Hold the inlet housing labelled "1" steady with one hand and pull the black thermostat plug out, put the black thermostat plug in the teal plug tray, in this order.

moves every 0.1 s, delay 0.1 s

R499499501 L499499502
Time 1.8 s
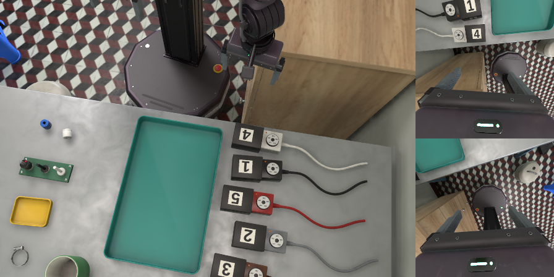C572 R443677392500600500406500534110e380578430 L523689356500600500406500534110e566596414

R499501501 L499501502
R500506502e501507499 L500506501e500507498
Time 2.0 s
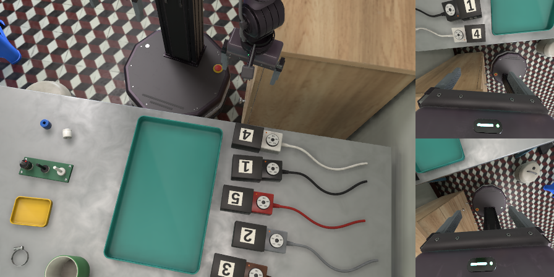C572 R443677392500600500406500534110e380578430 L523689357500600500406500534110e566596414

R500513502e501515499 L500512501e499514499
R499519501e501520499 L500518501e499520499
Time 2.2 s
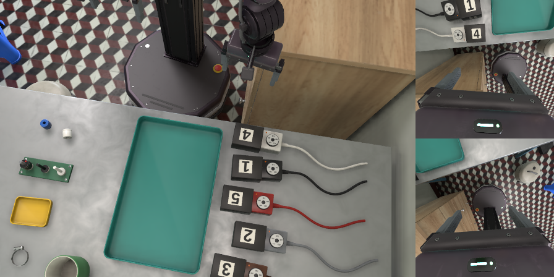C572 R443679393500600500406500534110e380579430 L523691357500600500406500534110e566597413

R499524501e501522498 L499523501e500522497
R499526502e501523496 L499526502e500523496
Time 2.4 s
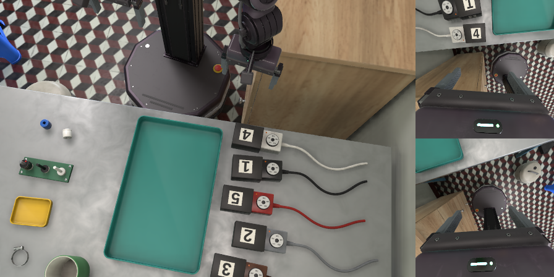C572 R443684392500600500406500534110e380583430 L523696356500600500406500534110e566602413

R500523502e501522497 L500523502e500522497
R500520501e501521499 L500520501e500521498
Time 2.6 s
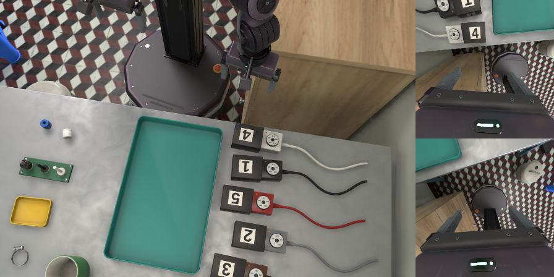C572 R443690393500600500406500534110e380588429 L523702357500600500406500534110e566607413

R499519501e501520500 L499519501e499520499
R499519502e501521500 L499519502e499520499
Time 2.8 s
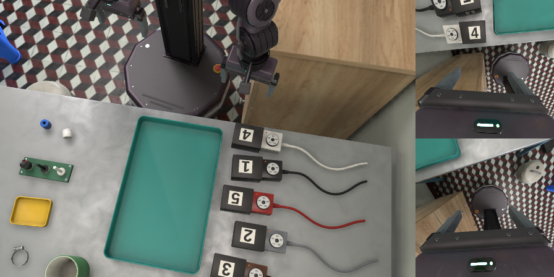C572 R443694392500600500406500534110e380593429 L523706356500600500406500534110e566611413

R499520502e501521499 L499518502e500521499
R499519501e501521499 L500518501e500521499
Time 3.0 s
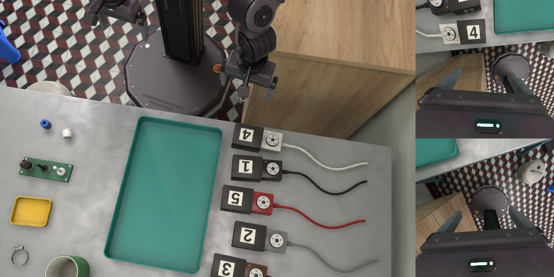C572 R443697393500600500406500534110e380597429 L523710357500600500406500534110e566616413

R500519501e501521499 L500519501e499520499
R500521501e501521499 L500521501e499521498
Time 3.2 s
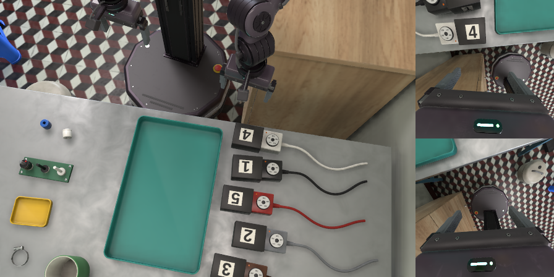C572 R443703393500600500406500534110e380602429 L523715357500600500406500534110e566621413

R499520501e501521499 L499520501e500521498
R499519501e501520500 L499518501e500520499
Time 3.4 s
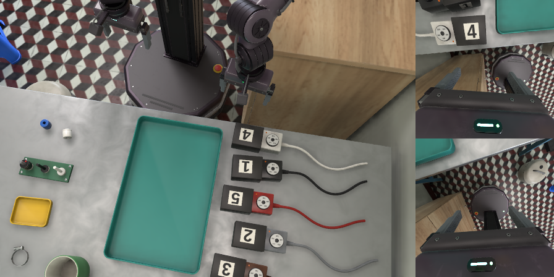C572 R443708393500600500406500534110e380607429 L523720357500600500406500534110e566625413

R500516502e500519501 L500515502e499519501
R500510502e500515502 L500509502e499514501
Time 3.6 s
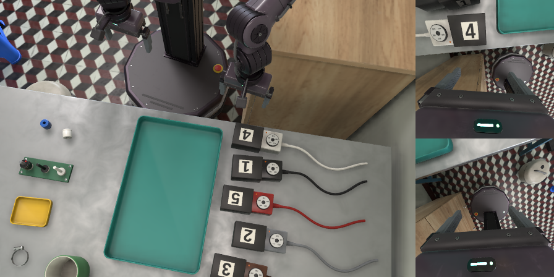C572 R443712392500600500406500534110e380611429 L523724356500600500406500534110e566630413

Re500507501 L500503501
R499500501
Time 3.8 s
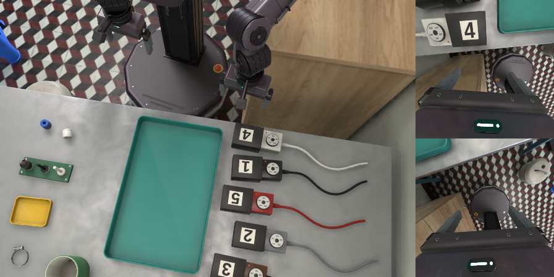C572 R443714393500600500406500534110e380614430 L523726357500600500406500534110e566633414

hold
hold
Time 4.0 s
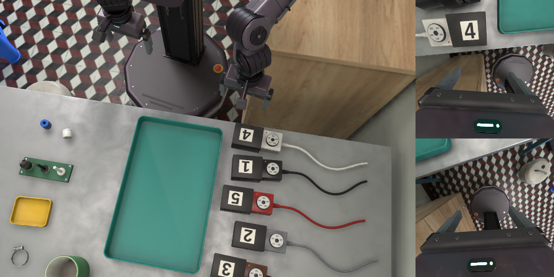C572 R443713393500600500406500534110e380615430 L523726356500600500406500534110e566633414

hold
L501499496498504501461
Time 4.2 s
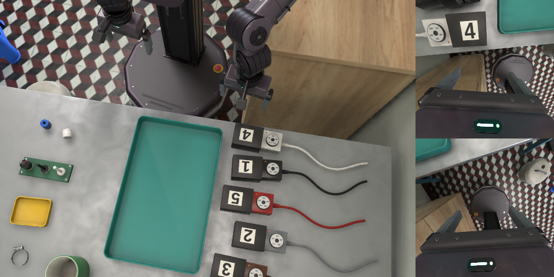C572 R443714392500600500406500534110e380615430 L523726356500600500406500534110e566633414

L504498490496509501500
L507496484495513502500
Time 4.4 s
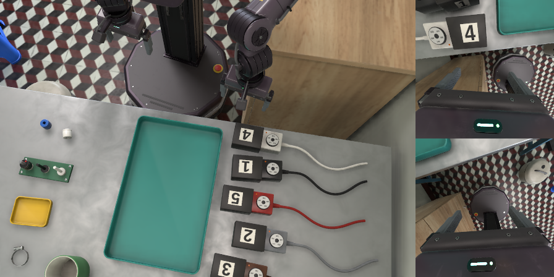C572 R443714393500600500406500534110e380615430 L523726355499600498407500538110e566633414

L509496480495515503500
L509495478494516503500
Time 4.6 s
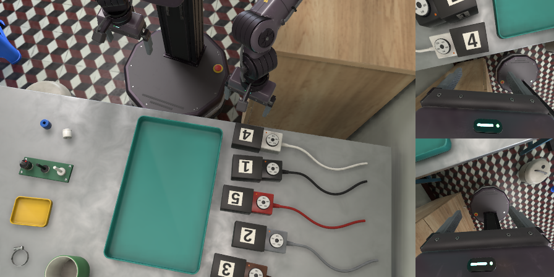C572 R443714393500600500406500534110e380615430 L525725351497600495412500547097e566634415

L509495477493517504500
L509495478494517504500
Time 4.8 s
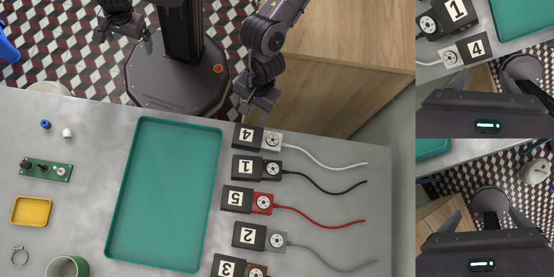C572 R443714392500600500406500534110e380615430 L527724345494599491419500558071e567634415

L509495479495517504500
L508495479495517505500
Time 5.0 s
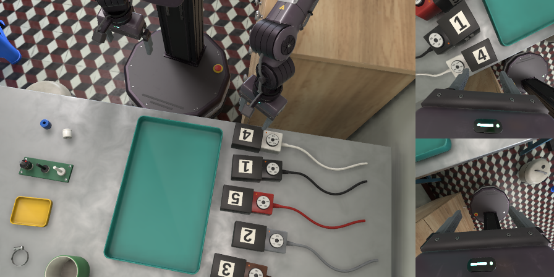C572 R443714393500600500406500534110e380615430 L529723342490599489425500566071e567635416

L508496478495517506500
L508495479495517506500e498501492
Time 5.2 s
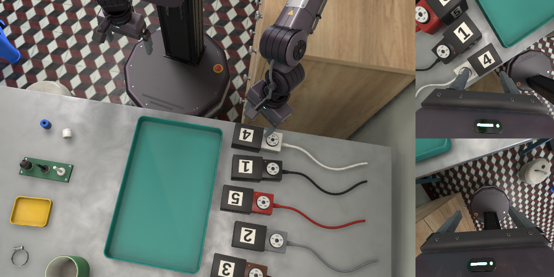C572 R443714393500600500406500534110e380615430 L531722335483598487437500578071e568635415

L508495480496517506500e496499490
L508495480496517506500
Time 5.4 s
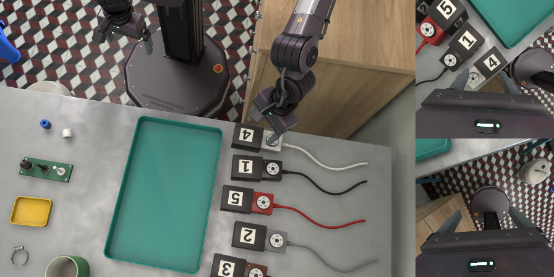C572 R443714392500600500406500534110e380615430 L533721331477596486448500585071e567636414

L508495480496517506500
L509494480497517506500
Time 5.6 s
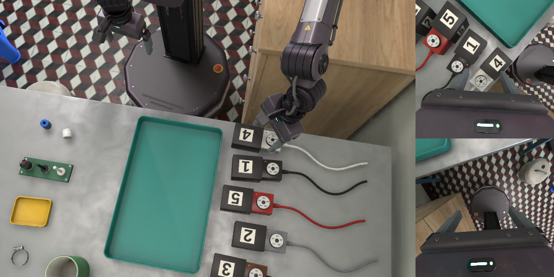C572 R443714393500600500406500534110e380615430 L535720326470595487459500591071e566636411

L509494480498517506500
L508495480498517507500
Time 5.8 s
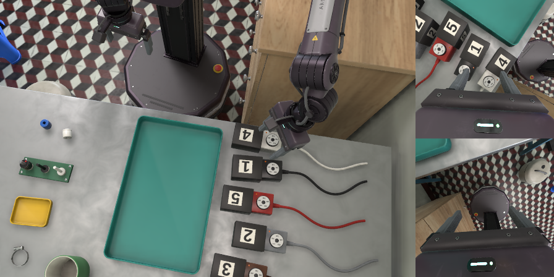C572 R443714393500600500406500534110e380615430 L537720322466593489469500595071e565635407

L508495481498517507500
L509494482499516507500
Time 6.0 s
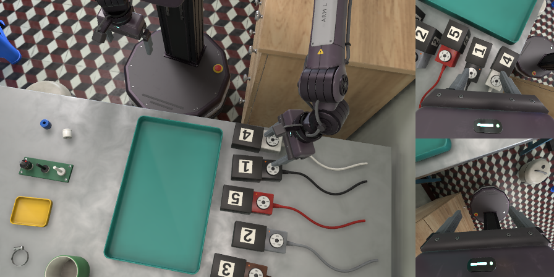C572 R443714392500600500406500534110e380615430 L539719316458591494485499599071e562635401

L508494483499515506500
L506495486499512505500
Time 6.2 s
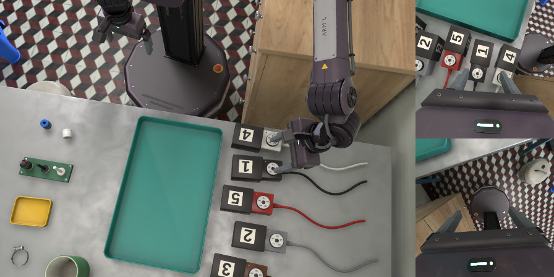C572 R443714392500600500406500534110e380615430 L541717312453588499497499600071e558635395

L504497491499509504500
L502498497
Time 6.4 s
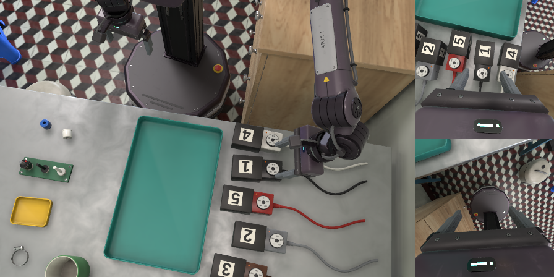C572 R443714392500600500406500534110e380615430 L543717309450587503506500600071e554636389

L500498501500501500500
L499498502
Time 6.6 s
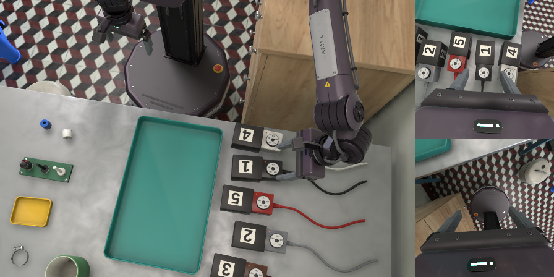C572 R443714392500600500406500534110e380615430 L543717308449586504509500600071e553637387

hold
hold
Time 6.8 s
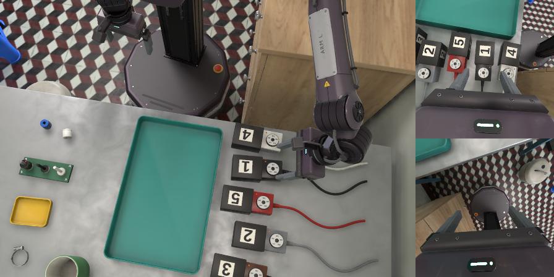C572 R443714393500600500406500534110e380615430 L543717308450586505509500600071e552637387

hold
hold
L499498503
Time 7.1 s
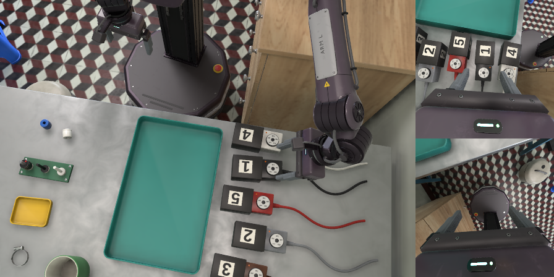C572 R443714392500600500406500534110e380615430 L543717308450586505509500600071e552637387

hold
hold
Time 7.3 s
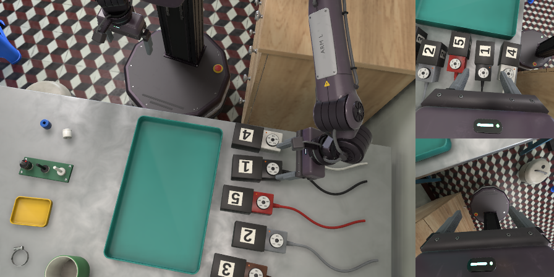C572 R443714392500600500406500534110e380615430 L543717309450586505509500600071e552637387

hold
L499511502
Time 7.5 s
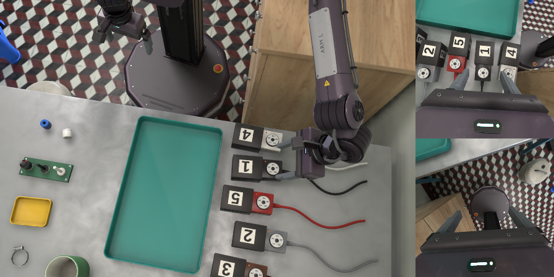C572 R443714393500600500406500534110e380615430 L543716309450586504509500600071e552637387

L499524501
L499531501
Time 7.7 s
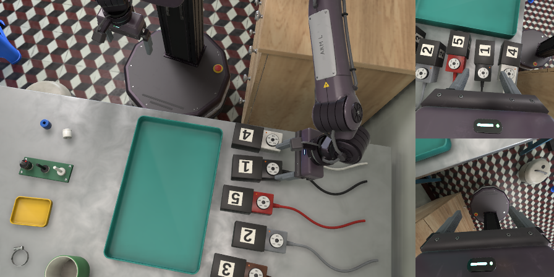C572 R442714393500600500406500534110e380615430 L543720309450586505509500600071e553638387

L500530501
L499526502
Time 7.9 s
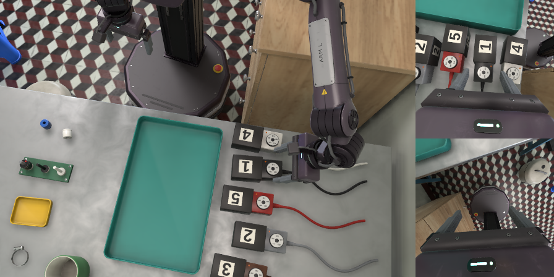C572 R443714392500600500406500534110e380615430 L543727309450586505509500600071e554641385

L499522502
L499519502
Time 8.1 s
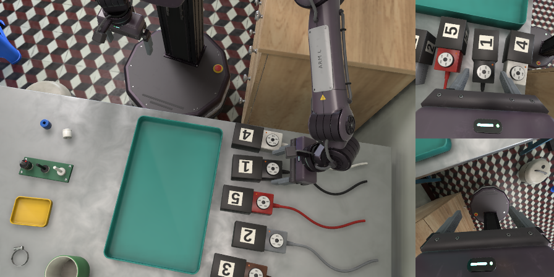C572 R443714392500600500406500534110e380615430 L543733309449586505509500600071e555644384

L500516501
L500509501
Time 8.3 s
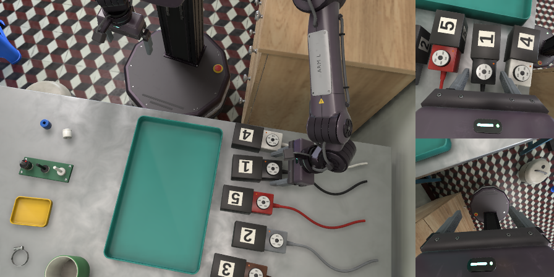C572 R443714393500600500406500534110e380615430 L543737309450586505509500600071e555647383

hold
hold
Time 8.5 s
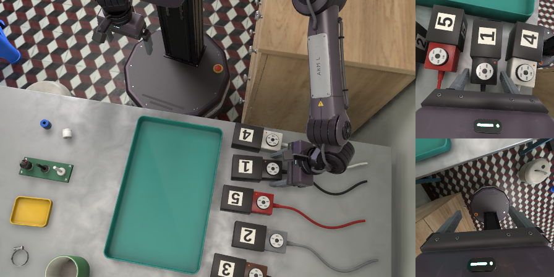C572 R443714392500600500406500534110e380615430 L543739309449586505509500600071e556648383

L499499502500499500471
hold
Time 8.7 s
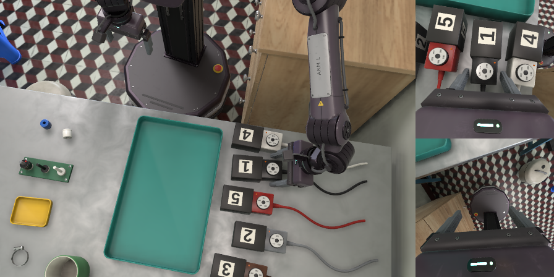C572 R443714393500600500406500534110e380615430 L543739309450586504509500600071e556648383

hold
L500498502
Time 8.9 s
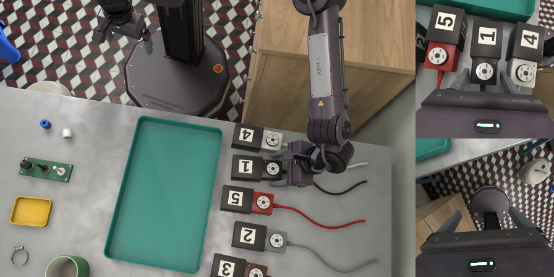C572 R443714393500600500406500534110e380615430 L543739309449586504508500600070e556648383

hold
hold
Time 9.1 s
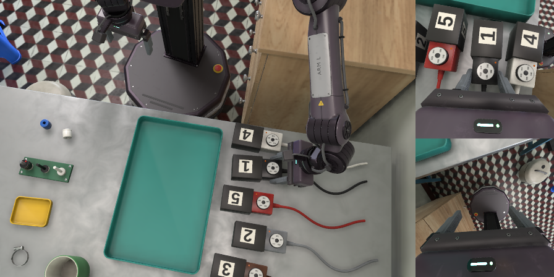C572 R443714392500600500406500534110e380615430 L543739309449586504508500600055e556648383

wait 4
L499497502
hold
hold
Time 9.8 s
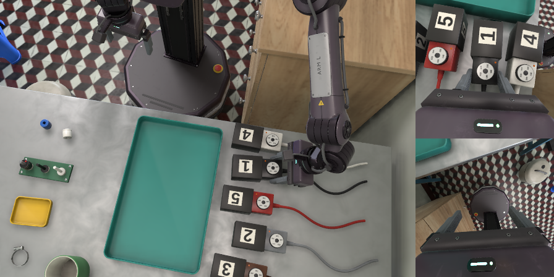C572 R443714392500600500406500534110e380615430 L543739309450586504508500600054e556648383

L499485501
L499471501
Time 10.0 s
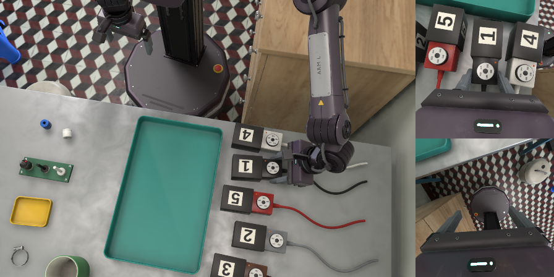C572 R443714392500600500406500534110e380615430 L543739309450586504508500600054e556648383

L499459502
R499499501500501500477 L497453503
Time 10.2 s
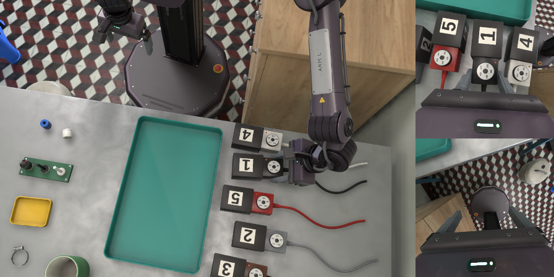C572 R443714392500600500406500534110e380615430 L543733309450586504508500600054e555645384

R497496496501504498500 L490452504499500501500
R494492490502507497500 L480457507498500501500
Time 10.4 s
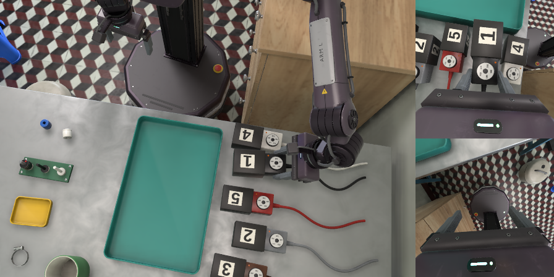C572 R443714392500600500406500535110e380615430 L542724309450586504508500600054e554640386

R491488485503512495500 L466468512498499502500
R490486481503515494500 L454480516497499502500
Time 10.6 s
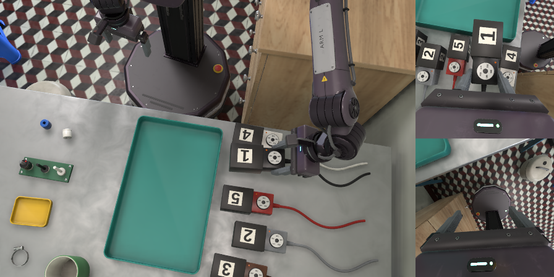C572 R442712390502600502408501540106e378615430 L539714310450586502508502600054e554635390

R489485478503516493500 L449488518497499503500
R489484478503516493500 L449491517497499503500
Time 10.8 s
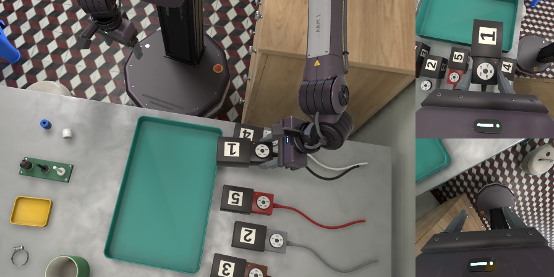C572 R440710387506600504412503547087e375617430 L532711312449586501507503600054e557633396

R489484477502516493500 L449493517496499503500
R490484476502517493500 L449493518496499503500
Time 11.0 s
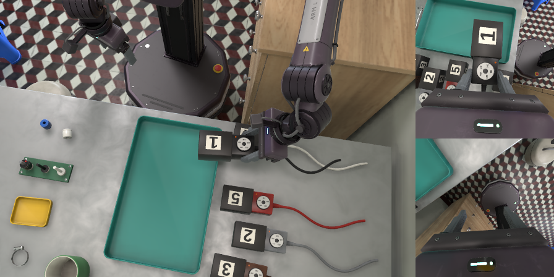C572 R437706380513599505421507560087e372618430 L518709316448585497505507600054e560635399

R490484477502517493500 L449492518496499503500
R489484477501516493500 L449493518496499503500
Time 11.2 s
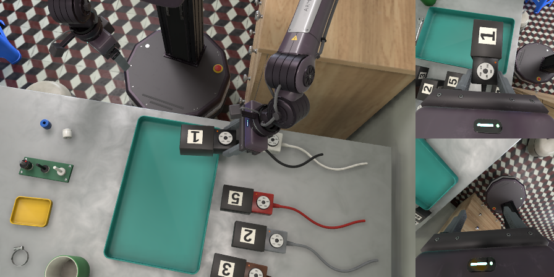C572 R435702375519598505429510570087e369620430 L506708320447584494504510599054e563637402

R489484477500516492500 L449493518496499503500e501504498
R489484477500517492500 L449493517496499503500
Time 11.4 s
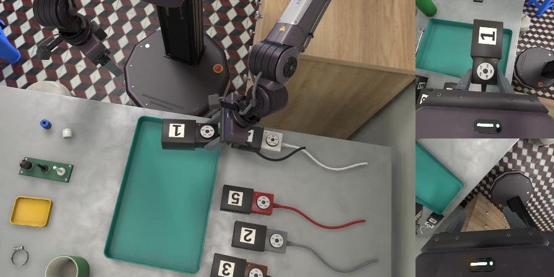C572 R433699371524597504437512577087e367621429 L498707322446584491503512599054e565639403

R489484476499516493500 L449493517496499502500
R489484476499516493500 L449493517496499503500
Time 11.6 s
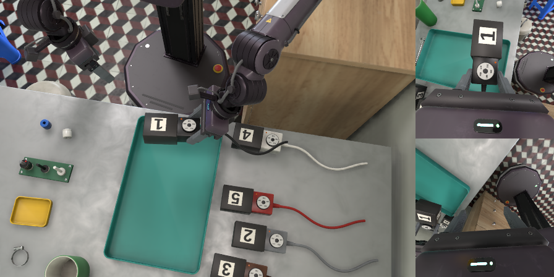C572 R431695364531595500451516586087e364623429 L484706327445582488502516599054e564639402

R489484476498516492500 L449493518496499503500
R489483475498517492500 L450492518496499503500
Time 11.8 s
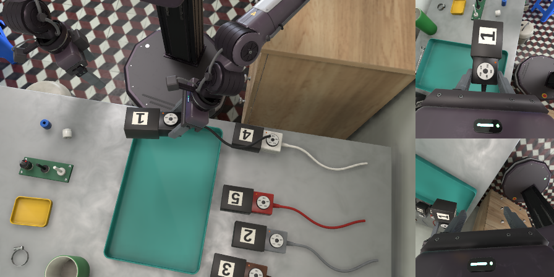C572 R428692358536593496463519591087e362625429 L473705330444581484500519598054e563638400

R489483476498516493500 L450492517496499502500
R489484477497515493500 L452493516497499502500
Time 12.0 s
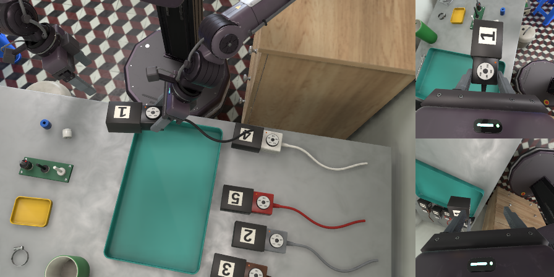C572 R426688352541591490476522595087e359627429 L462703334443580481499522598054e559635397

R491488482497512495500 L461495513497499502500
R494492488498508497500 L473496510
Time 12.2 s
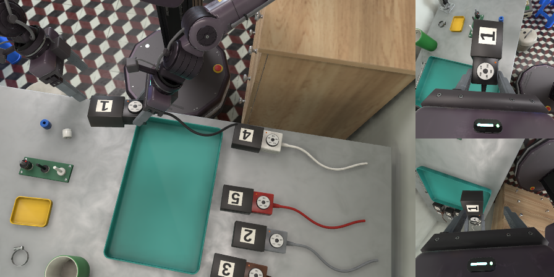C572 R424685347544588483488524596087e358628429 L451702337443579479498524597054e553631394

R498494494499504498500 L487497505499500502500
R500497499499502499500
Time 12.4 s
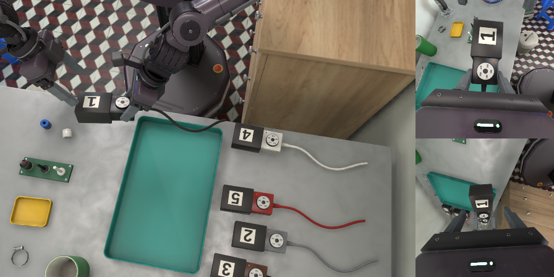C572 R422683344545587479495526597087e357629429 L445702339443579477497526597054e550628393

L500498501
hold
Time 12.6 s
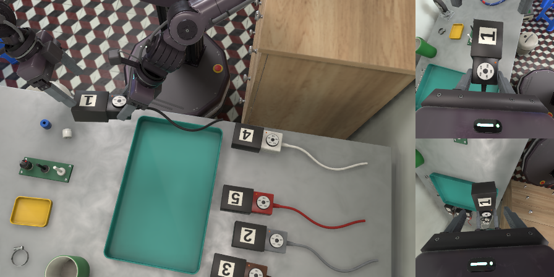C572 R422683343545586478497526596087e357629429 L444702339442578477497526596054e549628392

hold
hold
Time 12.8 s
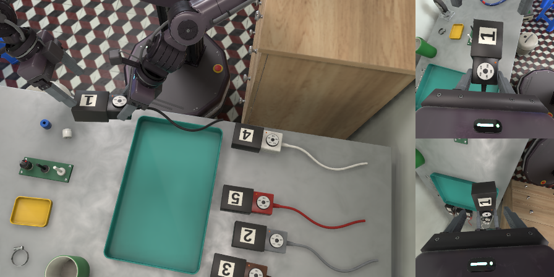C572 R422682343545586478497526596087e356629429 L444701339442578477497526596054e549628392

R500500503 L500499500
hold
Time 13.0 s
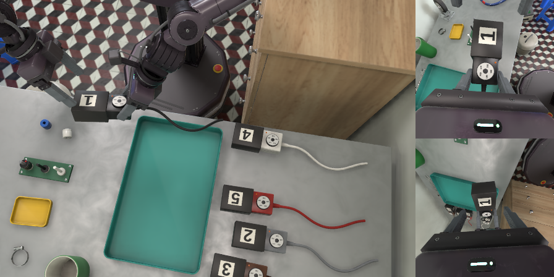C572 R422683343545586478497526596087e356629429 L444702339442578477497526596054e549628392

R499499503
L500498501
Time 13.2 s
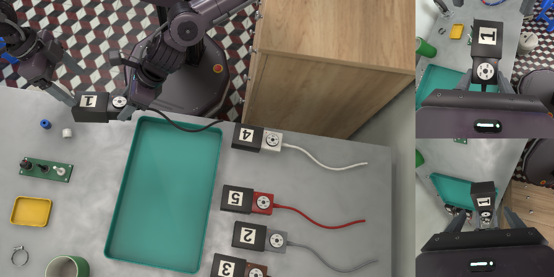C572 R422683343545586478497526596087e356629430 L444702339442578477497526596054e549628392

hold
R500499501
R500504500
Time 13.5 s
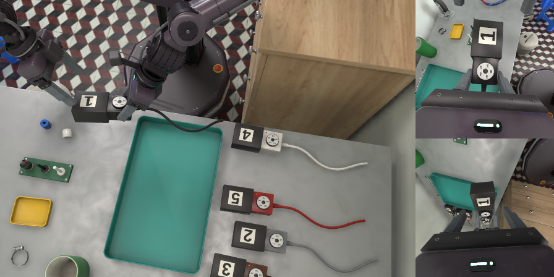C572 R422683344545586478497526596087e356629430 L444702339442578477497526596054e549628392

R499514497
R497521495
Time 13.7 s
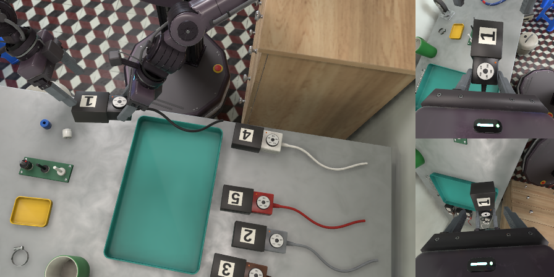C572 R422683343545586478497526596087e356630429 L444702339442578477497526596054e549628392

R497521495
R498520496
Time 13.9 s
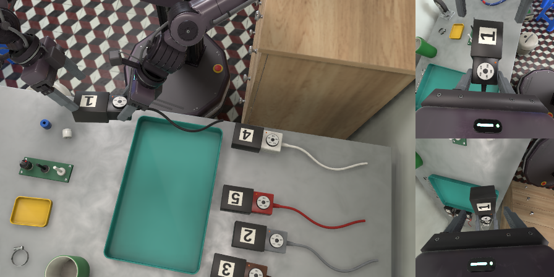C572 R421688342545587478497526596087e356632428 L444702339442578477497526596054e549628392

R498519497
R497517497
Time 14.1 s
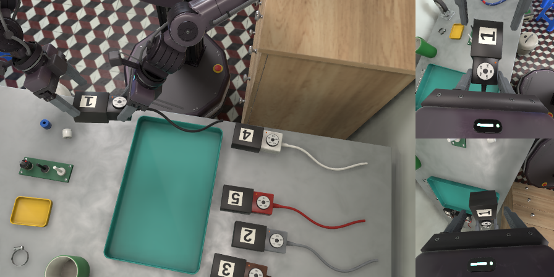C572 R421693340545586478497526596087e355634427 L444702339442578477497526596054e549628392

R497515497
R499511498
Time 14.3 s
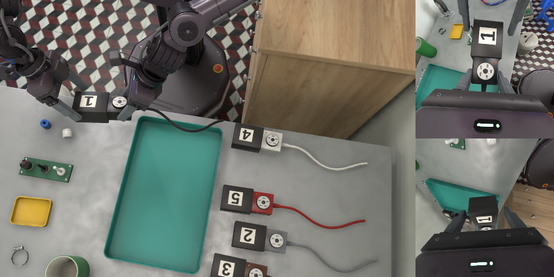C572 R421696340545587478497526596087e355635425 L444702339442578477497526596054e549628392

R500505500
hold
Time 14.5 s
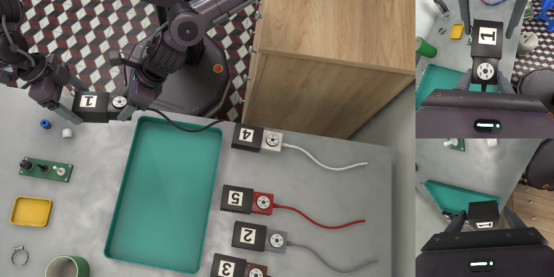C572 R420700339545586478497526596087e354636425 L444702339442578477497526596054e549628392

hold
R499499502500500500465
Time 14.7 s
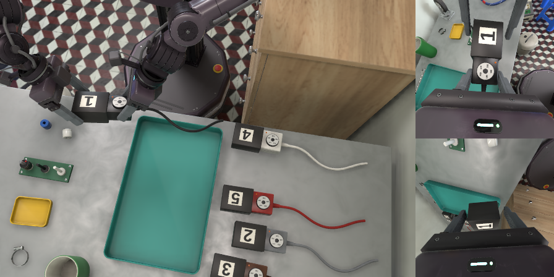C572 R420700339545586478497526596087e354637424 L444702339442578477497526596054e549628392

hold
hold
R500499501
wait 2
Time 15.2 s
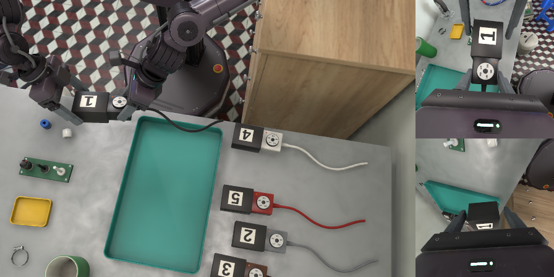C572 R420700339545587478497526596087e354637424 L444702339442578477497526596054e549628392

hold
hold
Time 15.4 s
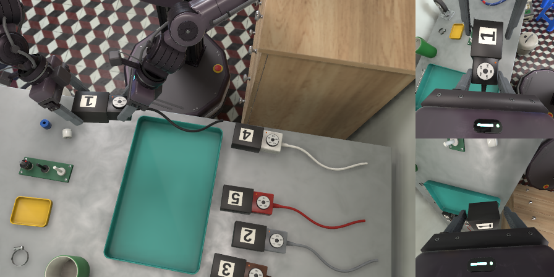C572 R420700339545587478497526596086e354637424 L444702339442578477497526596054e549628392

hold
hold
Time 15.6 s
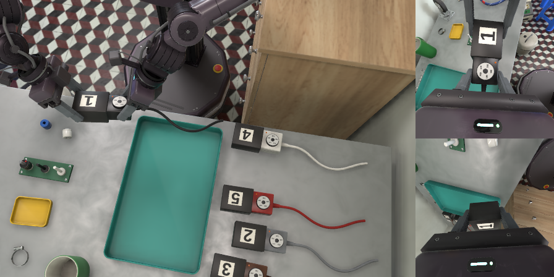C572 R420700338545587478497526596065e354637424 L444702339442578477497526597054e549628392

hold
hold
R498499502 L505498501
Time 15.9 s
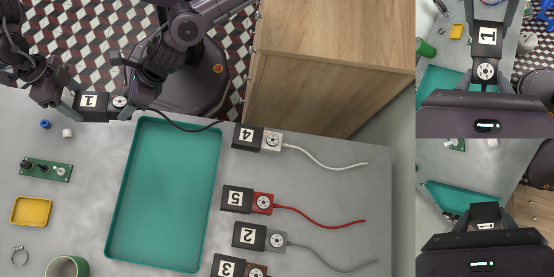C572 R420700338545586478497526596065e354637424 L444702339442578477497526597054e549628392

R497499502 L511499501
R494500502 L515500501500499501500
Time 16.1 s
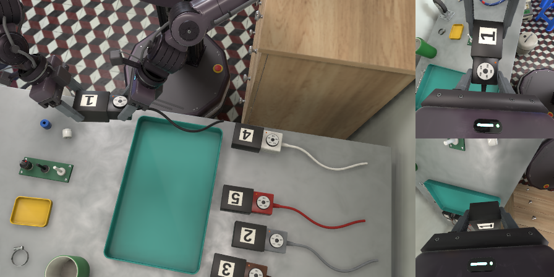C572 R421700339545586478497526596065e354637424 L444702339442578477498526596054e550629393

R490500501 L518502500
L520503500
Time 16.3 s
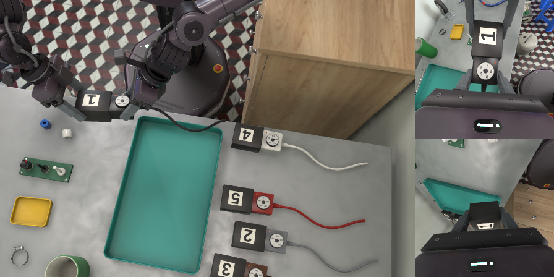C572 R422700339546586478497527596065e354637424 L446701339440577477497527596055e552630393

L523503500
L530503500
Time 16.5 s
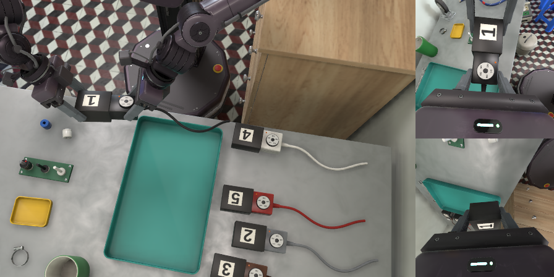C572 R422700339546586478497527596065e354637424 L449702339440577477497526596054e554632394

L536503500
L539504501
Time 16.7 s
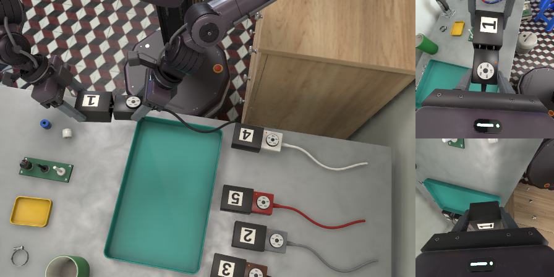C572 R420700338545586478498526596065e354637424 L455703339441577477497526596054e558634396

L531502500500498499500
L518505488502494499500
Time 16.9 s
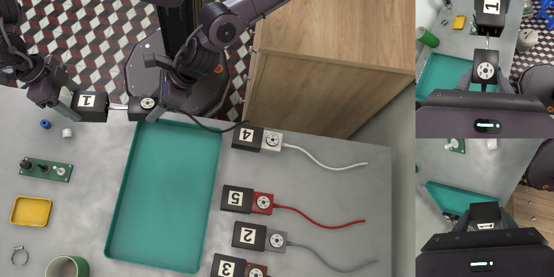C572 R419700339545587478497526596065e354637425 L463703339441577476496526596054e564640400

L506506475504488498500
L498506467506485498500
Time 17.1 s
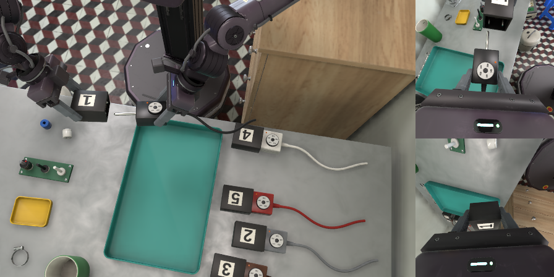C572 R419700339545587478497526596065e354637425 L466704335443578474490524596054e566642401

L494505464506484499500
L494504464505483499500
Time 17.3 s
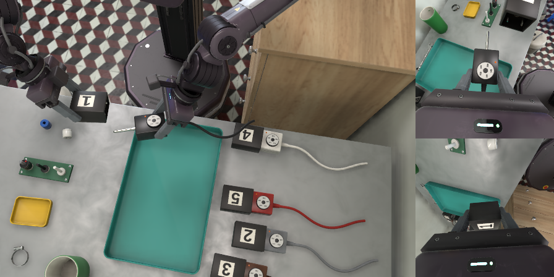C572 R419700338545587478497526596065e354637425 L465706326447580472479520596054e560637397

L495503465505483500500
L495503465505483501500
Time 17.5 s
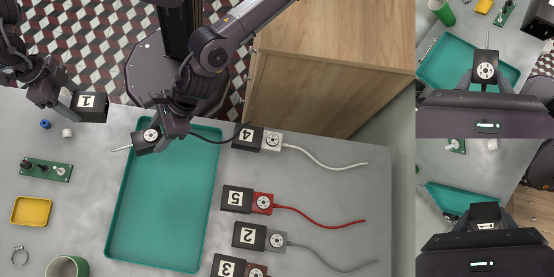C572 R419700338545587478497526596065e354637425 L464707318452582469467516593054e554633392

L494504464506483501500
L493504464506483501500
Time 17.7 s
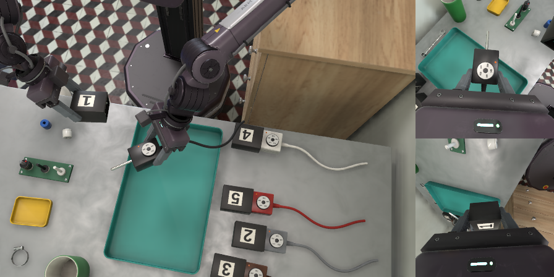C572 R419700338545587478497526596065e354637425 L463708312454583467458513590054e548632388

L494504464505483501500e470506474
L495503465505484501500e473512474
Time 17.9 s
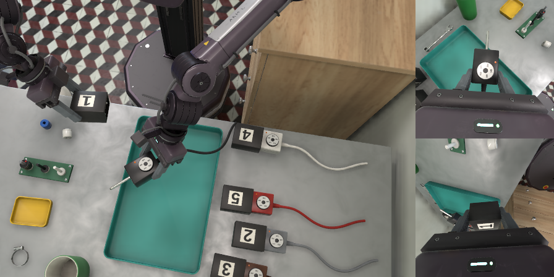C572 R419700338545587478497526596065e354637425 L461710301459584465444507582054e542631383

L495503467504484502500e475515476
L496502475503487502500e478512481
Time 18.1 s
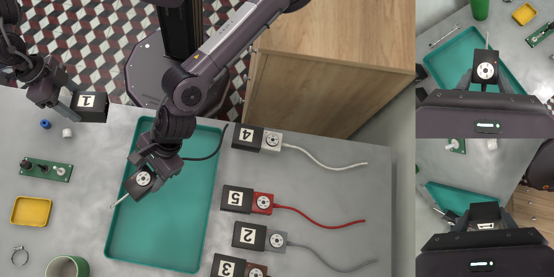C572 R419700338545587478497526596065e354636425 L460710295462585464436504577054e536634377

L497501484502492501500e482507487
L499499493501496500500e488503492
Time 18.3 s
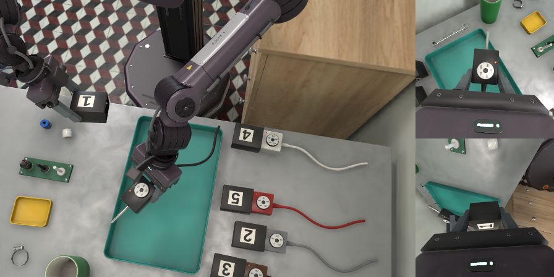C572 R419700338545587478497526596065e354637425 L459712288465586463428500569054e532636374

L499498499
hold
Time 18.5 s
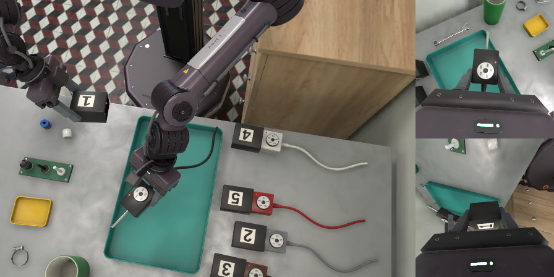C572 R419700338545587478497526596065e354636425 L459712287466586463426500567054e530637372

hold
hold
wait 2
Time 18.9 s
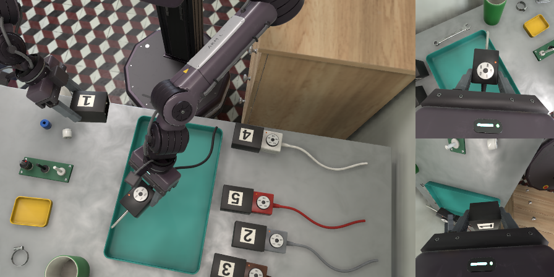C572 R419700338545587478497526596065e354636425 L459712287466586463426500568054e530637372

R499498502
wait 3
L500508501
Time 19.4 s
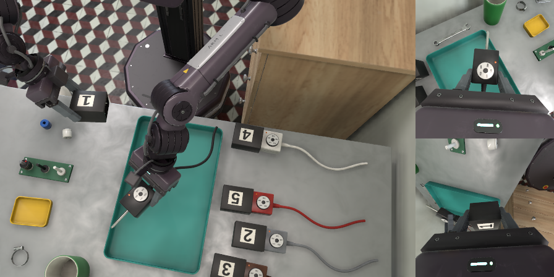C572 R419700339545587478497526596065e354636425 L459712287466586463426500568054e530637372

L500519501
L500530502
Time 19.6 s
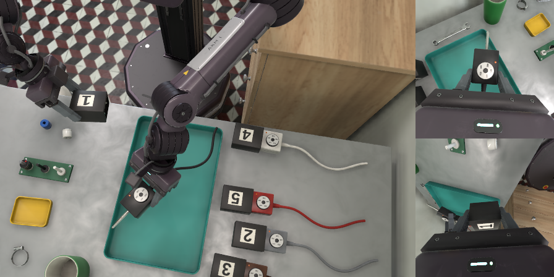C572 R419700339545587478497526596065e354636425 L459714287466586463426500568054e530637372

L500536502
L500536502
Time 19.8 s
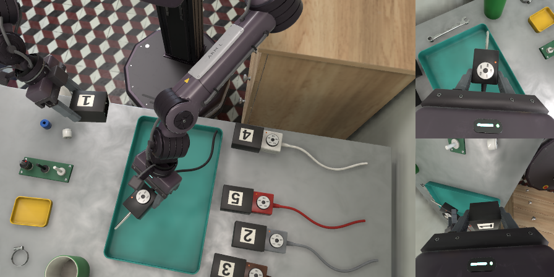C572 R419700339545587478497526596065e354636425 L459722287466586463426500568054e530640370

L500532501
L500524501
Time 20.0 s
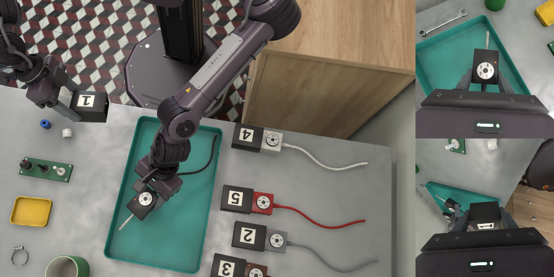C572 R419700338545587478497526596065e354636425 L459730287466586463426500568054e530643368

L500517502
L500512502
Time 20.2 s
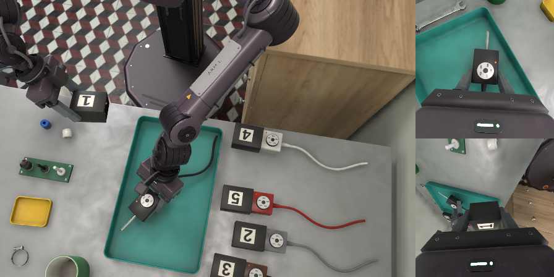C572 R419700338545587478497526596065e354636425 L459735287466586463426500568054e530646367

L500510502500500500520
L500505501
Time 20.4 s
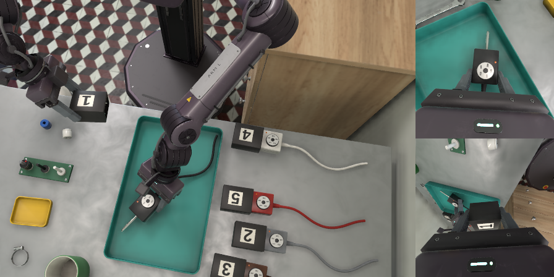C572 R419700339545587478497526596065e354636425 L459738287466586463426500568054e529647366

hold
hold
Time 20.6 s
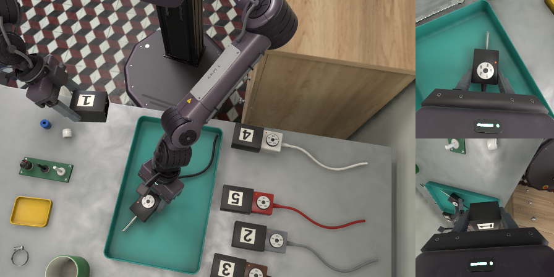C572 R419700339545587478497526596065e354636425 L459739287465586463426500568060e529648366

hold
hold
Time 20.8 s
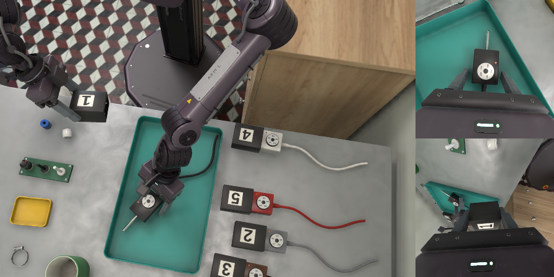C572 R419700339545587478497526596065e354636425 L459739287465586463426500568074e529648366

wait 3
L500487501
L500474501
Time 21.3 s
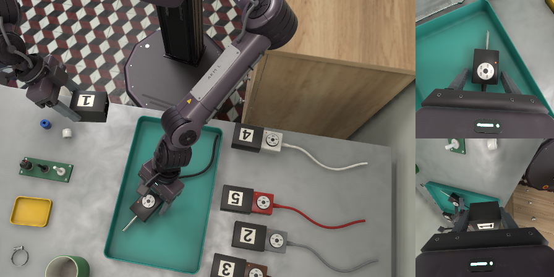C572 R419700339545587478497526596065e354636425 L459739287466586463426500568074e529648366

L499464503
L498460506500501499512
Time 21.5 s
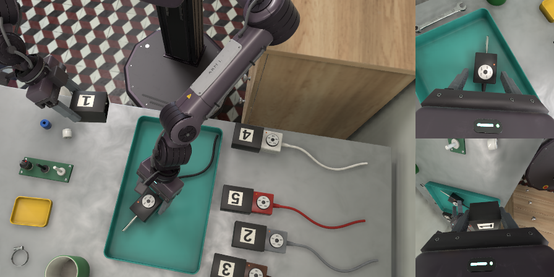C572 R419700338545587478497526596065e354636425 L459734286465586463426500568074e530646367

L495459514499505498500
L491462524499509496500
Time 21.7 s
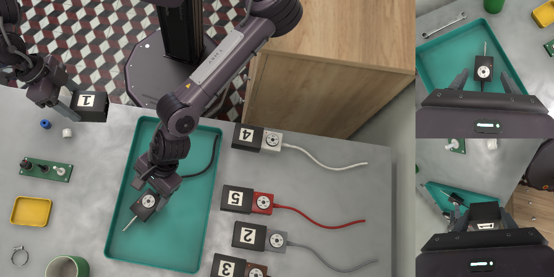C572 R419700339545587478497526596065e354636425 L459723288466586463427500569074e531642369

L489468534498513495500
L486472541498516494500e506489510
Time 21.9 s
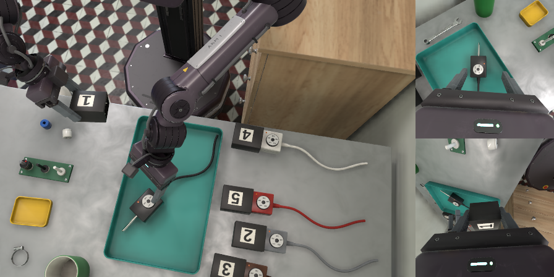C572 R419700339545587478497526596065e354636425 L456715294465587465433504574086e532637372

L485474543498517494500e505491509
L485475543497516494500e504492509
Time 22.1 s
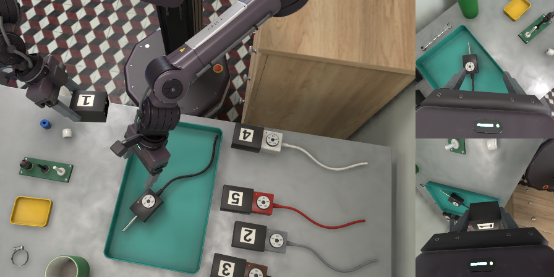C572 R419700339545587478497526596065e354636425 L453709303465588468443508582086e534634375

L485475543496516495500e504493508
L485475543496517495500e502491509
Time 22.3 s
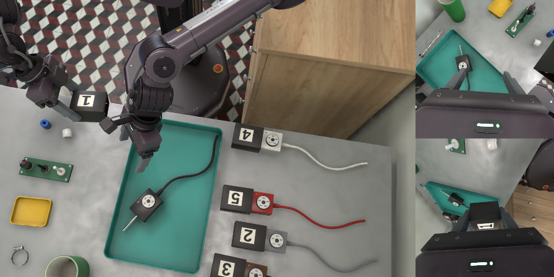C572 R419700339545587478497526596065e354636425 L450704312465588469454512588086e535632378

L485475543496517495500e499487510
L485475543496517495500
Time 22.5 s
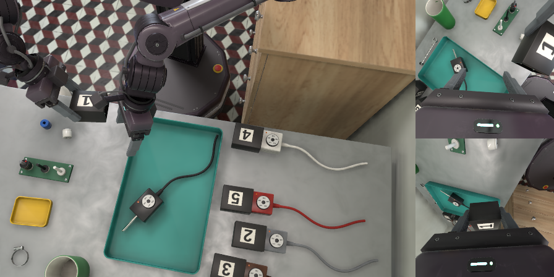C572 R419700339545587478497526596065e354636425 L447699321464589471467517593086e537630380

L485475543496517495500
L486477541496516496500
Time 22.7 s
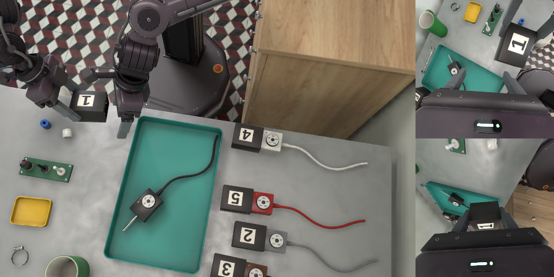C572 R419700339545587478497526596065e354636425 L443693331464589472480521596086e537627383

L489481532497512497500
L492487521498508498500
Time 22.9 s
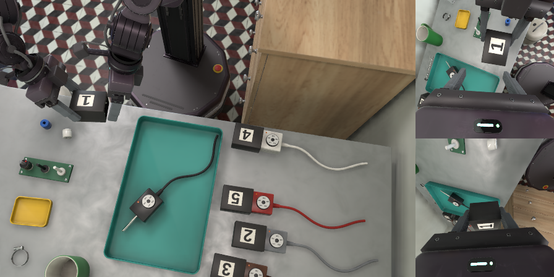C572 R419700339545587478497526596065e354636425 L441689339464589474491525596086e536624387

L496493511499504499500
hold
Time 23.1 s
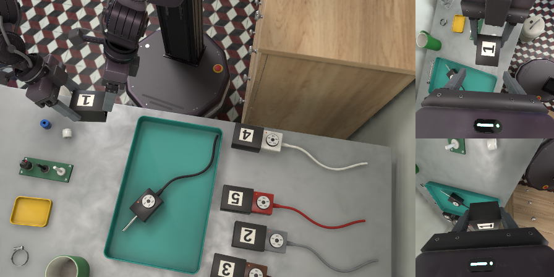C572 R419700339545587478497526596065e354636425 L439686343464590474496526596086e536622388

hold
hold
hold
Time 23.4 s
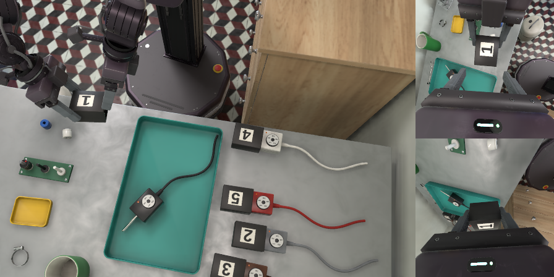C572 R419700339545587478497526596065e354636425 L439686343464590474497526596086e536621389

hold
L495505500
L490512498
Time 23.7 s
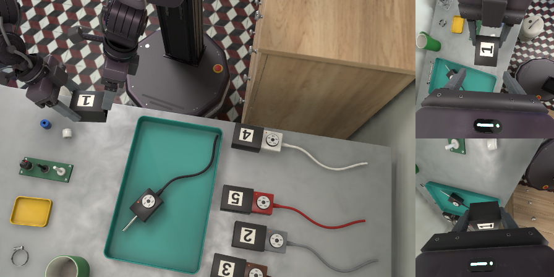C572 R419700339545587478497526596065e354636425 L439686343464590475497526596086e536622389

L488515496e489508485
L488515496e489513481
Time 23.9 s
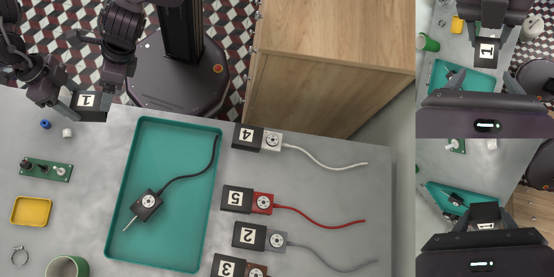C572 R419700339545587478497526596065e354636425 L437689342464590475497526597086e534622387

L488515496e489514480
L488515497e489513482
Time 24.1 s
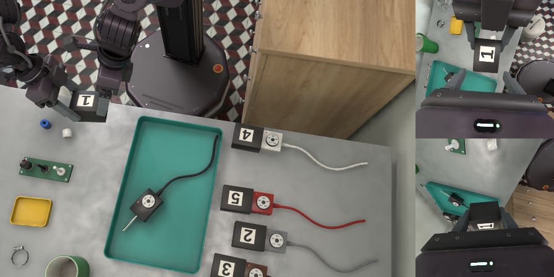C572 R418700339545587478497526596065e354637425 L434692341464590475497526597086e532624383

L489514498e489509487
L490512498
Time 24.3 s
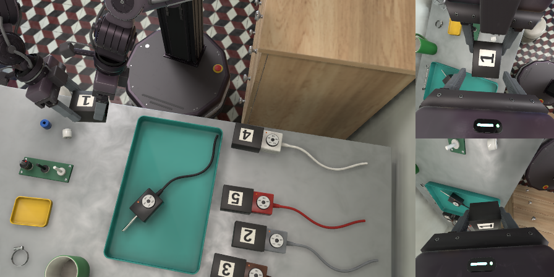C572 R419700339545587478497526596065e354636425 L432696340464590475496526597086e529627379

L494506499
hold
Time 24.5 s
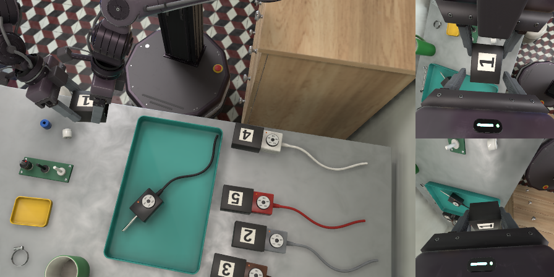C572 R419700339545587478497526596065e354637425 L430698339464590475497526597086e527628378

hold
L501499501500500501465
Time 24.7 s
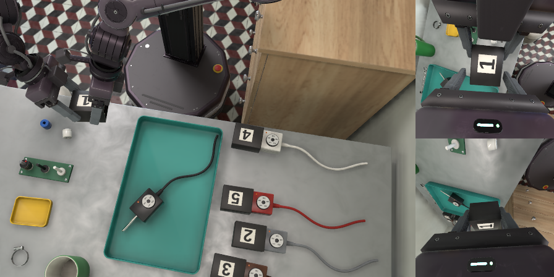C572 R418700339545587478497526596065e354637425 L429699339464590475497526597086e526628377

hold
hold
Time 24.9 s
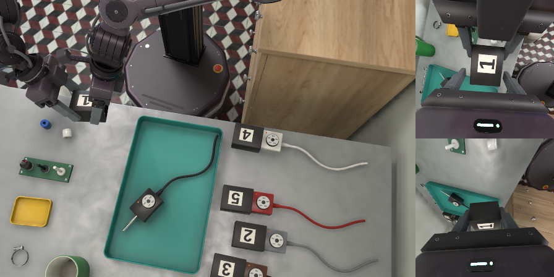C572 R419700339545587478497526596065e354637425 L429699339463589475496526597086e527628377

hold
hold
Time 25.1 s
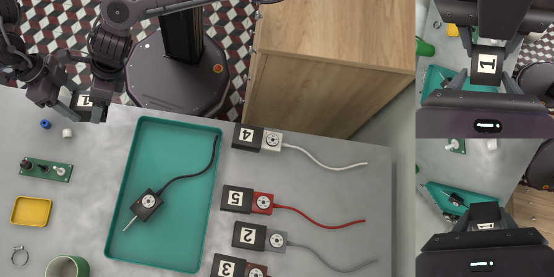C572 R419700339545587478497526596065e354637425 L429699339463589475496526597072e527628377

L501499501499500500500
hold
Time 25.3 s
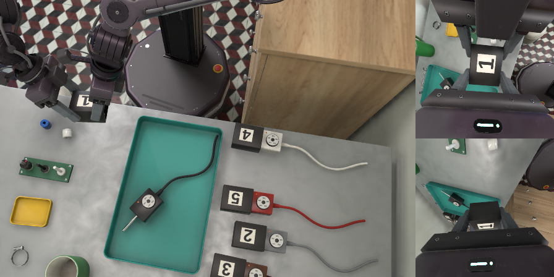C572 R418700338545587478497526596065e354637425 L429699339463589475497526597065e527629377

hold
hold
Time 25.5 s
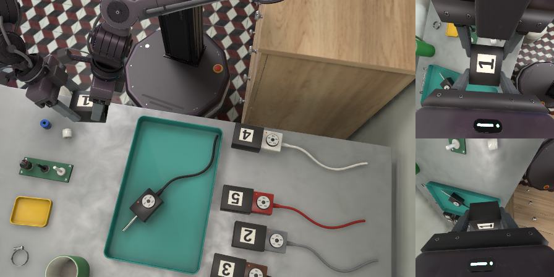C572 R419700338545586477497527596065e354637425 L429699339463589475497526596065e527628377

R500499502500499500524
hold
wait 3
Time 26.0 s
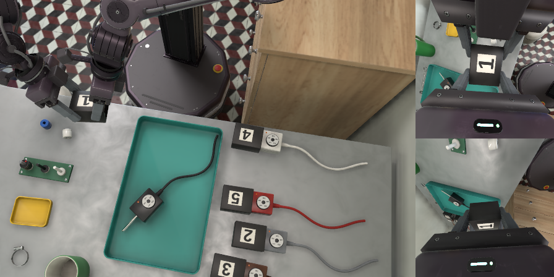C572 R419700338545586477497527596070e354637425 L429699339463589474496526596065e527628377

L499498501500500500500
R496495501 L506499501
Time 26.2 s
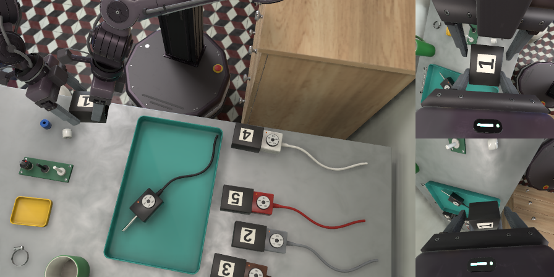C572 R419699339545586478497527596089e354637425 L429700339463589474497526596065e527628377

R490487501 L518501502
R485479501 L530502501
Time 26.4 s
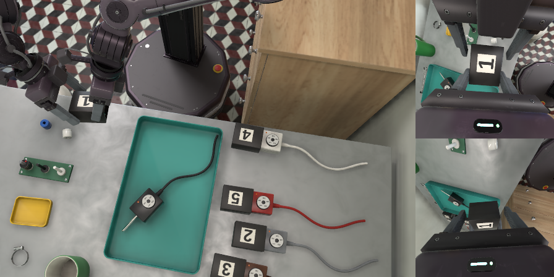C572 R418699339545586478496527596089e354636425 L430700339463590474497526596065e528628378

R482476502 L538502499
R482476502 L544503495502501499500
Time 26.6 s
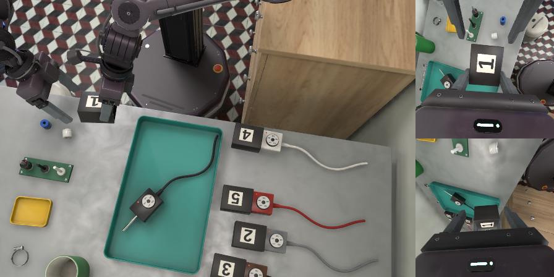C572 R414695338545586478497527596089e353635427 L436700339463589474497526596065e534630379

R484480501 L547505490503501499500
R489486500 L548507486504501499500e530520507
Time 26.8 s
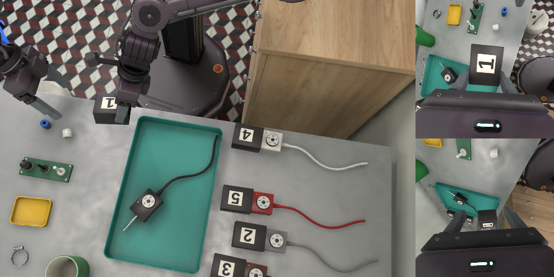C572 R410689339545586478496527596089e353633429 L446701338464590476497525597065e542633382

R495494501 L549507484504502498500
L549507484504502498500
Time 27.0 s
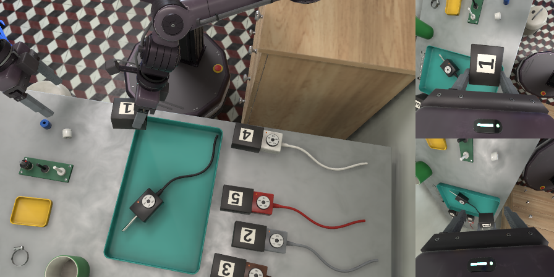C572 R408686339545586478497527596089e354631430 L456703335464591479498522597065e549637384

L548507484504501498500
L548506484504501498500
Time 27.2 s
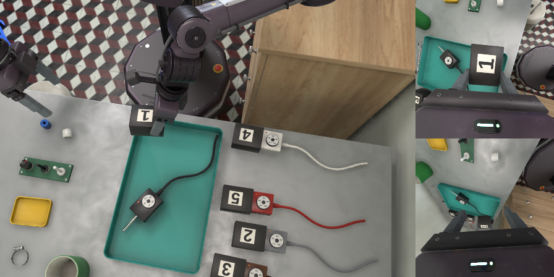C572 R407686338545586478496527596089e354631430 L467705331465592482500519598065e554641386

L548506484504502498500
L548506484504502498500
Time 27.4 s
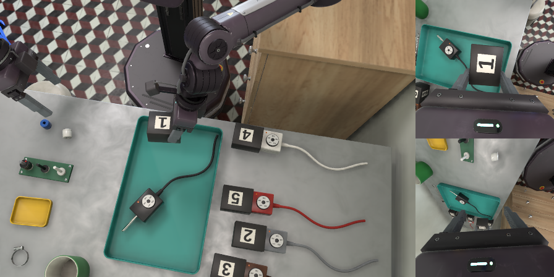C572 R408686339545586478496527596089e354631430 L478706327466593486502516599065e558643388

L548506484504501498500
L548506484504501498500e497492502
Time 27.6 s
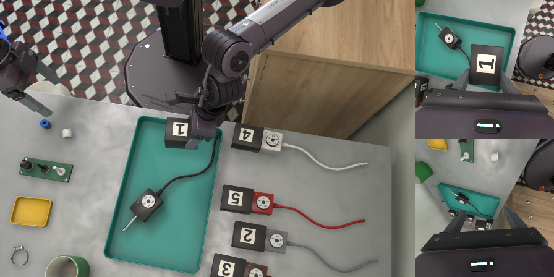C572 R408686339545586478496527596089e354631430 L486708324466594489503513599065e560645389

L548506484504501497500e492486500
L548505483504502497500e487484497
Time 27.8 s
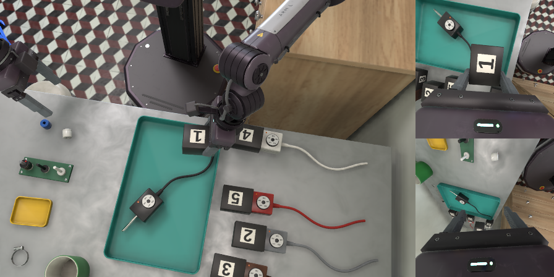C572 R408686338545586478496527596089e354631430 L500710320468594493505509600065e560644390

L548506484504502498500e483485493
L546510484503501498500
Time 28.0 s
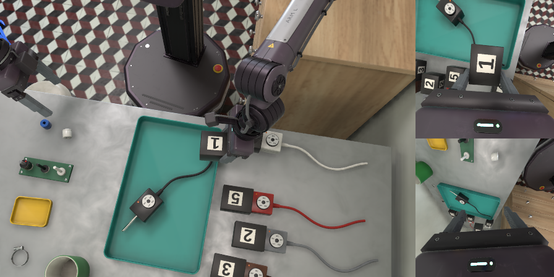C572 R408686339545586478496527596089e354631430 L511712316470595497506505600065e558641390

L541518486503501498500
L529522491502501498500
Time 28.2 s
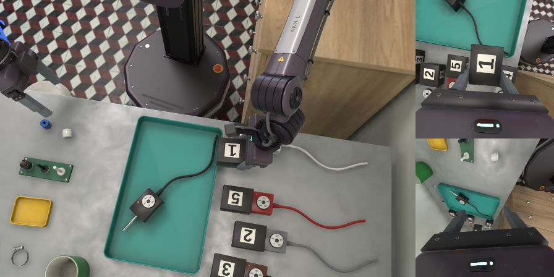C572 R408686338545586478496527596089e354631430 L521714312471596500508502600065e555639388

L514522496
L504515500
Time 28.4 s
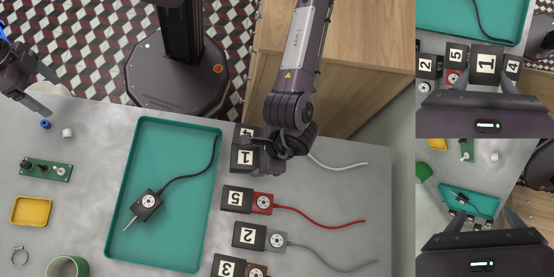C572 R408686338545586478496527596089e354631430 L528719310472596502509500600065e553640385

L500506503
hold
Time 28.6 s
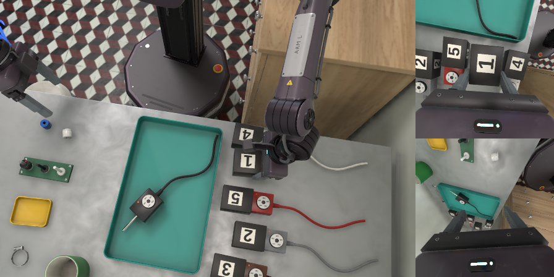C572 R408686338545587478496527596089e354631430 L530723309472596502509500600065e553641385

hold
L499498501
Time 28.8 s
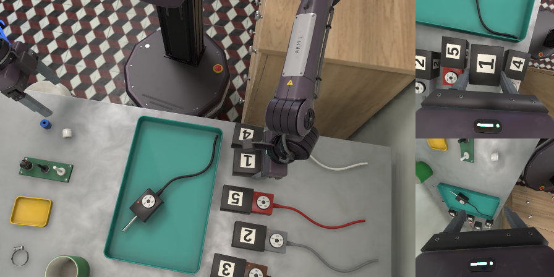C572 R408686339545586478496527596089e354631430 L529724309472596502509500600065e554642385

hold
hold
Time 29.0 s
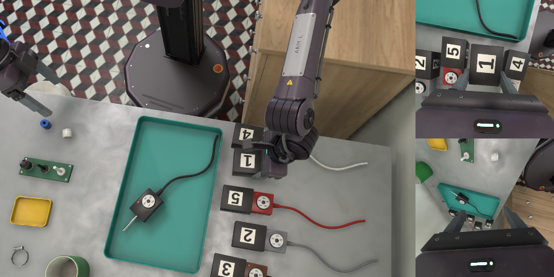C572 R408686339545586478496527596089e354631430 L529724309472596502508500600065e553642385

R500500502 L499497502
hold
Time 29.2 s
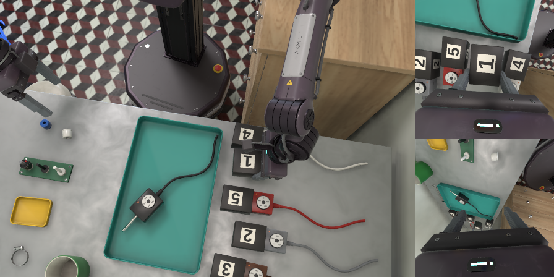C572 R408686338545586478496527596089e354631430 L529724309472596502508500600065e553642385

hold
R499499501
hold
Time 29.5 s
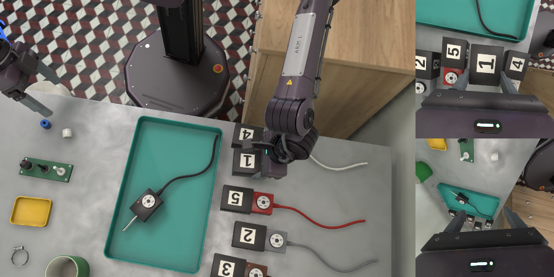C572 R408686339545586478496527596089e354631430 L529723309472596502508500600065e553641385

L500500502
L500506502
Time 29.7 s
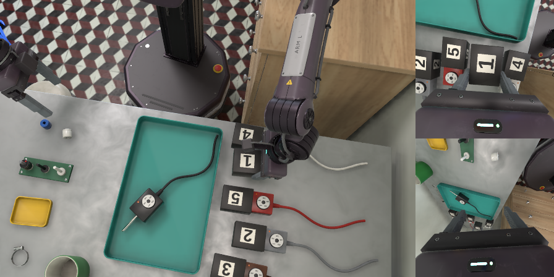C572 R408686338545586478496527596089e354631430 L529723309472596502508500600065e553641385

L500512502
L499515501
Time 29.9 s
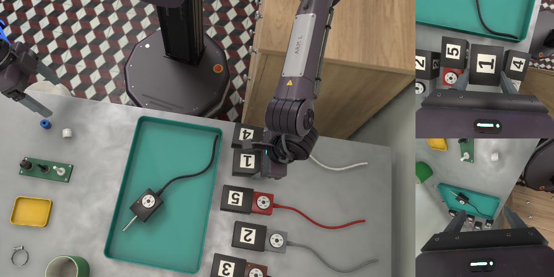C572 R408686338545586478496527596089e354631430 L529725309472596502508500600065e554642385

L499516501
L499515502
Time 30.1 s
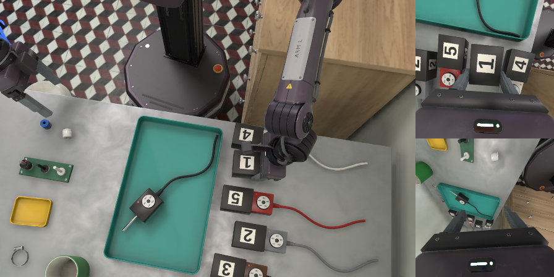C572 R408686338545586478496527596089e354631430 L529729309472596502508500600065e554644384

L499514502
L500512502
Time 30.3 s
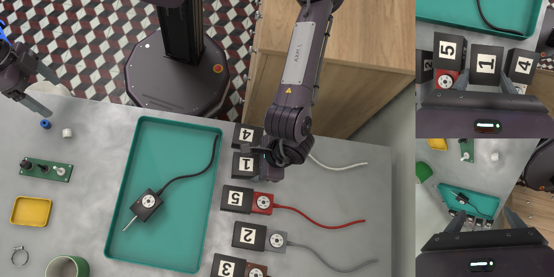C572 R408686338545586478496527596089e354631430 L529732309472596502508500600065e555645383

L500510502500500500512
L500505502
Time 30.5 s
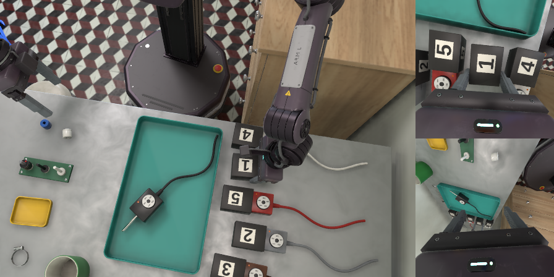C572 R408686338545586478496527596089e354631430 L529736309472596502508500600065e555647383

hold
hold
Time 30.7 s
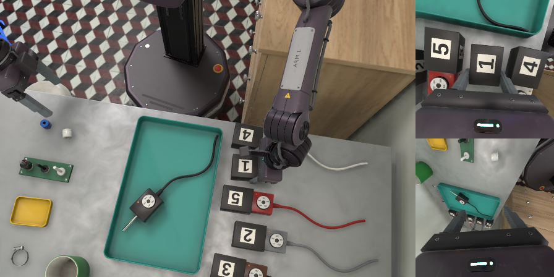C572 R408686338545586478496527596089e354631430 L529738309472596502508500600065e555647383

hold
L500499501
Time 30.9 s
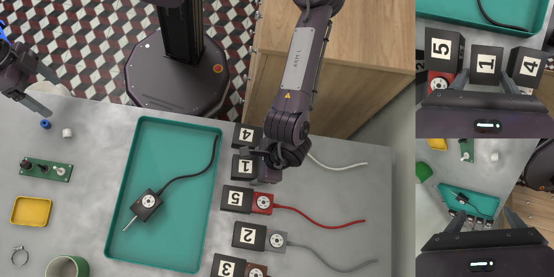C572 R408686338545586478496527596089e354631430 L529737309472596502509500600077e555647383

hold
hold
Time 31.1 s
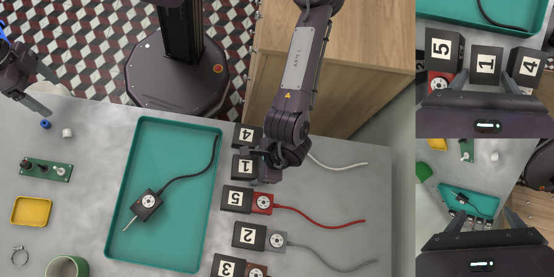C572 R408686339545586478496527596089e354631430 L529737309472596502509500600077e555647383

hold
hold
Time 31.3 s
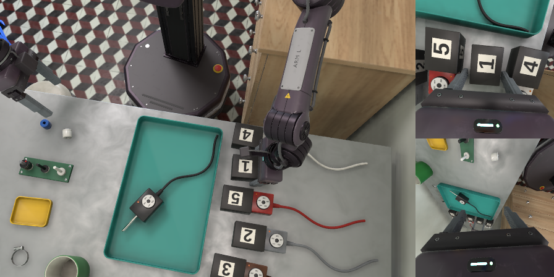C572 R408686338545586478496527596089e354631430 L529737309472596502509500600077e555647383

hold
L500499502
hold
hold
L499499502
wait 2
L500487501
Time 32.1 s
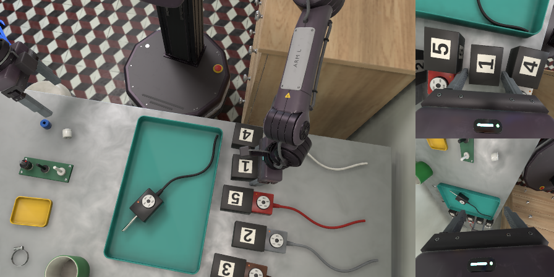C572 R408686338545586478496527596089e354631430 L529738309472596502509500600077e555647383

L500475502
L502466504
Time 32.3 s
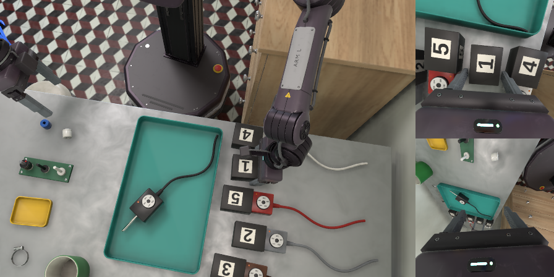C572 R408686338545586478496527596089e354631430 L529736309472596502509500600077e555647383

L506462508
L515461514
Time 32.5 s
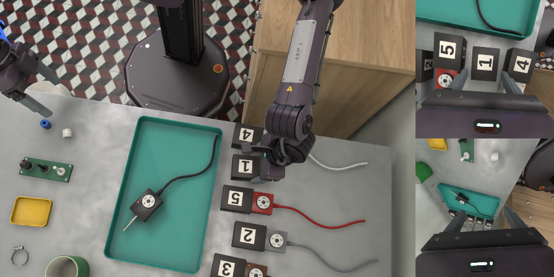C572 R408686338545586478496527596089e354631430 L530729310472596502508500600077e555644385

L521463520e503482517
L519471518e501483515
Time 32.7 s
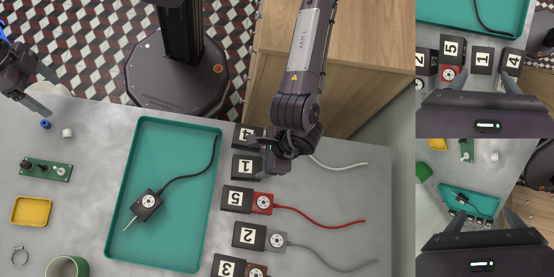C572 R407686338545586478496527596089e354631430 L533720312472596502508500600077e556640388

L512480513e497486509
L506491508e496492503
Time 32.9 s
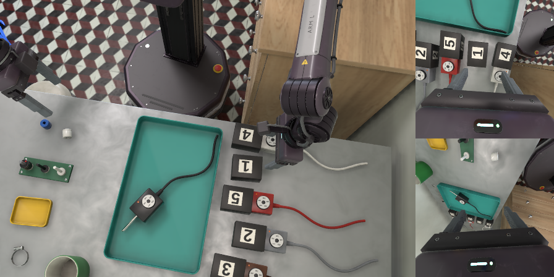C572 R408686339545586478496527596089e354631430 L537713316472596502508501600077e557636392

hold
L500499502
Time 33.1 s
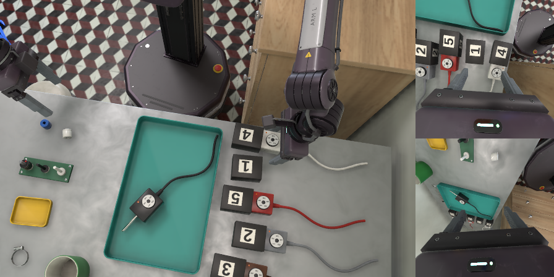C572 R408686339545586478496527596089e354631430 L539711318472596502508501600077e556634394

hold
hold
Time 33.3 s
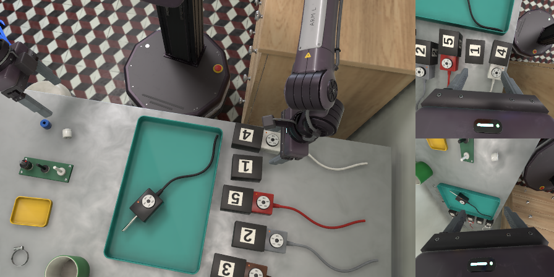C572 R408686338545586478496527596089e354631430 L539711318472596502509500600077e556634394

hold
hold
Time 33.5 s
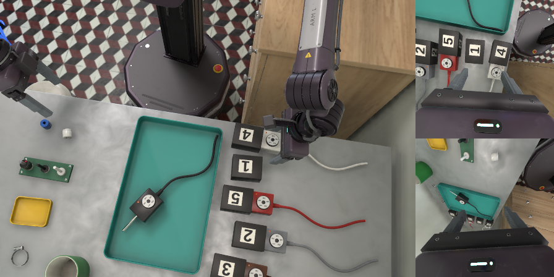C572 R408686338545586478496527596089e354631430 L539711318472596502508500600077e556634394

L499499501
hold
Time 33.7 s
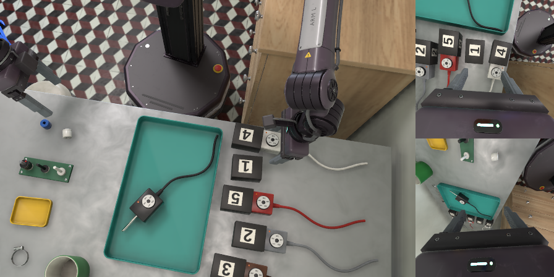C572 R408686338545586478496527596089e354631430 L539711318472596502508500600077e556634394

hold
hold
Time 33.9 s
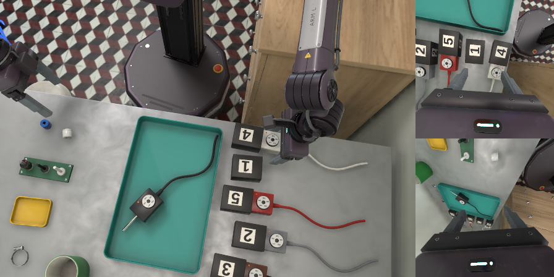C572 R408686338545586478496527596089e354631430 L539711318472596502508500600077e556634394

hold
hold
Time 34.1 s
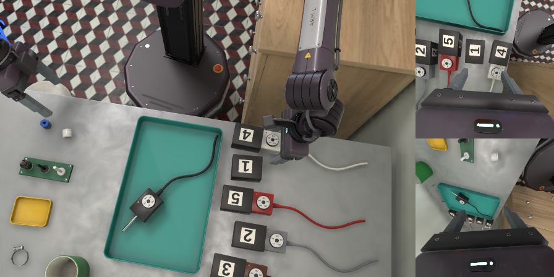C572 R408686338545586478496527596089e354631430 L539711318472596502508500600077e556634394

done
